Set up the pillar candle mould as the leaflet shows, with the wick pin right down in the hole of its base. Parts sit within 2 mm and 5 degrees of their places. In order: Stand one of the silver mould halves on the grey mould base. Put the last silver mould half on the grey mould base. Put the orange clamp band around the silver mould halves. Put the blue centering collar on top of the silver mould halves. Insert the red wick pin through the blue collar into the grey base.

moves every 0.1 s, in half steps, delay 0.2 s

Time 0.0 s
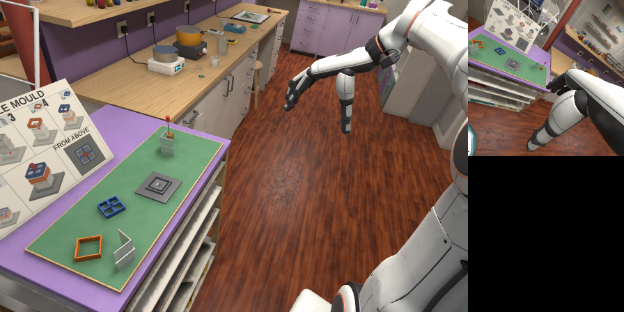C538 R560590418501600500419501558137t521485675i530648677m506649678r482650673l460647646e567531302

hold
B504496500
B513487500
B523475500
B530468500
B531466500
R499500502 B526472500
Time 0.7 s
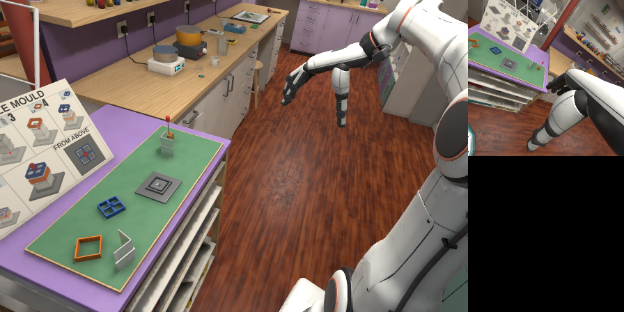C538 R559590427501600500419500558137t521484675i530648677m506649678r482650673l460647646e566531309

B517482500
hold
hold
hold
hold
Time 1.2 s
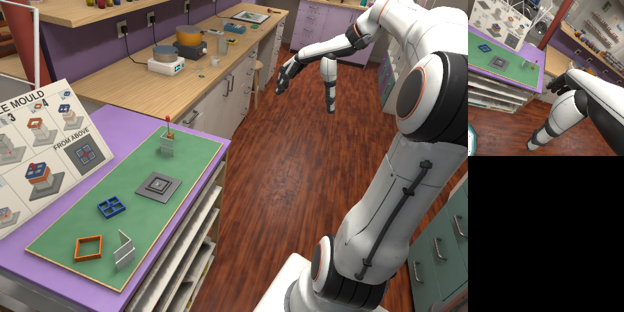C538 R557590442501600499419501558137t521484675i530648677m506649678r482650673l460647646e564531326

hold
hold
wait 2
Ri501500500r500493501l500499500
Ri502500500m501500500r500461498l502479508
Ri503500500m503500500r502417467l507436502
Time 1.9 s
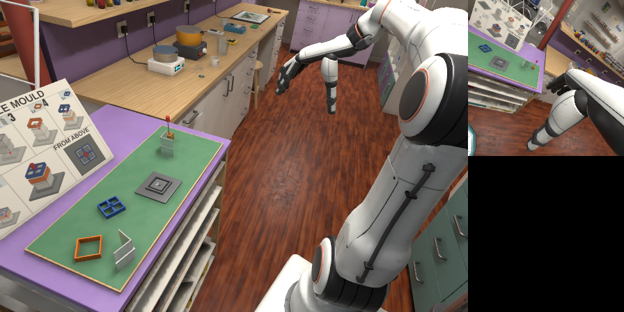C538 R557590441501600499419501558137t521484675i530648677m506649678r482650673l460647646e564531326

Rr503420431l510413467
Rm502500500r502457428l507437435
Rr500492458l502478442
Ri501500500r501500488l500501471
Rr501500497l501501493
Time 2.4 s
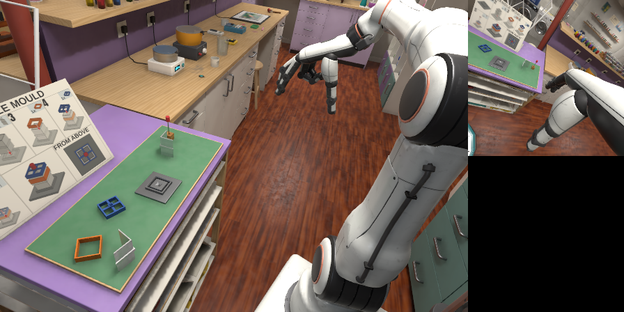C538 R557590441501600500419501558137t521484675i533648677m509649678r485557600l470553601e564531326

R498496499t500504501i500493501m500496500l501500497
R496484499t500510501i500487501m500490500
R486478501500502500500t500511501i500486500m500488500
R471488504500510500500t500513500i500489500m500488500
R450506508500518500500t500512500i500489500m500488500
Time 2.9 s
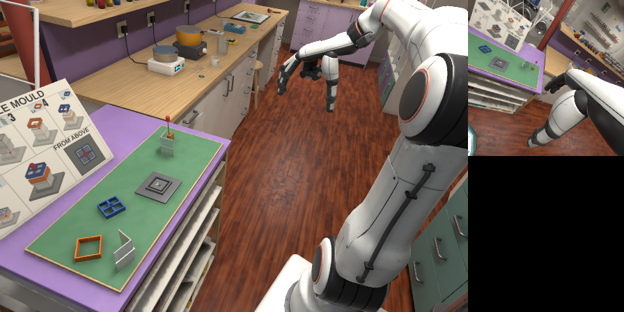C538 R557588442501600499419501558127t522492677i533637678m509642678r486557594l470555585e564531326

R427528513500526500500t500512500i500487500m500488500
R409540516500532500500t500513500i500488500m500488500
R404544517503532500500t500512500i500488500m500488500
R404544517504532501500t500511500i500488500m500488500
R404546517503532503500t500510500i500488500m500488500
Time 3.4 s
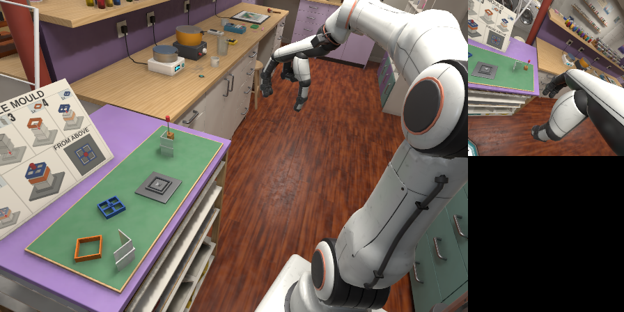C538 R539593445501600498434503575087t522512677i533618678m509622678r486557594l470555585e564531322

R404546517503532503500t500510500i500488500m500488500
R405546518504532501500t500509500i500488500m500488500
R409542516504532501500t500509500i500488500m500488500
R409542516503530503500t500510500i500488500m500488500
R408544518503530503500t500510500i500494500m500488500
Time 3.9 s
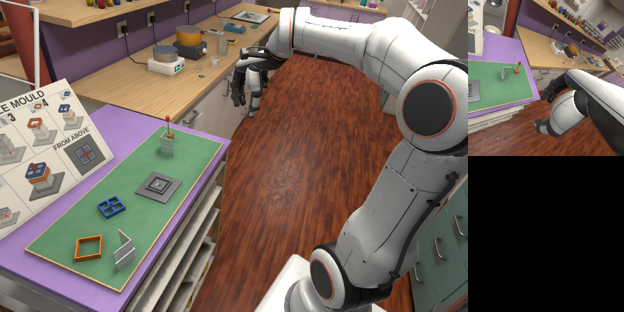C538 R513606450501600498459502591052t522527677i534598678m509602678r486557594l470555585e564531324

R406546517504532501500t500510500i500495500m500495500
R404546517503532500500t500511500m500495500
R404544517502532501500t500504499i500495499m500497499r500500499
R402546518502532501500t501514496i499491498m500489497r500501496l501501497
R405546518503532500500t500502500i500501500m500499500r500501500l501500500
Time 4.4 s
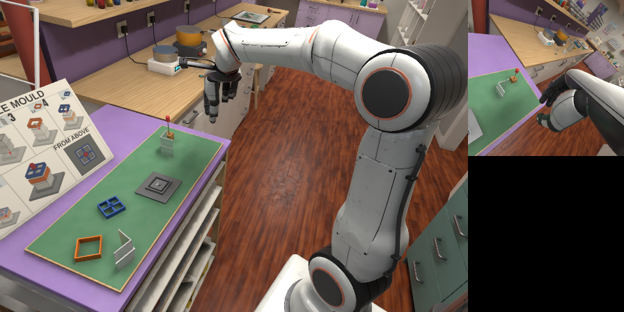C538 R487618455501600499488501599024t522543677i534587678m509589678r486557594l470555585e556532338

R404546517503532500500t500507499i500498499m500498499r500500499l500500499
R404546517502532501500t499494502i501505501m500504502r500500502l500500502
R412544516502530501500t499497501m500502501l500500501
R439540512502522501500
R461538507502514501500
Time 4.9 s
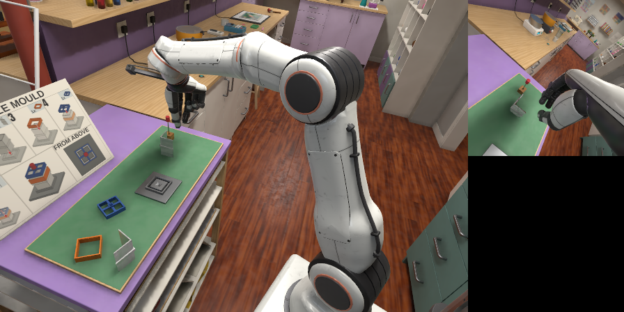C538 R461631460500600499519501598017t522548676i534585677m509586677r486557593l470556584e534541355

R480532502
R492526501
R500512500
hold
hold
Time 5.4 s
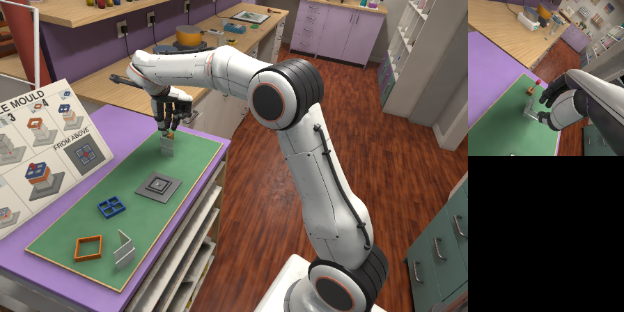C538 R452640461500600500528500596020t521546676i534587678m509587678r486557594l470556585e523549361

hold
hold
R503498500
R504496498
hold
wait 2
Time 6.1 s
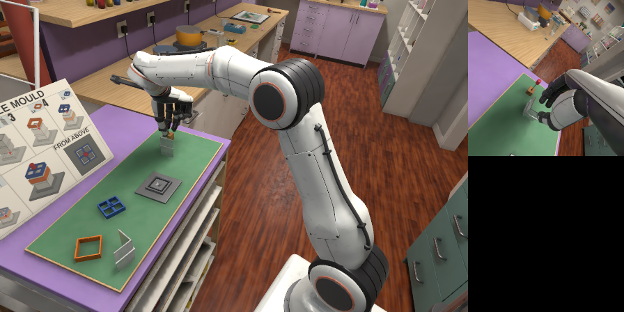C538 R453640461500600500528500596020t521546676i534587678m509587678r486557594l470556585e524549361

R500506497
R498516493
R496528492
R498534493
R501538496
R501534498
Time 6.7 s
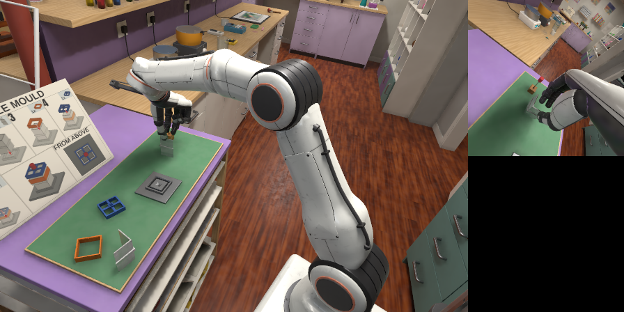C538 R452644460500600500528500596020t521546676i534587678m509587678r486557594l470556585e523550361

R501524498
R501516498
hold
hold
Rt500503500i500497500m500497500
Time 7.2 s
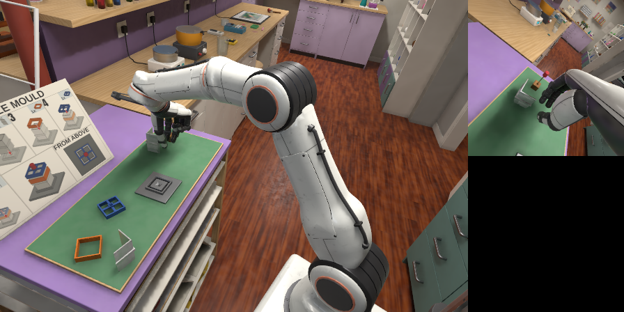C538 R452652460500600500528500596020t521546676i534587678m509587678r486557594l470556585e521551362

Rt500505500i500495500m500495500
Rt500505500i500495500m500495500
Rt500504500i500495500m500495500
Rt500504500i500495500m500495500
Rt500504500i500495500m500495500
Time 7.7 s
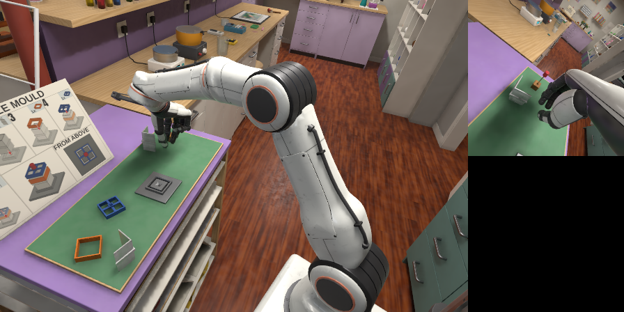C538 R452652460500600500528500596010t521551676i534582678m509582678r486557594l470556585e521551362

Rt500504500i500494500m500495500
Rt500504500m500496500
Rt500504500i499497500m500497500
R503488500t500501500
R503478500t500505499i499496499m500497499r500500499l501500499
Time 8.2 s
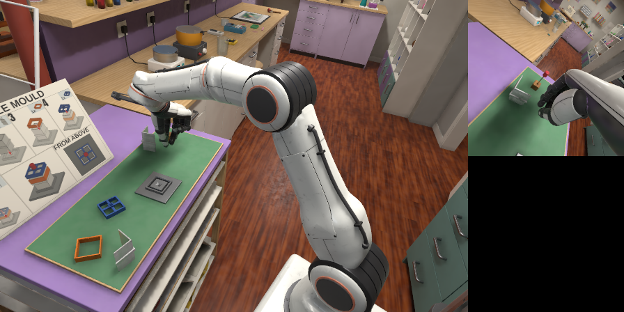C538 R452652460500600500528500596000t522557677i534574678m509574678r486557594l470556585e521551362

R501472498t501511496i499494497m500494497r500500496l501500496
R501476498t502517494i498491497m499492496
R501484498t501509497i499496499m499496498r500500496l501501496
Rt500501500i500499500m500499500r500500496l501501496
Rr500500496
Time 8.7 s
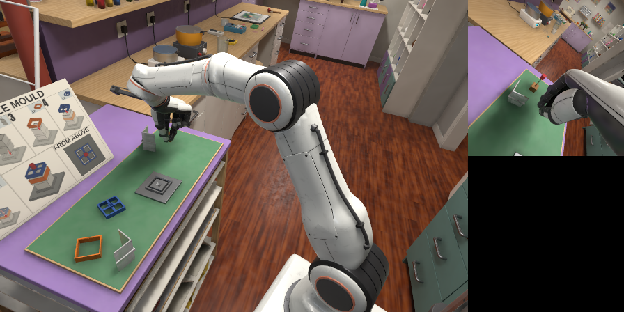C538 R452647460500600500528500596000t522560676i534572678m509572677r486557590l470556581e522550362

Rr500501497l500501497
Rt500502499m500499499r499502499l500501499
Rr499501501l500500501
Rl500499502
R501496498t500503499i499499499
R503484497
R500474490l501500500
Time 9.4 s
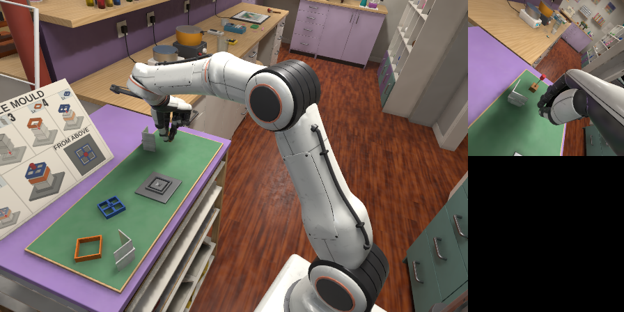C538 R452647460500600500528500596000t521558676i534572678m509572678r486558587l469557578e522550361

R499470463500502500500t500499500i500502500m500503500r500500501l501500501
R497476433500506500500t500492500i501510501m500510500r500500503l500500502
R495482408500510500500t500488500i502517502m500514500r500498505
R493490394498512499500i500511500l500500502
R494496390498510499500r500500503l501500502
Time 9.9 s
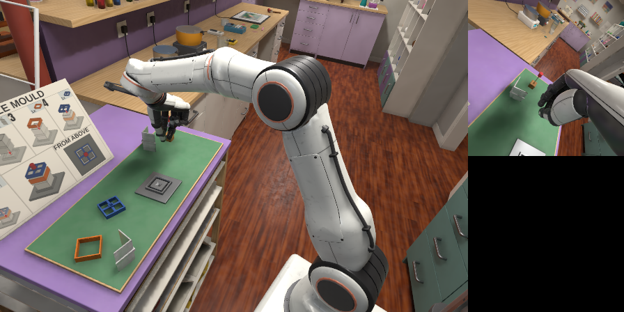C538 R451641450499600500531500595004t521554676i534579678m509579677r486558589l469557580e525547357

R494496390498510499500r500501502l501500502
R494496390497512497500r500501502l500500502
R493496388496512499500r500500501
R494496390496510499500l501499502
R496496391497510497500l501499501
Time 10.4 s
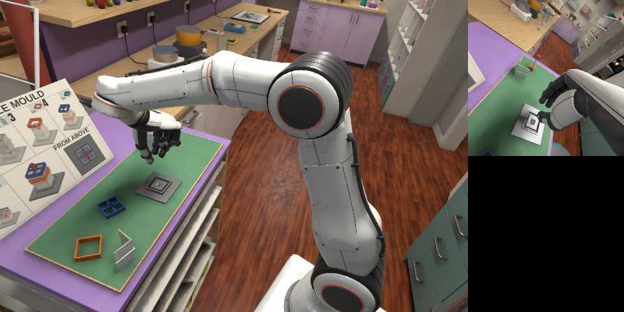C538 R449639420499600501541499591019t521547676i534587678m509587678r486557594l469556583e528541344

R494496390497512497500l501499501
R493496388496512499500
R496496391496510499500
R494496387496510499500
R494496390497510500500
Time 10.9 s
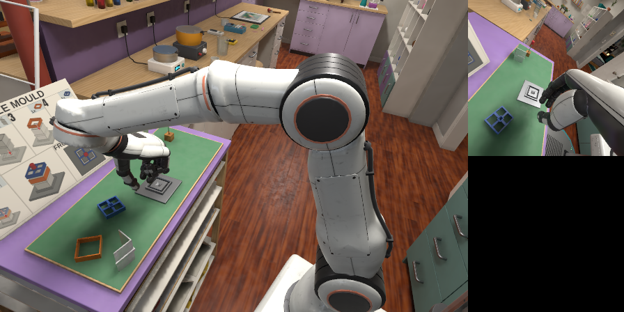C538 R447638390500600501550499587019t521546676i534587678m509587678r486557594l470555585e530538335

R493498391497510500500
R494504402496510499500
R498514421497508497500
R499522453497506497500
R501526480
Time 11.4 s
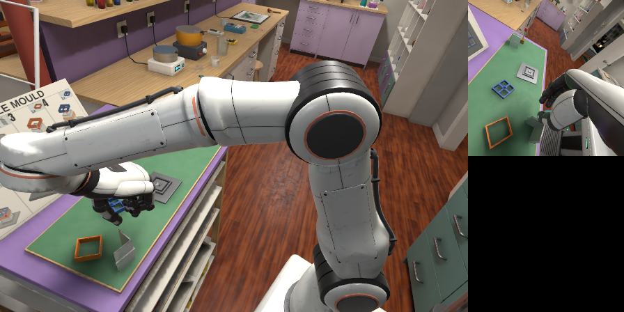C538 R445638362499600501558499582019t521546676i534587678m509587678r486557594l470555585e529538327

R503516497
hold
hold
hold
R504510501
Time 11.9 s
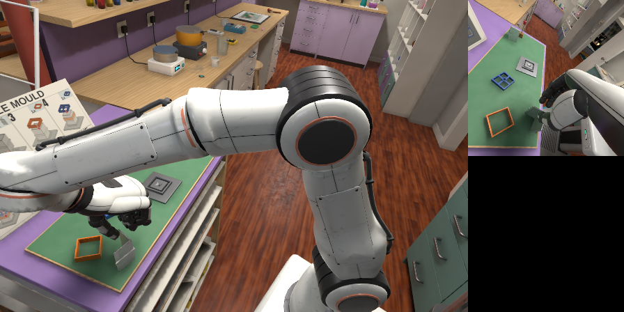C538 R445642358500600500559499581019t521546676i534587678m509587678r486557594l470555585e526539326

R506522502
R506532502
R504534501
R503528500
R502518501
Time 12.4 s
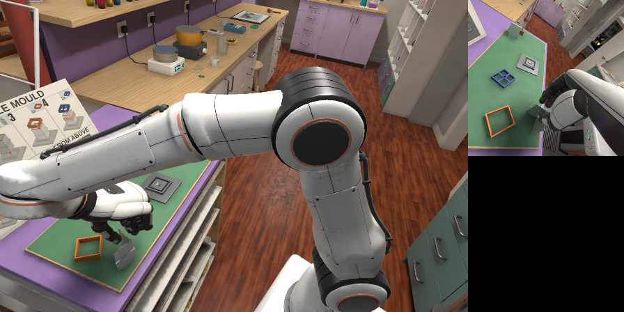C538 R445648358501600500559500581019t521546676i534587678m509587678r486557594l470555585e525540326

R503508503
hold
hold
Rt500501500i500498500m500498500
Rt500503500i500496500m500496500
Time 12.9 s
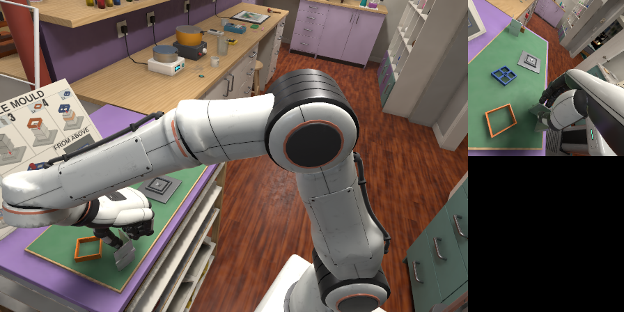C538 R446652358500600500559500581019t521546676i534587678m509587678r486557594l470555585e523541326

Ri500495500m500496500
Rt500503500i500495500m500495500
Rt500503500i500495500m500496500
Ri500495500m500495500
Rt500503500i500495500m500495500
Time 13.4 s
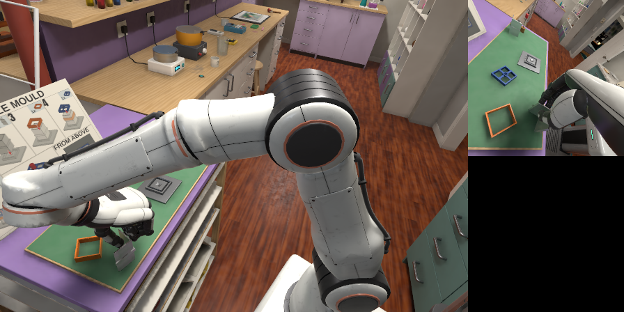C538 R446652358500600500559500581010t522550676i534581678m509582678r486557594l470555585e523541326

Rt500503501i500495500m500495500
Rt500503501i500496500m500495500
Rt500504500m500499500
Rt500504498i499498499m500498499
Rt501511496i498495498m499496497r500501496l500501497
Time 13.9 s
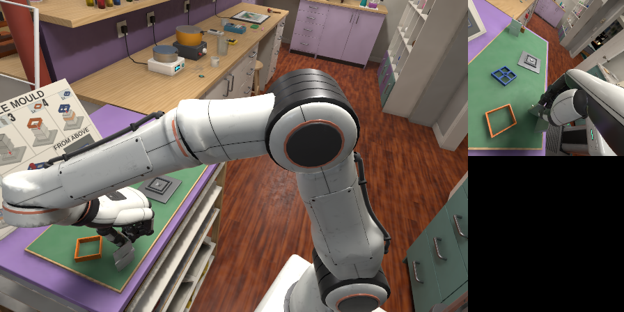C538 R446651358500600500559500581001t522553677i534575679m509575678r486557594l470555585e523541326

Rt501516494i498492497m499492496r500500496l501500496
Rt502517494i498492497m499492496r500500496l501501496
R503496500r500500496l501501496
R503486500i498492497r500500496
R502476501r500501496l500501497
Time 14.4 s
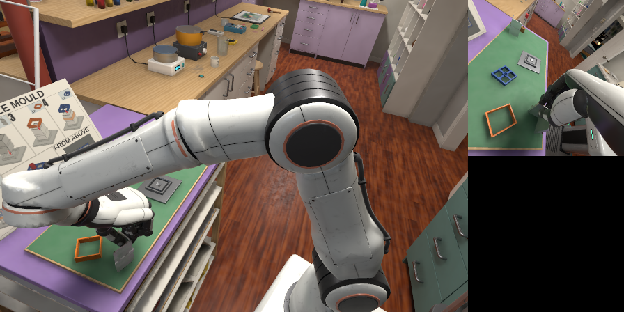C538 R446652358500600500559500581000t522555676i534574678m509575677r486557589l470556580e523541326

R502474501r500501496l500501497
R503474500
R503484500r500501496l500501497
hold
hold
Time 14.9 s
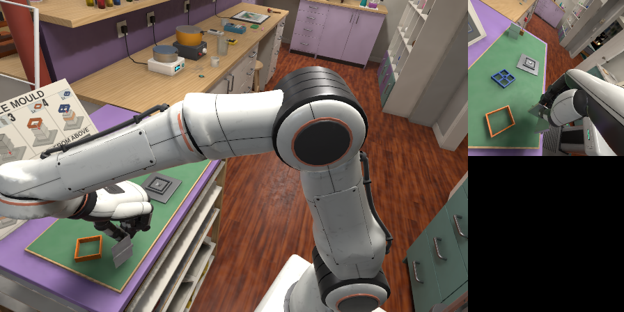C538 R445646358500600500559500581000t522555676i534574678m509575677r486558584l470558575e525540326

Rr499502498l500501498
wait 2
R503484505
R504472508499498502500
R504470521499492502500
R504478529500484500500
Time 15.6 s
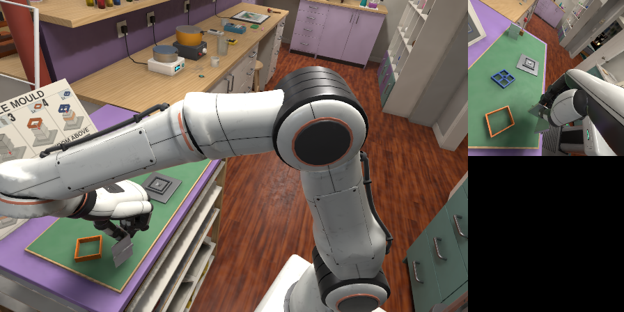C538 R445645358501600500559500581000t522555676i534574678m509575677r486560580l469560572e525540326

R503486531503474500500
R503494528502468501500
R502496533502464501500
R503496541502462501500
R503496544502462501500
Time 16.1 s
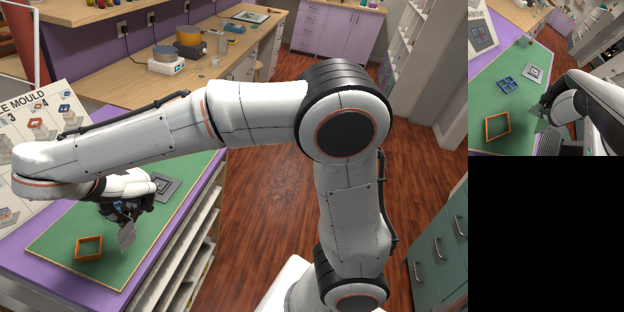C538 R445640365500600500543500590000t522555676i534574678m509575677r486560580l469560572e532537327

R505496545502464501500
R505498545503464503500
R503498544503462503500
R503496544503462503500
R505496545502464501500
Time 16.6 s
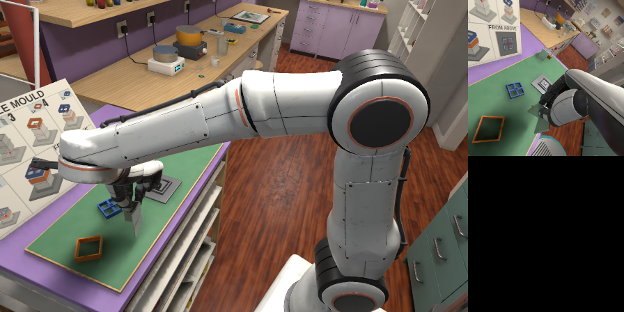C538 R445640376500600500509500600000t522555676i534574678m509575677r486560580l469560572e542534328

R503496547502462501500
R502496545503462503500
R505496545502462504500
R505496545502464504500
R503496547502464504500
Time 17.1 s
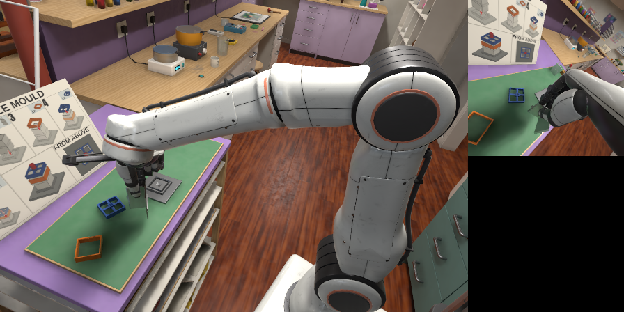C538 R445640388500600501473499596000t522555676i534574678m509575677r486560580l469560572e549532329

R503496544500464503500
R503496544502464501500
R503496544503464503500
R501496540500468503500
R502496535500472503500
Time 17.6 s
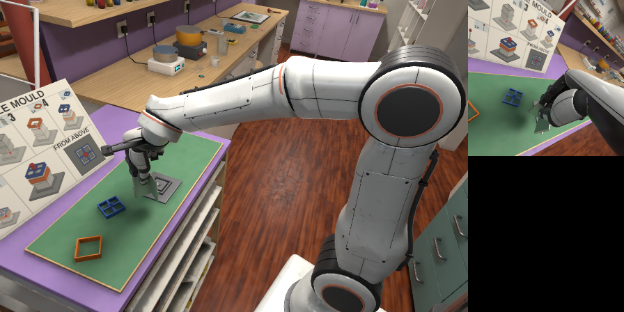C538 R446640400499600500441499581000t522555676i534574678m509575677r486560580l469560572e553532331

R502496533500474503500
R503496531500474503500
R500496531500474503500
R502498530500472503500
R501498524500470503500
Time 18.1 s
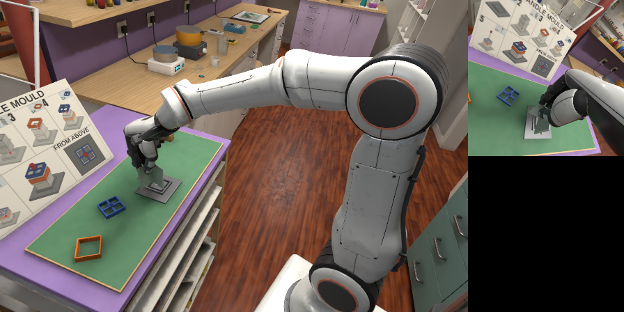C538 R446640410499600501421499562000t522555676i534574678m509575677r486560580l469560572e551532335

R502498523500470503500
R501506527500474503500
R500514531500480503500
R502522523499490502500
R503524513
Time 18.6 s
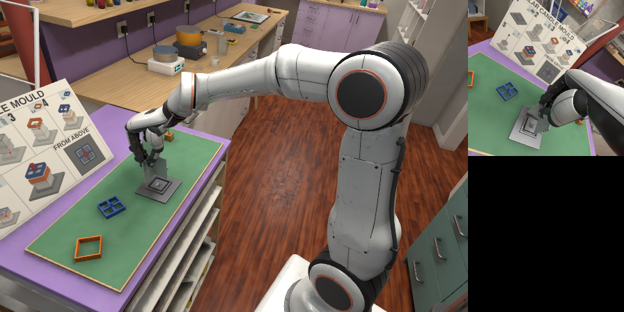C538 R446640417498600501408497538000t522555676i534574678m509575677r486560580l469560572e547534342

R503516503
hold
hold
hold
R501498498
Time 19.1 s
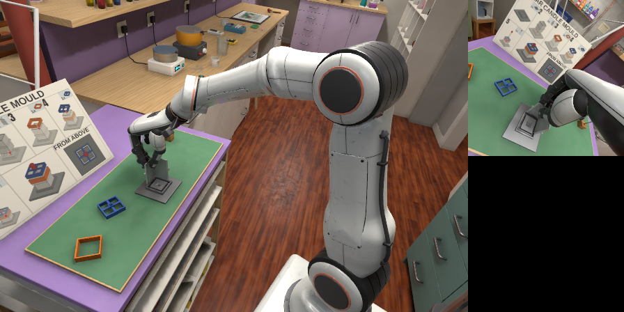C538 R446645421497600500406497534000t522555676i534574678m509575677r486560580l469560572e544536346

R504502498t501516495i498491497m500493497r500501499
R504504498502502501500
R506506499
R504506498502502501500
R504508498
R504508498
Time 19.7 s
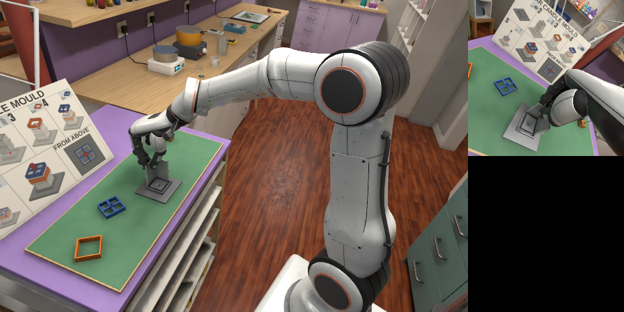C538 R446646421496600501406496535000t521555676i534573678m509575678r486561579l469560572e545536346

R503510500
R503508500
R501508498
R501506498
hold
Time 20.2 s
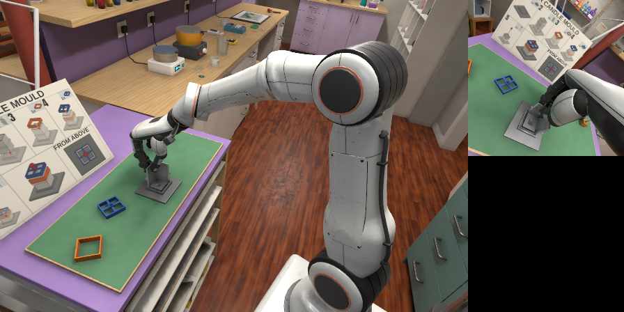C538 R447649421496600501407496536000t521555676i534573678m509575678r486561579l469560572e544536346

R501500498
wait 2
Rt501508497i499496498m499496498
Rt501500500i500499500m500499500
Rt500499500i500501500m500501500
R503500500t500499500i500502500m500502500
Rt500499500i500503500m500503500
Rt500498500i500503500m500503500
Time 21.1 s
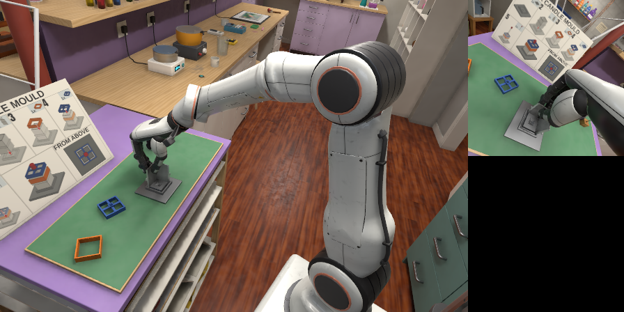C538 R447650421496600501407496536000t521553677i534574679m509575678r486561579l469560572e544536347

Rt500494500i500509500m500507500r500498505l501498505
Rt500496500
Rt500499500r500496506l501497508
Rt500501500r500498507l500499505
Rr500499506l500500504
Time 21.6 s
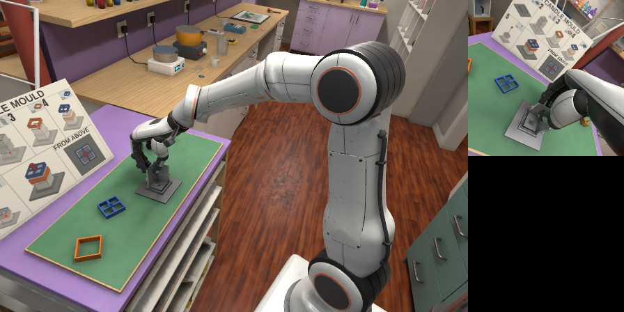C538 R447650421496600501407496536014t521548677i534583678m509583678r486559583l469558576e544536347

Rr500501505l501500502
Rr500500503l501500502
Rr500500503l500500502
Rl500500502
R501492498
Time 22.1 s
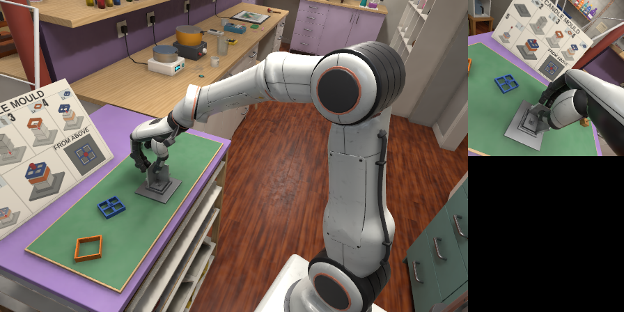C538 R447650421496600501407496536014t521549677i534584678m509584678r486557592l470556582e544536347

R501480498l501499501
R501464498
R503454500
R499452514t500497500i500503500m500503500
R489456542500496497500
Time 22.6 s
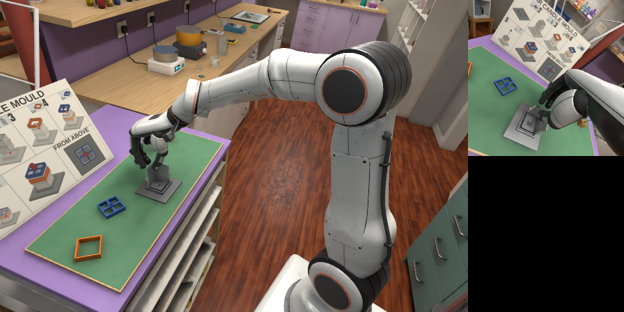C538 R447645421496600501407496536014t521549677i534584678m509584678r486557594l470556584e545535345

R479466570500492497500
R470484591498490499500
R466496602498490499500
R467500604498490499500
R469498601501490498500
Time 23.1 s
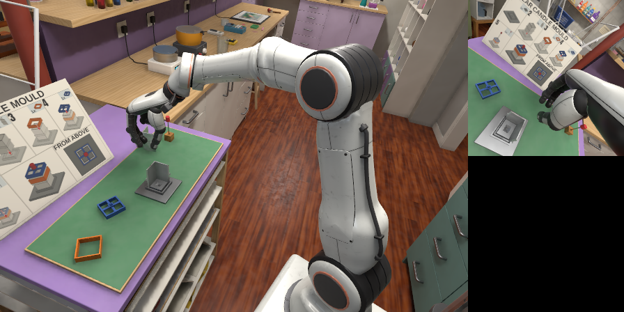C538 R441637437498600500405498530020t521546677i534587678m509587678r486557594l470556584e540539354

R470496597503490500500
R471498590502490501500
R475506578502492501500
R478514568502494501500
R486520545503496503500
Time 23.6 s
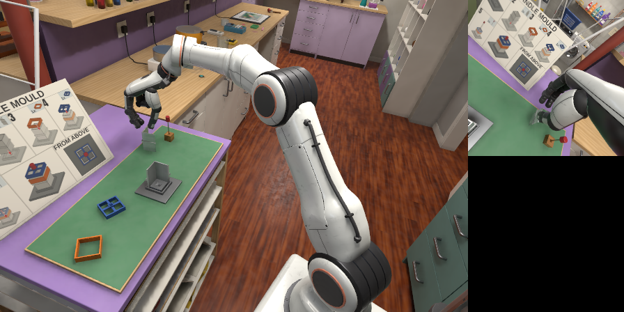C538 R432637464501600499402501520020t521546677i534587678m509587678r486557594l470556584e527558377

R494524521
R497514503
R498504499502500501500
hold
hold
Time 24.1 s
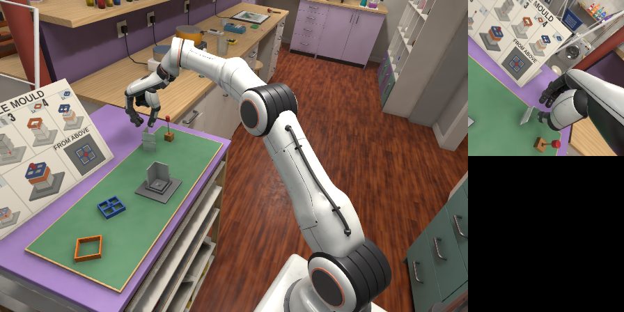C538 R430643472500600500402500518020t521546677i534587678m509587678r486557594l470556584e522571386

hold
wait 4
R500508497
R498520499
R498532499
R501538498
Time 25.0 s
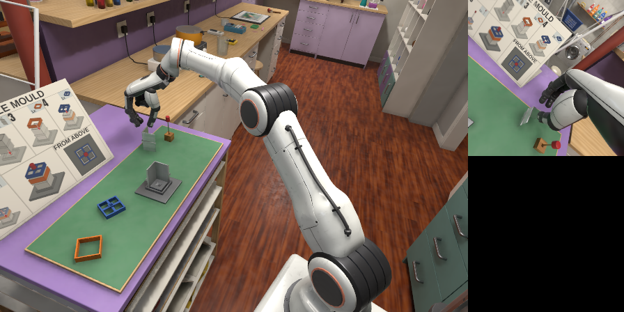C538 R429643472500600500402500518020t521546677i534587678m509587678r486557594l470556584e522571386

R501532498
R501518498
R501508498
hold
hold
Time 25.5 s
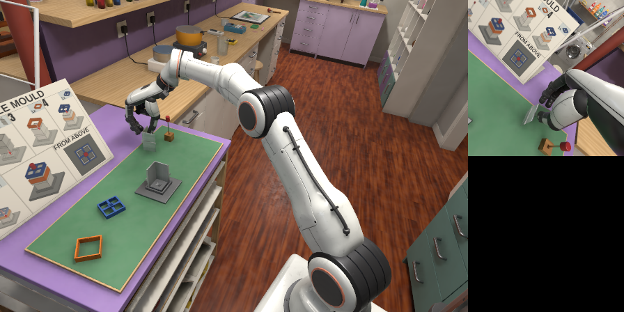C538 R429652472500600500402500517020t521546677i534587678m509587678r486557594l470556584e521573387

R503496497t500503500i500496500m500497500
Rt500506500i500494500m500495500
Ri500494500m500495500
Rt500505500i499494500m500495500
Rt500504500i499494500m500495500
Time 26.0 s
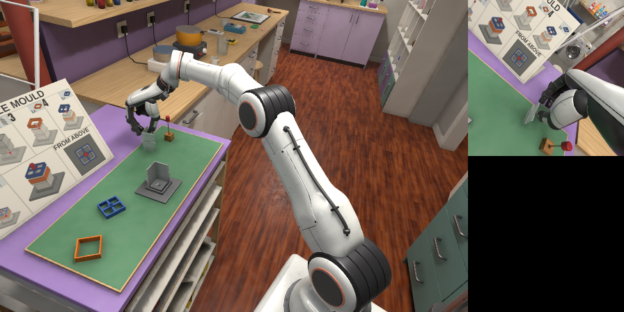C538 R429652472500600500402500518014t521549677i534584678m509584678r486557594l470556584e521572387

Rt500504500i500493500m500495500
Rt500505500m500494500
Rt500502500i500498499
Rt501506498i499495498m499498498r500500499l500500499
Rt501513495i498492497m499496496r500500496l500500496
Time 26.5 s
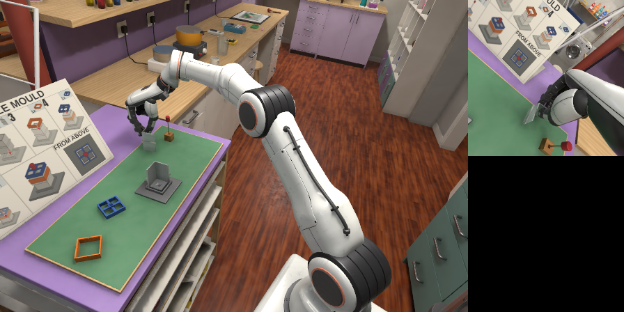C538 R429652472500600500402500518000t521555677i534576679m509577678r486557594l470556584e521572387

R501498498t502518493i497490496m499493495l501501496
R501486498r500500496l501501496
R501476498r500500496l501501496
R501470498i498491497r500500496
R501474498r500501496l500501497
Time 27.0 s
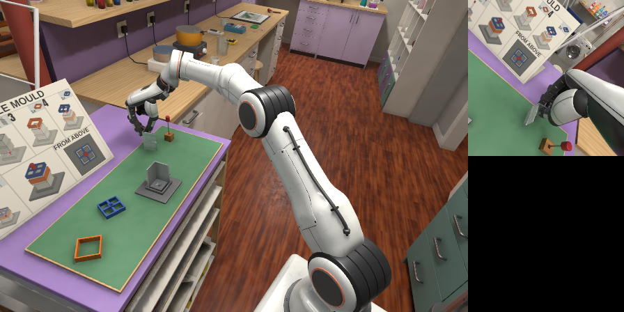C538 R429651472500600500402500518000t521556676i533574678m509576677r486557590l470556580e521572387

R501484498r500501496l500501497
hold
R501498498r499501496l500501497
hold
R501494498
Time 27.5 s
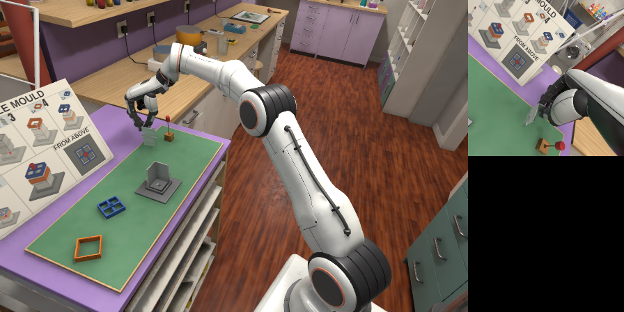C538 R429647472500600500402500518000t521556676i533574678m509576677r486558583l470558575e522572387

R503484497m500492497r500502499l500501499
R503468497
R504440493
R504416488t502517494r499502499
R509400476
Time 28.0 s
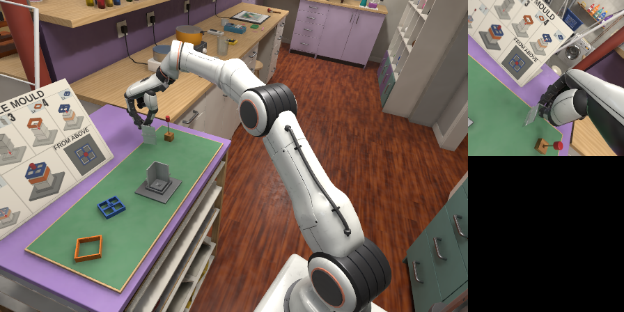C538 R429644472500600500402500518000t521556676i533574678m509576677r486560580l469560572e522571386

R513402465
R517410454498494499500
R520428447498486499500
R519454451498474499500
R519468454497466500500
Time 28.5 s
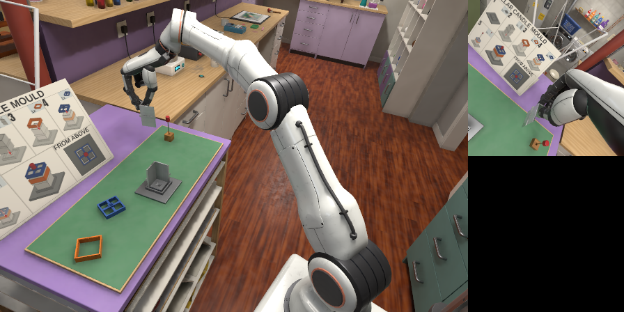C538 R431619465500600500401500516000t521556676i533574678m509576678r485561579l469560572e525562380

R519482454497462500500
R520486450496462499500
R521490445496462499500
R523494444496462499500
R524502439496462499500
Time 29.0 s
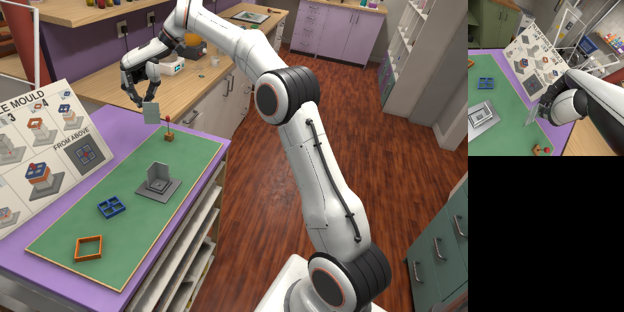C538 R436611452499600500401499486000t521556676i533574678m509576678r485561579l469560572e528558377

R525508435497462497500
R526510431497460497500
R526512431496462499500
R527516432496462499500
R526516433497462497500
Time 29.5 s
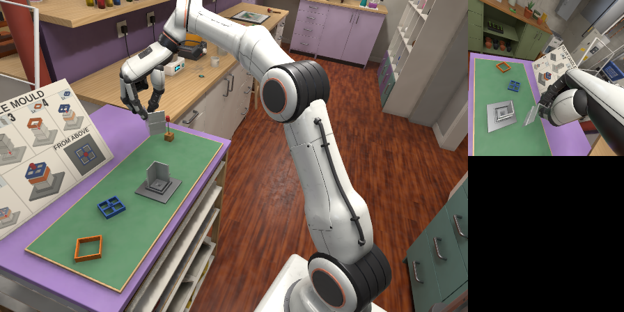C538 R443611436499600499412499452000t521556676i533574678m509576678r485561579l469560572e530553373

R524516439495462496500
R521518445495462496500
R517520454495462496500
R515524456497460497500
R513526462497462497500
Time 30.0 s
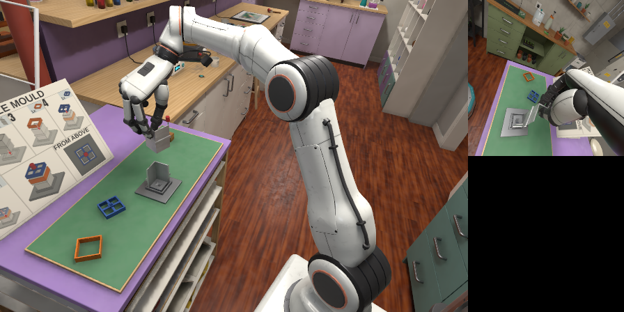C538 R449616419500600498434499425000t521556676i533574678m509576678r485561579l469560572e531549367

R512532466497464497500
R511560468497476497500
R508586471497490497500
R503594487
R495584506
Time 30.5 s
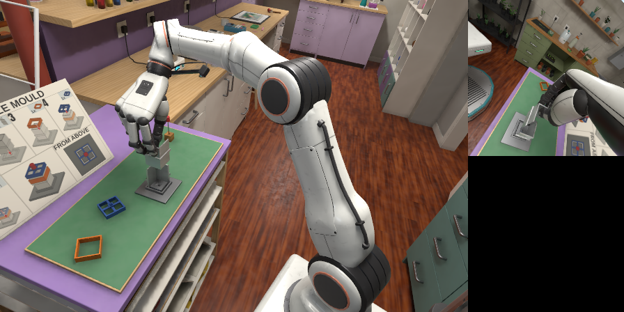C538 R452625409502600498461499408000t521556676i533574678m509576678r485561579l469560572e528550366

R494560513
R497536510
R502514504
R502502501
hold
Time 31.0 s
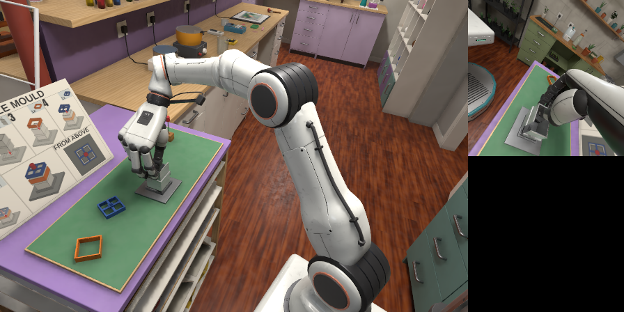C538 R451645409503600496462497407000t521556676i533574678m509576678r485561579l469560572e524554370

hold
hold
R502500501
R501500506
R501502508499500502500
R501502508499498502500
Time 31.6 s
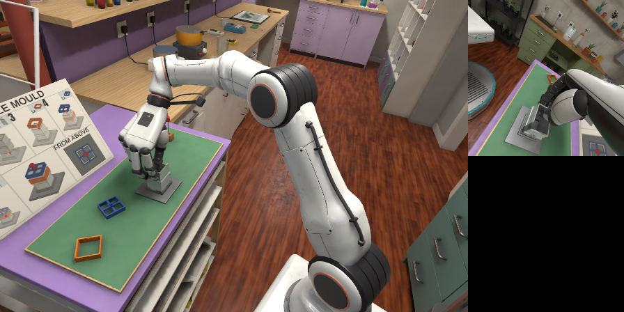C538 R451646410502600497462498407000t521556676i533574678m509576678r485561579l469560572e524555370

R501504508t503517494
R499504507
R502506504
R502506501
R503508500
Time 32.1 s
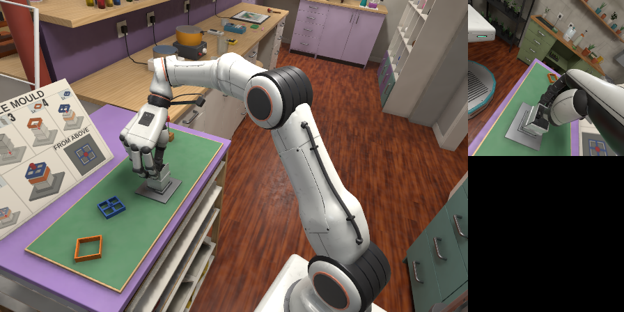C538 R451647412502600496463497407000t521556676i533574678m509576678r485561579l469560572e523557372

R501508498
R501508498
R501506498
hold
R503500500
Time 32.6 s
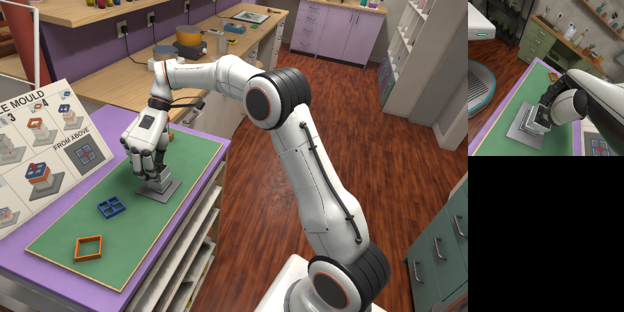C538 R451650412502600496463497407000t521556676i534574678m509576678r485561579l469560572e523557373

hold
hold
R501500498499500502500t502513496i499493498m499495498
Rt501504499i500498499m500498499
Rt500499500i500501500m500501500
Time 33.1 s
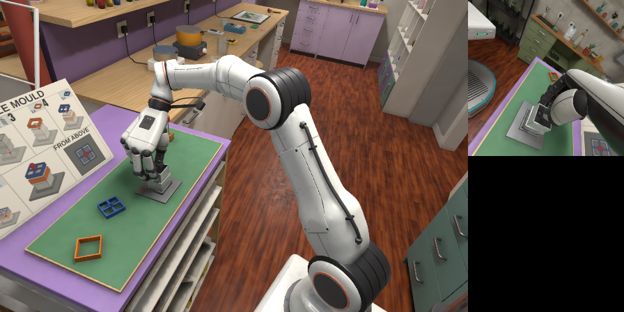C538 R451650412502600496463497407000t521556676i534574678m509576678r485561579l469560572e523557373

Rt500499500i499502500
Rt500499500i499502500m500502500
Rt500498500i500502500m500503500
Rt500494500i500507500m500506500r500499502l500499502
Ri500507500m500506500r500500505l500500504
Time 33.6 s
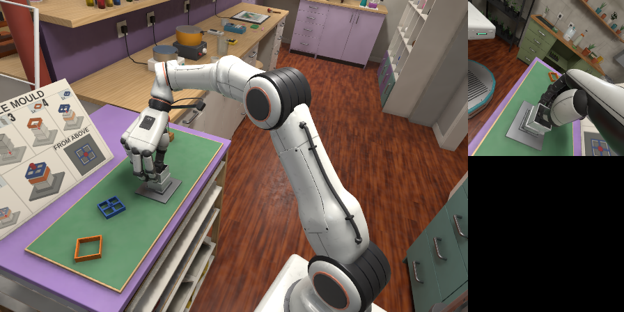C538 R451650412501600495463496407003t521554677i533577679m509578678r485561579l469560572e523558373

Rr500498505l500498505
Rt501500500r501495506l502497508
Rt500501500r500497506l501498505
Rr500498505
Rl500500502
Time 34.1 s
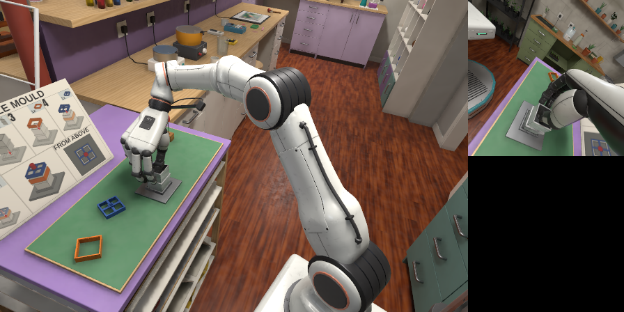C538 R451650412501600495463496407015t521548677i533584679m510584678r486557587l469556580e523558373

Rr500500503l501499503
Rl501499503
Rr500501502
Rr500501502
R503500500
hold
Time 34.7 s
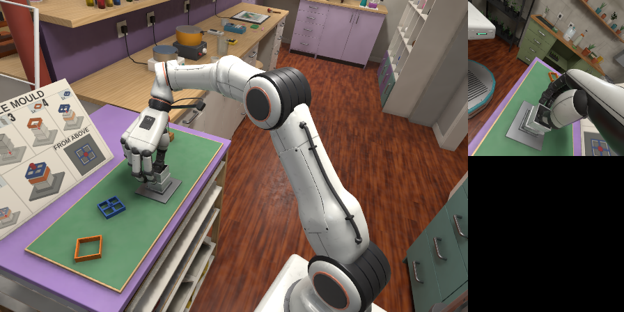C538 R451650412501600495463496407014t521549677i533584679m510584678r486557593l470556584e523558373

hold
hold
R503486500
R503472500
R501456498
R499452494t500498500i500502499m499502500
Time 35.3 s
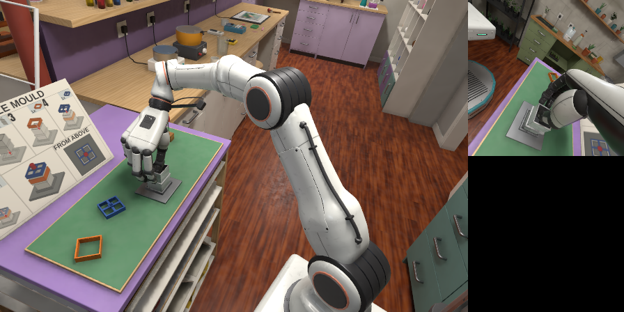C538 R451649413501600495463496407014t521549677i533584679m510584678r486557594l470556585e523557373

R491456482501506498500t500492500i500508499m499508500
R484466466501512498500t500487500i500513500m500513500
R475486449500522500500t500483500i500517500m500516500
R467502437502532501500t500483500i500517500m500517500
R463510426502538501500t500484500i500516500m500516500
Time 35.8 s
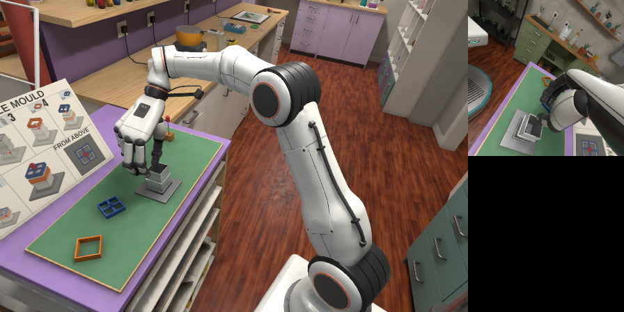C538 R448638408502600496457497410035t521539677i533594678m509595678r486557594l470556585e525553369

R459510420503538503500
R459510420503538503500
R459510417502538504500
R459510420502536504500
R459512420502538504500
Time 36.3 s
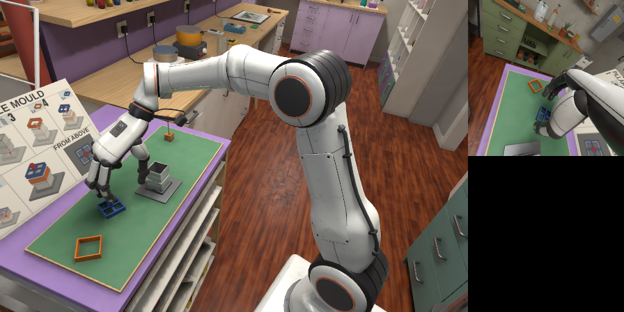C538 R437642387502600498428500430072t521520677i533613678m509613678r486557594l470556585e530543354

R461512424503538503500
R464510427503538503500
R471510440502536504500
R477516453502534504500
R480538458500522503500
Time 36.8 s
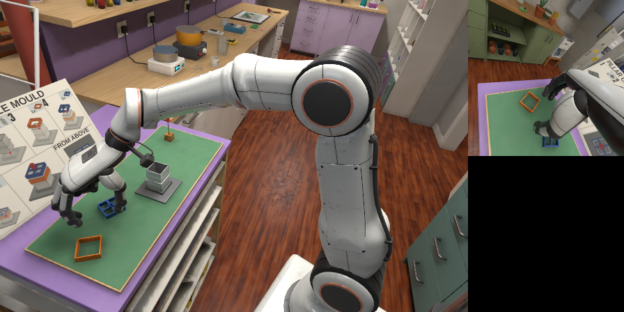C538 R426645367501600499408501460072t521520677i533613678m509613678r486557594l470556585e536537341

R480558461
R489556476
R496538489
R501516498
R503504500
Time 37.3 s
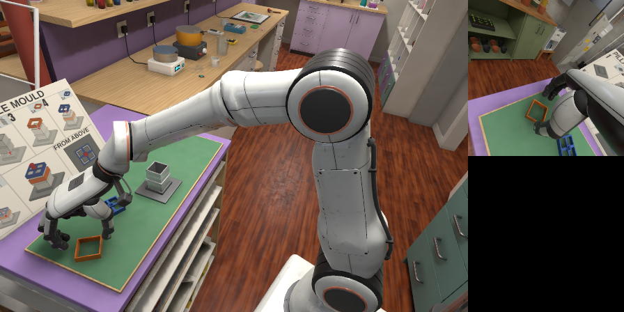C538 R421657358501600500404501472072t521520677i533613678m509613678r486557594l470556585e533538338

R503500500502500501500
R502498501
hold
R503498500
R504506498
R504512498
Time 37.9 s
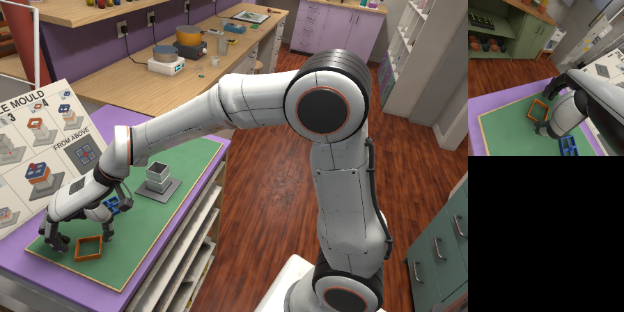C538 R421658358500600500404500472072t521520677i533613678m509613678r486557594l470556585e532538338

R504520498
R503526500
R503522500
R503512500
R503504500
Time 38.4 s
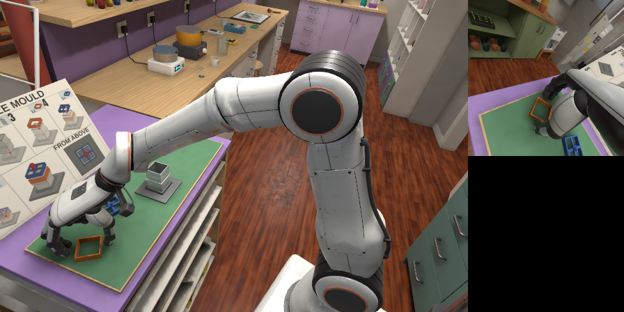C538 R421663358500600500404500472072t521520677i533613678m509613678r486557594l470556585e530539339

hold
hold
Rt500505500i500497500m500498500
Rt500510500i500492500m500492500
Rt500513500i500488500m500488500
Rt500511500i500488500m500488500
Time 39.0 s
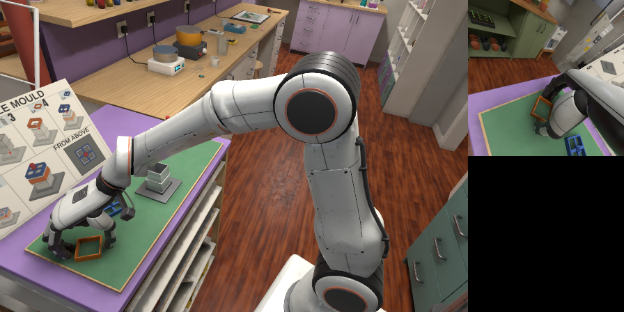C538 R421665358500600500404500472071t521521677i533612678m509613678r486557594l470556585e529539340

Rt500501500i501500500m500500499r500500499
Rt501509498i500499499m500499499r500500497l501500497
Rt502516496i499496498m500496498r500500496
Rt501516496i499493498m500493498r500500496l501501496
Rt501516497i499490499m499490498r500500496l501501496
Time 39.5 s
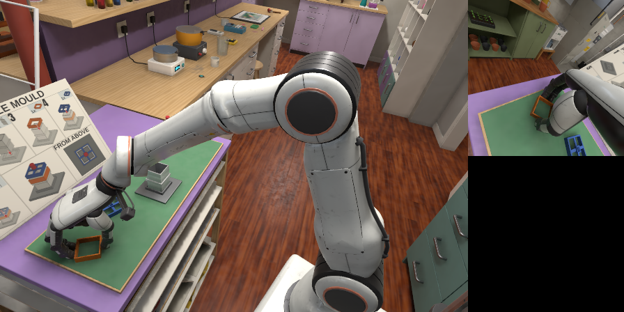C538 R421665358500600500404500472055t521529677i534605678m509606678r486557593l470556584e529539340

R503492500r500500496
R503484500i499490499r500501496l500501497
R503472500m500492498r500501496l500501497
R502466501
R502468501t501517497r500501496l500501497
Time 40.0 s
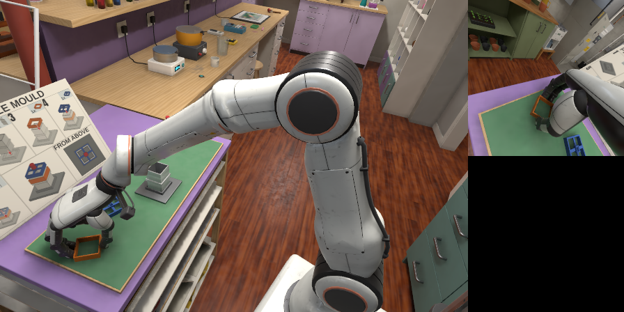C538 R421663358500600500404500472053t521530676i534604678m509604678r486557586l470557578e530539339

R503480500
R503490500r499501497l500501497
R503494500
Rr499502498
hold
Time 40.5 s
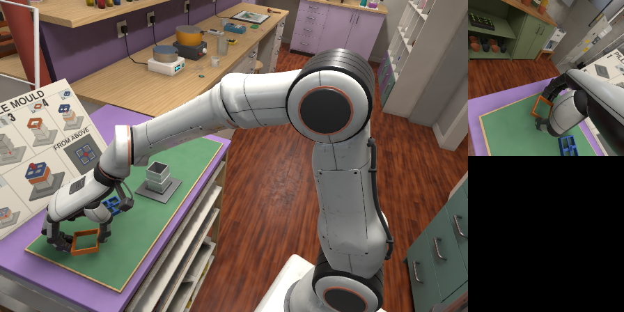C538 R421658358500600500404500472053t521530676i534604678m509604678r486558581l469559574e533538338

hold
R503488503
R505474507
R512466520500506500500
R524464537500512500500
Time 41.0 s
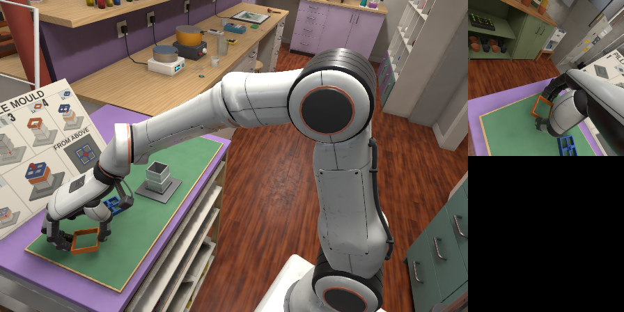C538 R421656358500600500404500472053t521530676i534604678m509604678r485560580l469559572e533537338

R538468562500518500500
R547472582500524500500
R549474589498526499500
R551474593500528500500
R550474590501526498500
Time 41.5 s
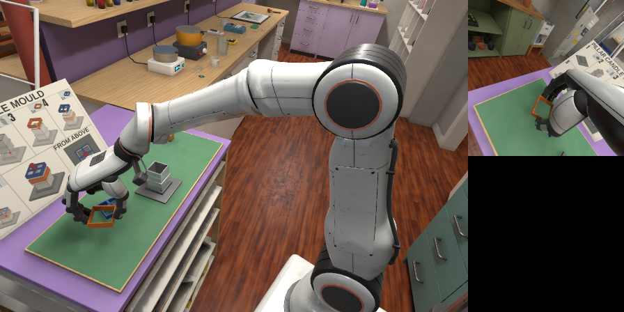C538 R430648373499600500401499488053t521530676i534604678m509604678r485560580l469559572e541535337

R552474589501526498500
R550474590501526498500
R549476589501526498500
R550474590501528498500
R549476586501526498500
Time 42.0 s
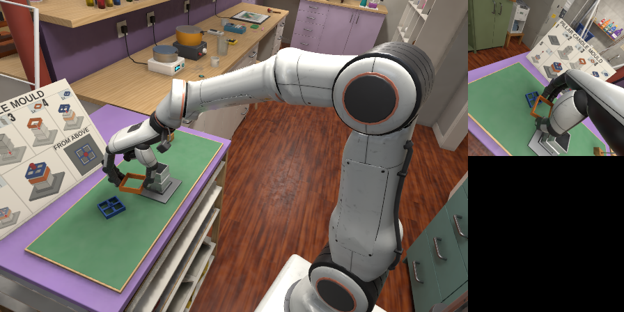C538 R443641398499600499401499513053t521530676i534604678m509604678r485560580l469559572e548533338

R542488573501522498500
R530504552503516497500
R516516531504510498500
R507520513
R503516503
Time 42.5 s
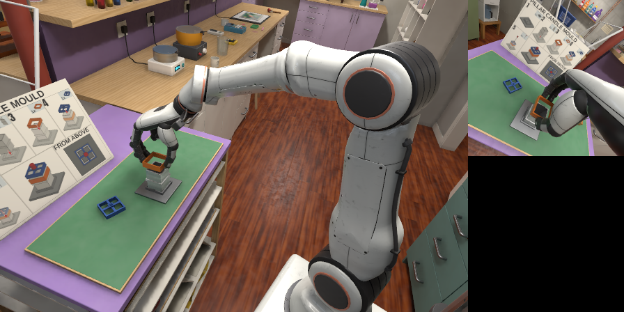C538 R453638417499600499405499532053t521530676i534604678m509604678r485560580l469559572e550533340

hold
hold
hold
R501500498
R498504499
R498508499
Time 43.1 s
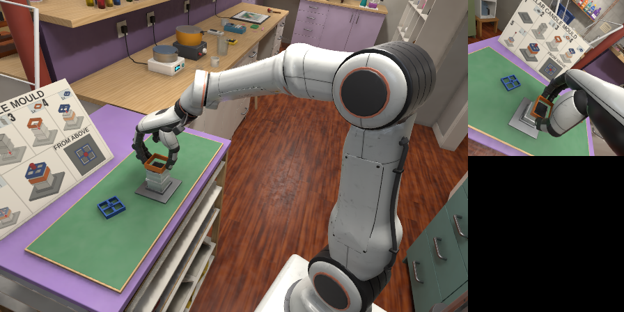C538 R453641418499600500406499533053t521530676i534604678m509604678r485560580l469559572e550534341

R498508499
R500508497
R501510498
R501510498
R501508498
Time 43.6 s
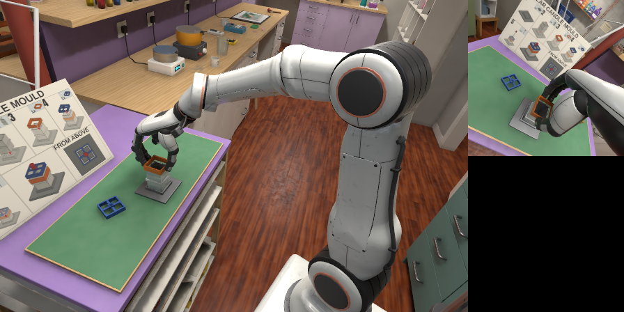C538 R453643418499600500406499533053t521530676i534604678m509604678r485560580l469559572e549534342

R501508498
R503508500
R503508500
R500508500
R500510500
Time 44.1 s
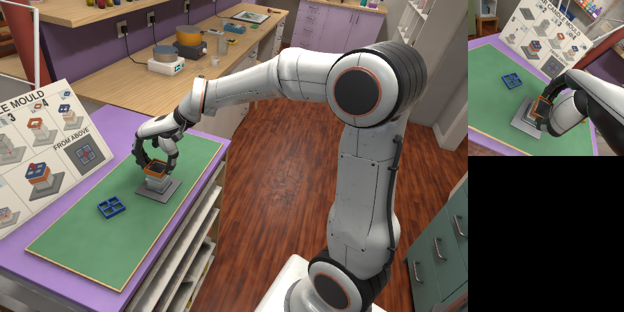C538 R453646418499600500406499533053t521530676i534604678m509604678r485560580l469559572e548534343

R501510498
R503510500
R503508500
R501508498
R501508498
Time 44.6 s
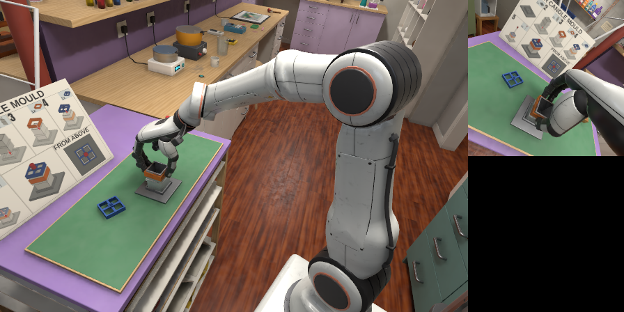C538 R452649418499600500406499533053t521530676i534604678m509604678r485560580l469559572e547535344

R501510498
R503508500
R503506500
hold
hold
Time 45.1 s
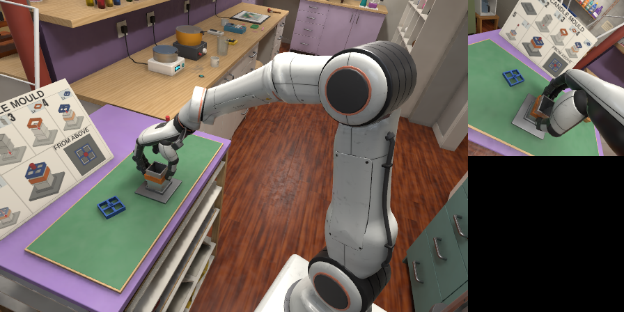C538 R453652418499600500406499533053t521530676i534604678m509604678r485560580l469559572e546535345

Rt500508499i500496499m500496499
Rt500499500i500499500m500499500
Ri500501500m500501500
Rt500499500i500502500m500502500
Rt500499500i500503500m500503500
Rt500498500i500503500m500503500
Rt500493500i500506500m500506500r500500504l501498504
Ri500504500m500504500r500498505l500498504
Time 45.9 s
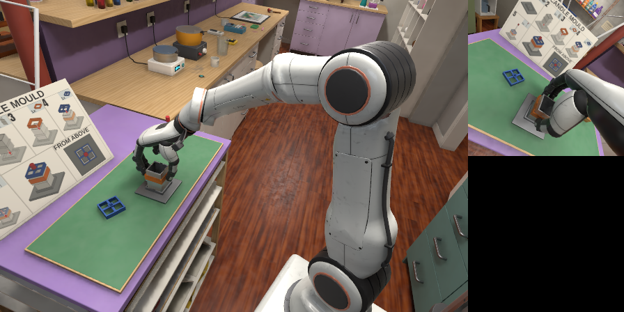C538 R453652418499600500406499533059t521528676i534607678m509608678r485560580l469559572e546535345

Rr501496506l501496505
Rr500498508l501498506
Rl501499505
Rr500501505l500501504
Rr500500503l501500503
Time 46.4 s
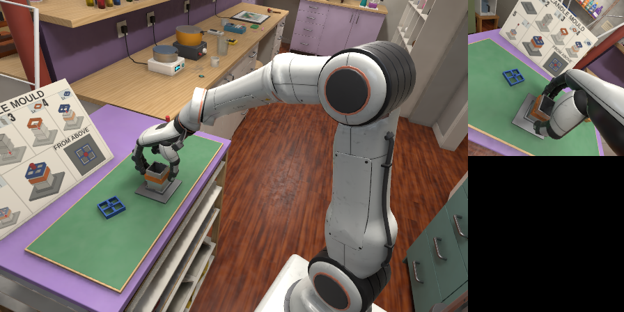C538 R453652418499600500406499533070t521521676i534611678m509612678r486557589l470555580e546535345

Rr500500503
Rl501500502
R501492498
R501480498
R501464498
R503454500
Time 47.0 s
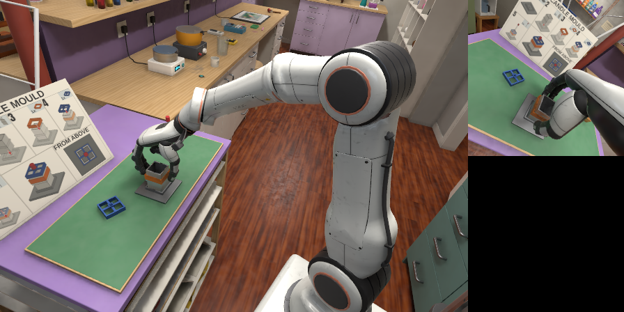C538 R453652418499600500406499533070t521521676i534611678m509612678r486557594l470555585e546535345

R497450495t500499500i500502500m500501500
R486450486500502500500
R472464474500508500500i500501500
R464490465500518497500
R455508461500526497500
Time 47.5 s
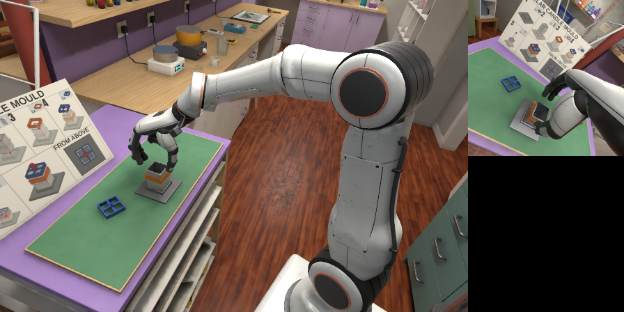C538 R451640417499600500406499534071t521520676i534613678m509613678r486557594l470555585e549534341

R453514459500526500500
R453514459500522500500
R454514458500520500500
R455516461500522500500
R458516463500524500500
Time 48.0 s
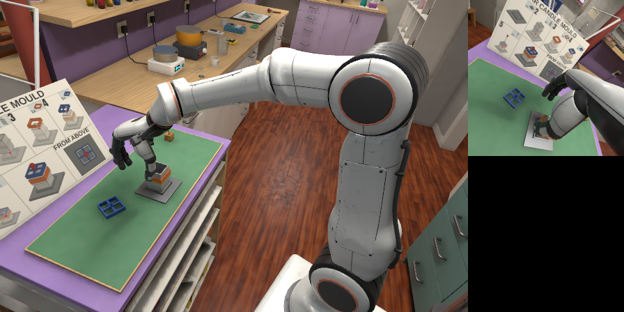C538 R439641406501600500415501552072t521520676i534613678m509613678r486557594l470555585e546534338

R461518466502526501500
R464528468502522501500
R467550471502512501500
R474560479
R486548489499502502500
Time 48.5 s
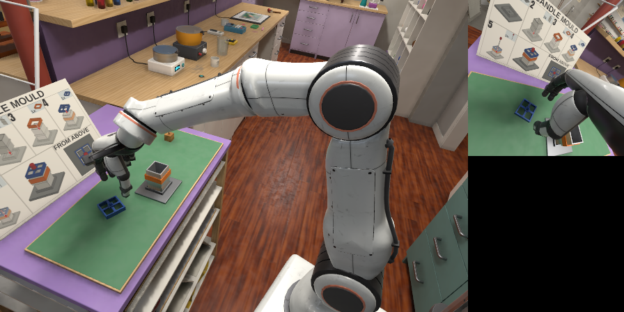C538 R427647396501600500428500569072t521520676i534613678m509613678r486557594l470555585e538536337

R498528496
hold
R503500500
hold
hold
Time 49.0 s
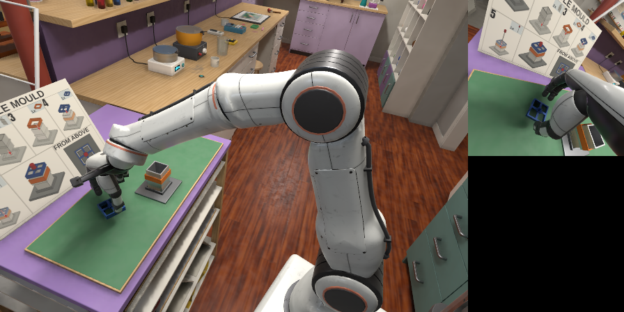C538 R423658393500600500430501571072t521520676i534613678m509613678r486557594l470555585e531538339

R501504498
R501512496
R503522497
R501524498
R502520501
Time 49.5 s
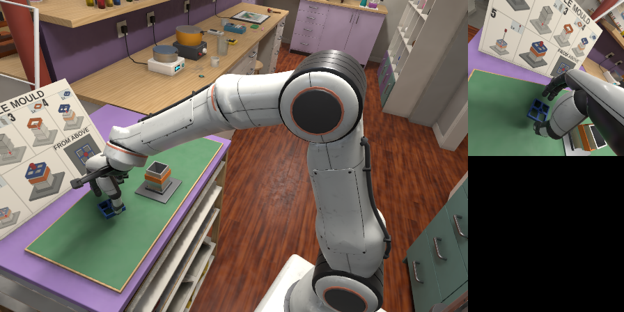C538 R423660392500600499430501571072t521520676i534613678m509613678r486557594l470555585e530539339

R502512501
R503504500
hold
hold
Rt500503500i500497500m500497500
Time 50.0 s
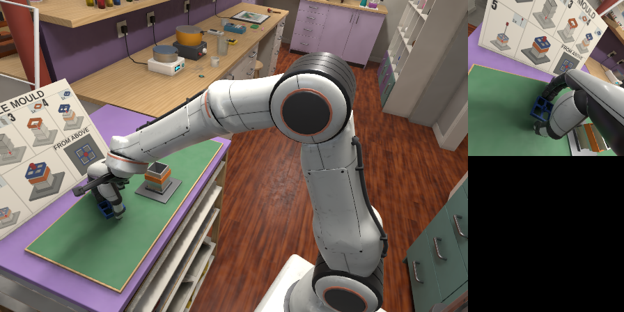C538 R423665392500600499430501571072t521520676i534613678m509613678r486557594l470555585e528540340

Rt500509500i500492500m500492500
Rt500512500i500488500m500488500
Rt500511500i500488500m500488500
Rt500499500i500501500m500500499
Rt501505499i499501500m500500499r500500498l500500498
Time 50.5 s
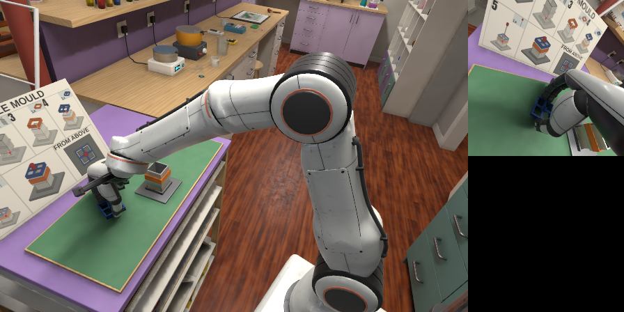C538 R423665392500600499430500571055t521528677i534604678m509604678r486557594l470555585e528540340

Rt501511498i499498499m500498498r500500496l500500496
Rt501512498i499495499m500495499r500500496l501500496
Rt501513498i500491499m500492499r500500496l501501496
R503492500r500500496l501501496
R503484500r500500496
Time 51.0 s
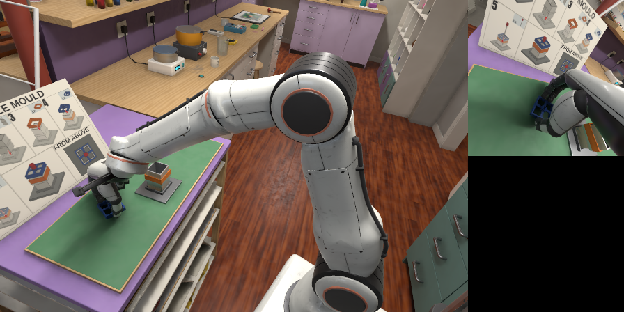C538 R423665392500600499430501571054t522529676i533604678m509604678r486557590l470556581e528540340

R503472500m499493498r500501496l500501497
R503466500t500514498r500501496l500501497
R503470500
R503478500r499501496l500501497
R503490500
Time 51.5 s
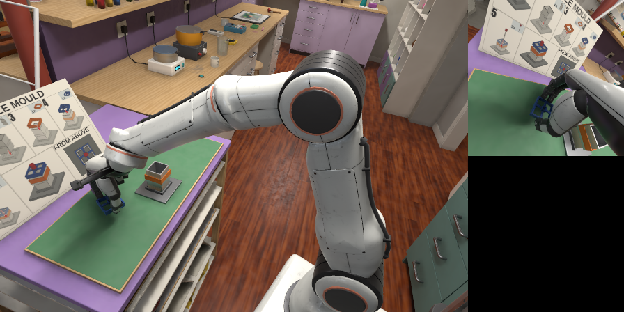C538 R423659392500600500430500571053t521529677i534603678m509603678r486558584l470557575e530539339

hold
Ri499494498r500502499l500501499
hold
R503496500
R503486500r499502499
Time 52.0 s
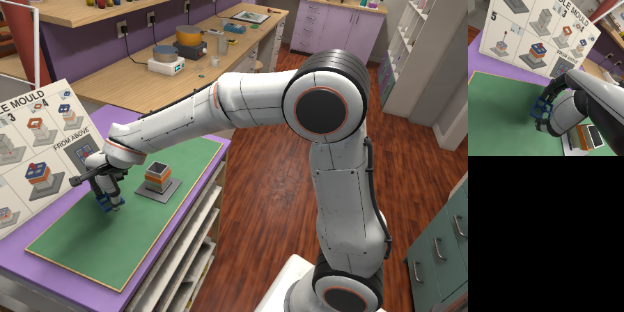C538 R423657392500600500430500571053t521529677i534603678m509603678r486559580l469559573e532538339

R504470501
R512446507
R521428515500498500500
R533430527500488500500
R542444534500480500500
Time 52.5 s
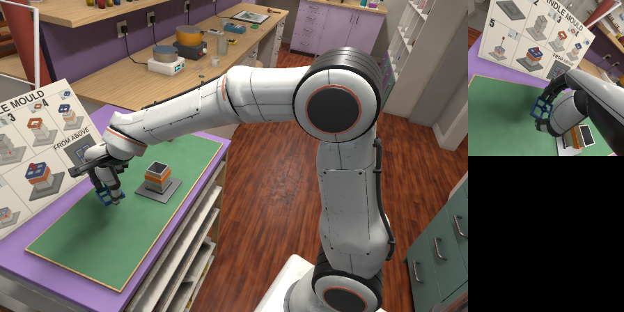C538 R424649394500600500430500571053t521529677i534603678m509603678r485561580l469559572e535537337

R550462540498476499500
R551476542498474499500
R551484545499474502500
R553488543499476502500
R556490545500476500500
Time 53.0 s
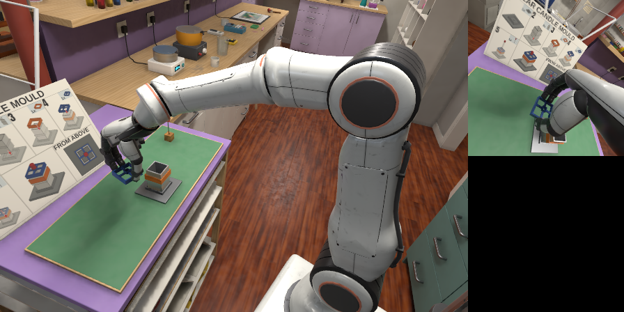C538 R436638404500600500417500556053t521529677i534603677m509603678r485561580l469559572e546534336

R556492545500476500500
R548500542498478499500
R541510536498480499500
R526520521500488500500
R514524509
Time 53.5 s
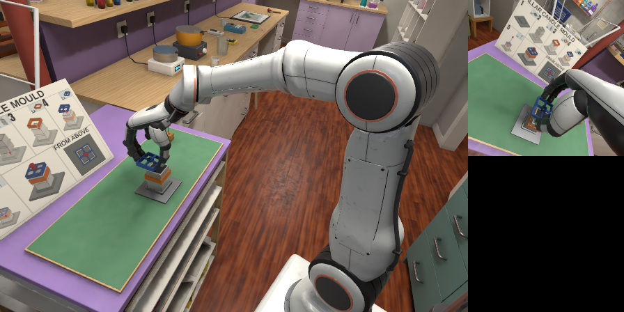C538 R449636415500600499407500536053t521529677i534603677m509603678r485561580l469559572e550533339

R504516501
R503506500
hold
hold
hold
R501500498501500498500
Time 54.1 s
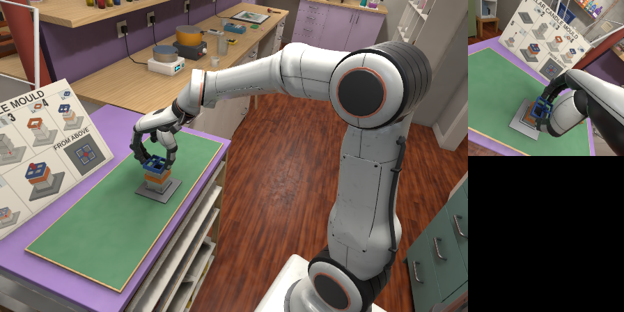C538 R452641418500600499406500533053t521529677i534603677m509603678r485561580l469559572e549534342

R503504500503500497500
R502506501503500497500
R502508501503500497500
R503508500
R503508500
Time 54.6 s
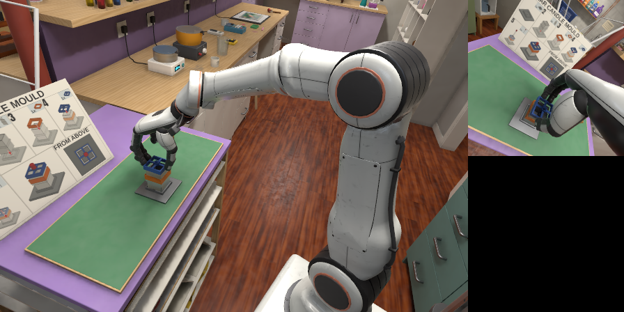C538 R452642418502600501406502533053t521529677i534603677m509603678r485561580l469559572e548534342

R501508498
R501508498
R501508498
R503506500
R503504500
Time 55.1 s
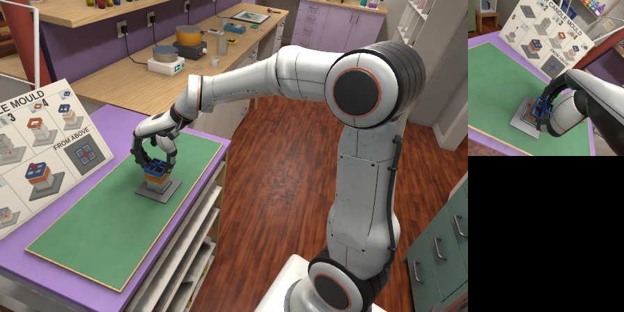C538 R452645418503600501406502533053t521529677i534603677m509603678r485561580l469559572e547534343

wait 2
Rt500508499i500497500m500496499
Rt500501500i500499500m500499500
Rt500499500i500501500m500501500
Rt500499500i500502500m500502500
Rt500498500i500502500m500502500
Rt500498500i500503500m500503500
Rt500493500i500506500m500507500r500499502l500499502
Rt500495500m500506500r500499505l501497507
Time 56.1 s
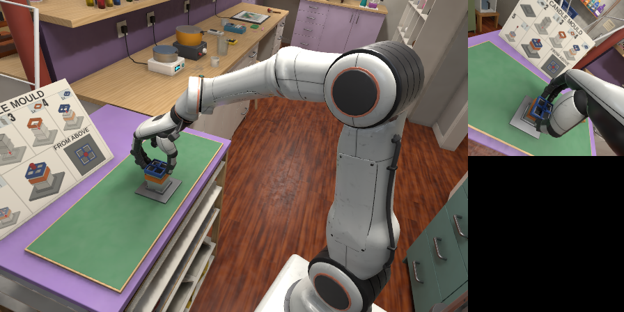C538 R452646418503600501406502533058t521527677i534605678m509606678r485561580l469559572e547534343

Rr500498505l501498505
Rr500498509l502497505
Ri500501500l501498504
Rr500501505l501498504
Rr500500503
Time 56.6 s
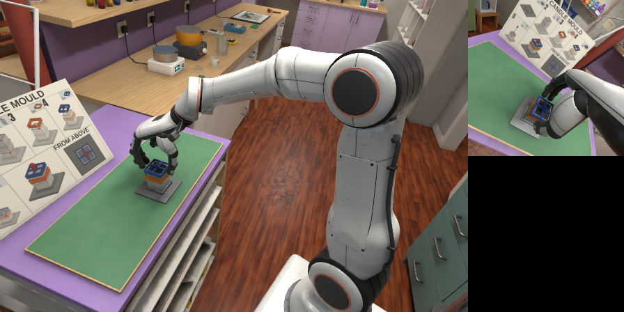C538 R452646418503600501406502533070t521521677i534611678m509612678r485559586l469556578e547534343

Rl501500502
Rr500499502
R501492498l500501502
R501482498r500499501
R502466501
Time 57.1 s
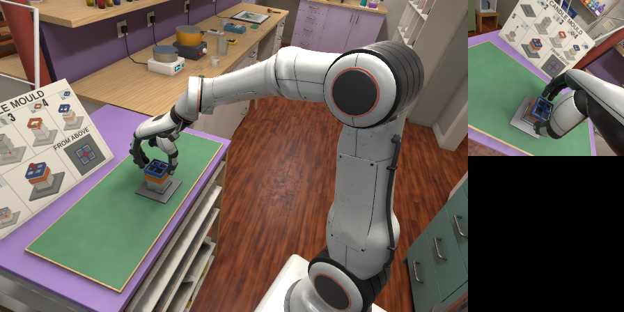C538 R452646418503600501406502533070t521521677i534612678m509612678r486558593l470554583e547534343

R502452507
R501450527500502500500t500505500i500495500m500495500
R499464561500508500500t500511500i500490500m500489500
R496480590499512502500t500512500i500488500m500488500
R496488603499512502500t500511500i500489500m500488500
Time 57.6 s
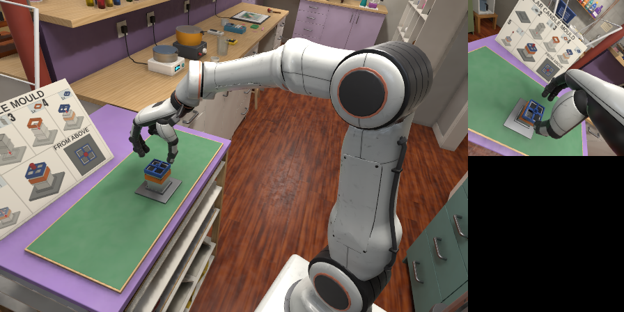C538 R452635422502600502406502534065t521523677i534609678m509609678r486557594l469555585e549534342

R497490606500512500500t500510500i500489500m500488500
R496492603502514501500t500510500i500495501m500494500
R496490603500514503500t500504500i500496501m500495500
R497490606503514503500t500500499i500499500m500499500
R497490606503514503500t500503499i500496499m500496499r500500499l501500499
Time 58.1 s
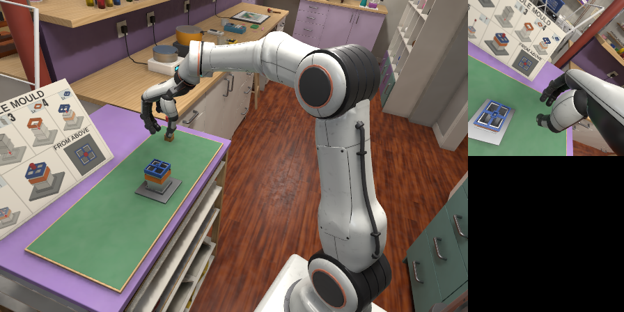C538 R450633450502600499411502546031t521541677i534594678m509592678r486557594l469555585e541540357

R497490606503512503500t500501500i500498500m500499500r501500500l501500500
R497494598503512503500t500502500i500498500m500499500r500500499
R496504584503512503500t501506499i499496499m500497499r500501497l500501498
R498514563503508503500t500501500i500500499m500501500r499500500l500501500
R498522532503504503500i500501500l500500501
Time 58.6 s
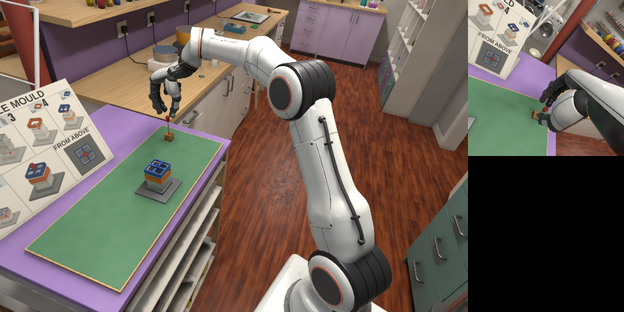C538 R449632478501600499417502556026t521542676i534590678m509589678r486557593l470555584e533553375

R498520509
Rr500500501
hold
R501496498
hold
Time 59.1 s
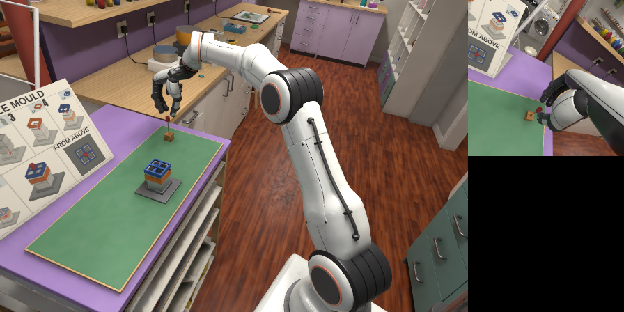C538 R448636485500600499419500558026t521543676i534590678m509590678r486557594l469555585e531560381

R501502498
R500510497
R498520499
R498528499
R500528497
R500520497
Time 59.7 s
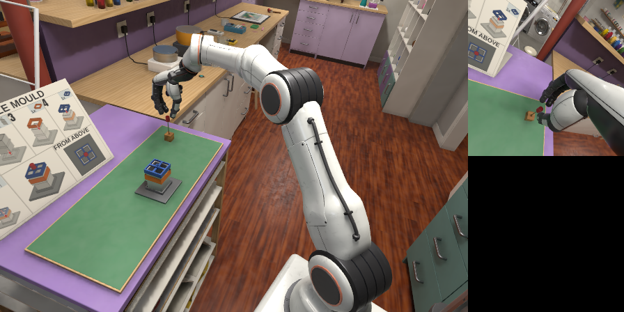C538 R448638485500600500419500558026t521543676i534590678m509590678r486557594l469555585e531560382

R501510498
hold
R501500498
hold
Rt500504500i500495500m500495500
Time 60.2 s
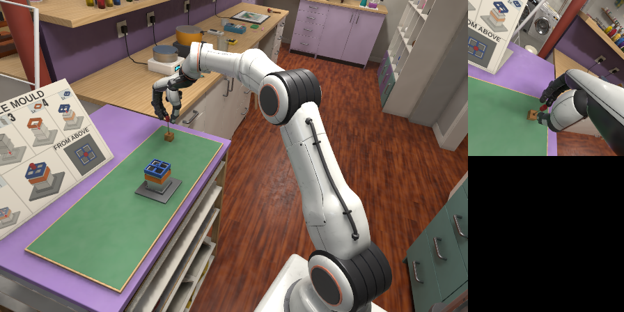C538 R448644485500600500419500558026t521543676i534590678m509590678r486557594l469555585e531561382

hold
Rt500504500i500495500m500495500
Rt500504500i500495500m500495500
Ri500495500m500495500
Rt500503500i500495500m500495500
Rt500504500i500495500m500495500
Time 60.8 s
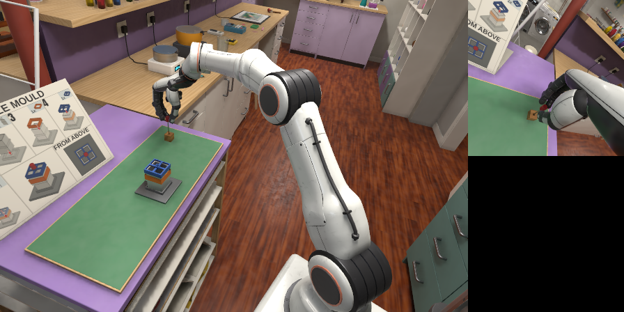C538 R448644485500600500419500558015t522548676i534584678m509584678r486557594l469555585e530561382

Rt500499500i500495500m500495500
Rt500501499i500499499m500499499
Rt500507498i499498499m500498498r500500498l501500498
Rt501513496i499497498m500497497r500500496l501501496
Rt501513496i499495498m500495497r500500496
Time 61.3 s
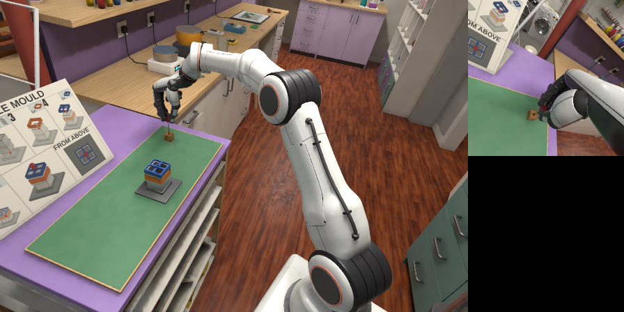C538 R448644485500600500419500558008t522548677i534577678m509578678r486557594l469555585e530561382

R501492498i499494498m499494498r500500496l501501496
R501484498m499494498r500500496l501501496
R503470497t501510497r500501496
R503458497r500501496l500501497
R501454498r500501496l500501497
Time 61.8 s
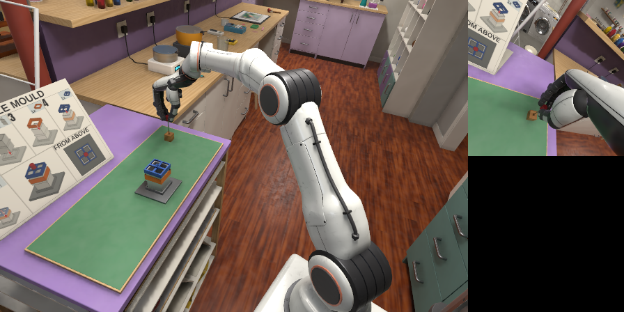C538 R448642485500600500419500558005t522552676i534578678m509579678r486557588l470557579e531561382

R501462498
R500478497r500501496l500501497
R500490497
hold
Rt500510497r499502499l500501499
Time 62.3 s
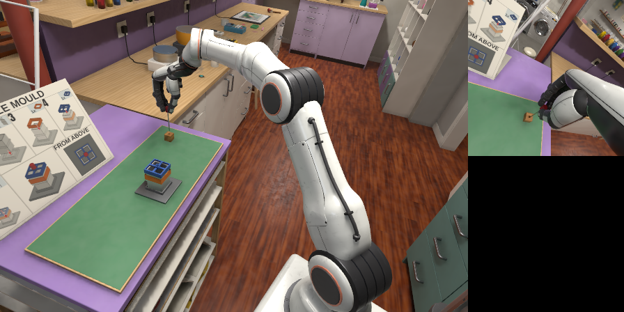C538 R448633485500600500419500558005t522552676i534578678m508579678r486558582l469558574e531559381

hold
R503492497
R502480494
R503468477500498500500
R503462448500494500500
R505462421500490500500
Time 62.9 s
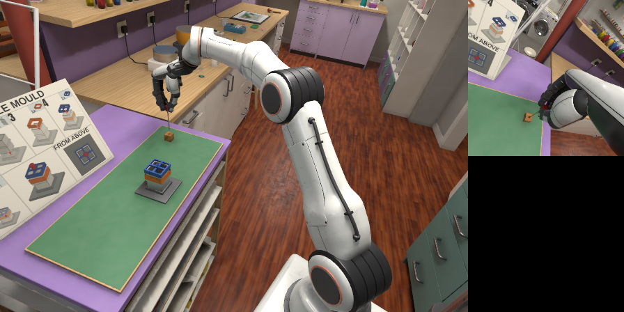C538 R448631485500600500419500558005t522552676i534578678m508579678r485560580l469560572e531559381

R507466403499488502500
R509472391499488502500
R510474390499486502500
R509476388497486500500
R509474391497486500500
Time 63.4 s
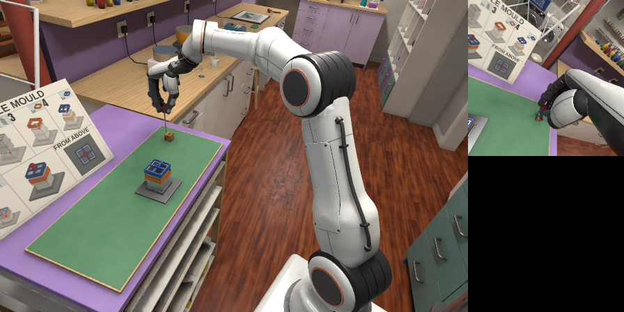C538 R449623464498600501414498551005t522552676i534578678m508579678r485560580l469560572e538545365

R507474390496486502500
R509474388496486502500
R509480394497486500500
R509488404497486500500
R507502425496490499500
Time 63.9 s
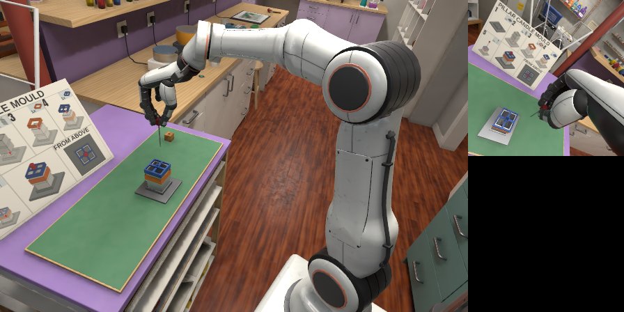C538 R451616434496600500408496540005t522552676i534578678m508579678r485560580l469560572e549534344

R504516460
R501522486
hold
hold
hold
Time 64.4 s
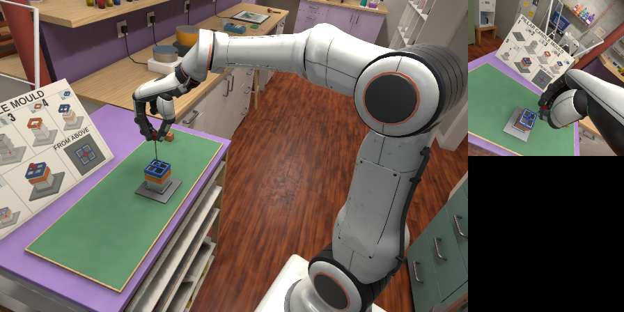C538 R453617418496600499406497534005t522552676i534578678m508579678r485560580l469560572e555532336

hold
R502500501
R502504501499500502500
R504506501
R504508501
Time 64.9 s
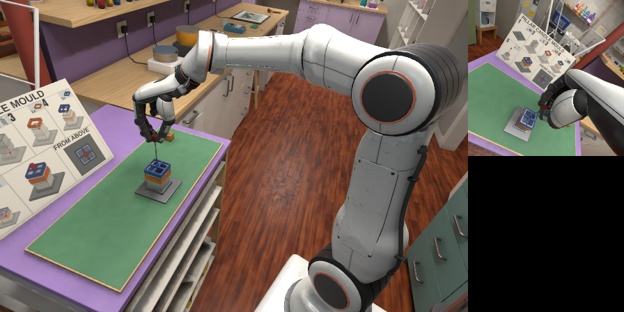C538 R453618418496600498406497534005t522552676i534578678m508579678r485560580l469560572e554532336

R503508500
R501508498
R501508498
R501508498
hold
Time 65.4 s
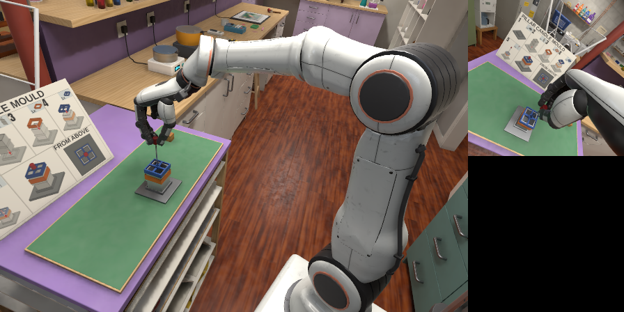C538 R453621418496600498406497534005t522552676i534578678m508579678r485560580l469560572e554532337

R500500500
hold
hold
hold
R503512500
R503526500502500501500
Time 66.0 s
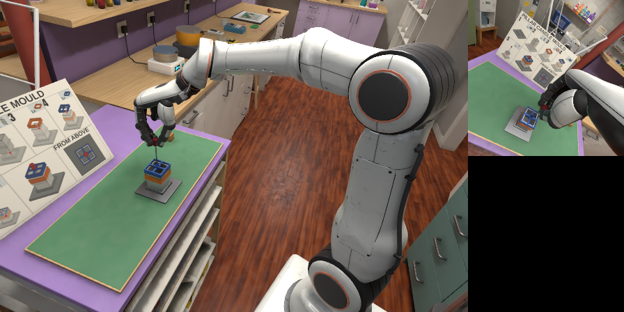C538 R453622418496600498406497534005t522552676i534578678m508579678r485560580l469560572e554532337

R503538500
R501544498
R501548498
R501546498
R503538500
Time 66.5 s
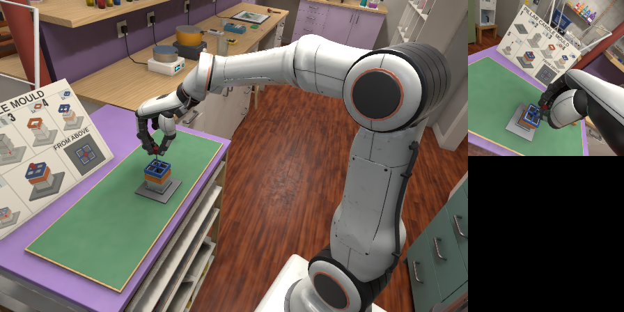C538 R453631418496600498406496533005t522552676i534578678m508579678r485560580l469560572e552533339

R503530500t499510498i498494498r500501499
R503518500
R501514498
R501512498
R501510498
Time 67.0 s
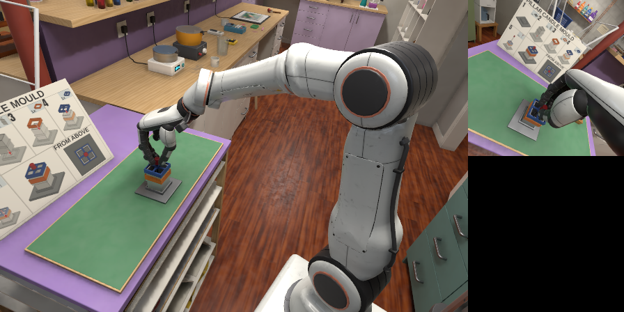C538 R453640419496600498406496533005t521552676i533577678m508579678r486561579l469560572e550534341

hold
R503504500
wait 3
R501498498
hold
hold
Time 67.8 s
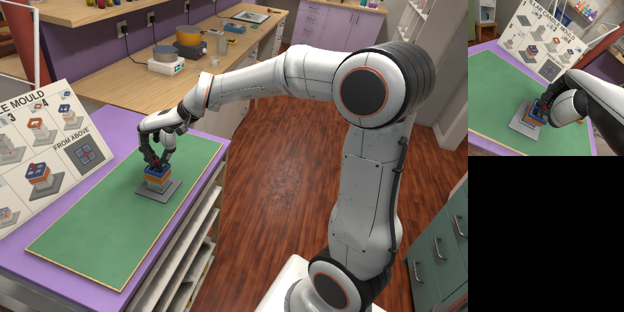C538 R453641418495600499406496533005t521552676i533577678m508579678r486561579l469560572e550534342

R502500501
Rt500506498i499497499m500497499
Rt500501500i500499500m500499500
Rt500499500i500501500m500501500
Rt500499500i500502500m500502500
Rt500498500i500502500m500503500
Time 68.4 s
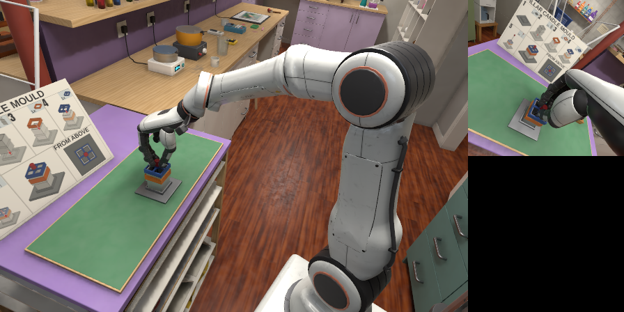C538 R453641419495600498406496533006t521552677i534578678m508579678r486561579l469560572e550534342

Rt500498500i500502500m500503500
R501498498t500493500i500509500m500508500r500498503l501498503
Rr500499505l500498504
Rt500496500r500496507l501497508
Rr500498509l500499505
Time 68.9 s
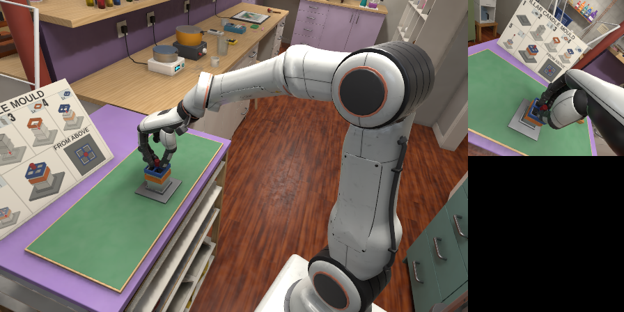C538 R453642419495600498406496533015t521547677i534583678m508584678r486560580l469559573e550534342

Rl500501504
Rr500501505l501500502
Rr500500503l501500502
hold
Rl500499502
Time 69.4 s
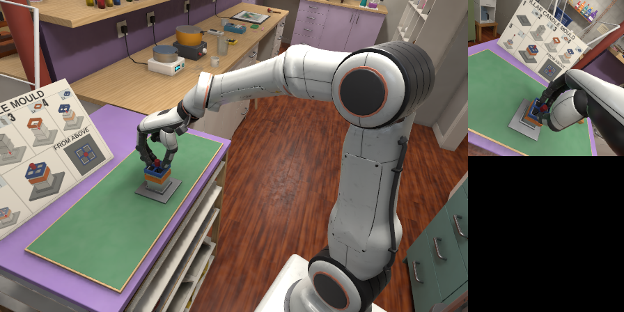C538 R453641418495600498406496533024t521543677i534589678m508589678r486557591l469558581e550534342

Rr500500501
hold
R501496498l501499501
R501488498
R501478498
R503466500
R505454497
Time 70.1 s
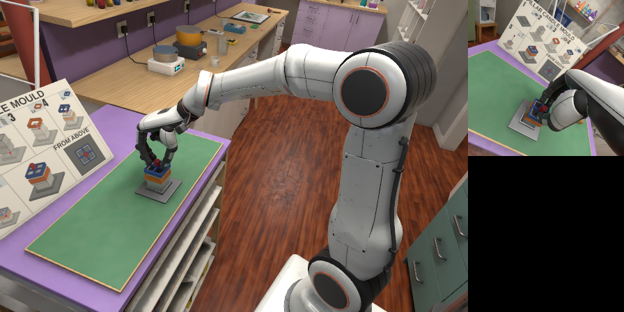C538 R453640418495600499406496533025t521543677i534589678m508589678r486557594l470555584e550534342

R512440492
R522434482
R537432468
R547438461
R548448460
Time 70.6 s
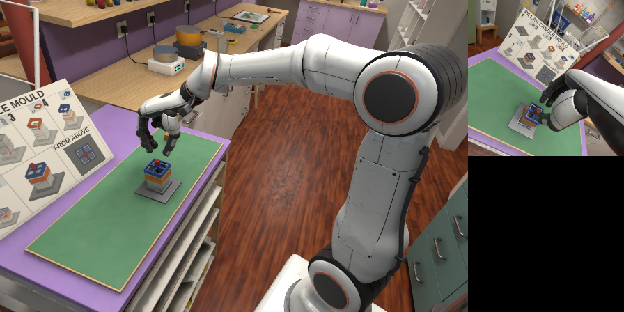C538 R456626416495600499406496534025t521543677i534589678m508589678r486557594l470555584e555532336

R541464466
R528476479
R516486487
R507496495
hold
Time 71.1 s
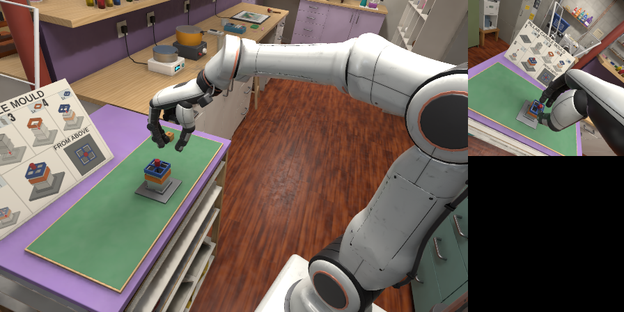C538 R466614408494600499406495534025t521543677i534589678m508589678r486557594l470555584e566531323

hold
hold
hold
hold
hold
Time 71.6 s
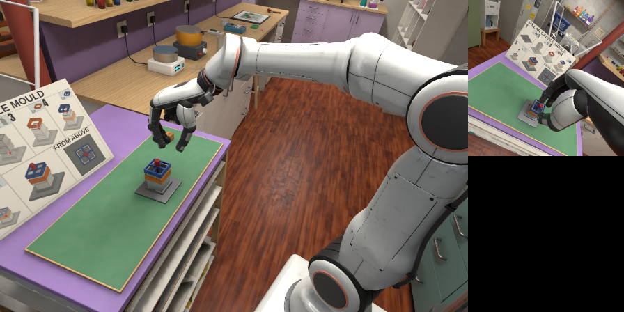C538 R466615407495600499406496534025t521543677i534589678m508589678r486557594l470555584e566531322

hold
hold
hold
hold
hold
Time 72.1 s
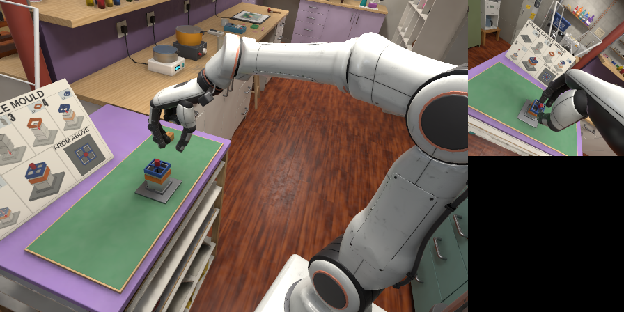C538 R466615407495600499406496534025t521543677i534589678m508589678r486557594l470555584e566531322

done
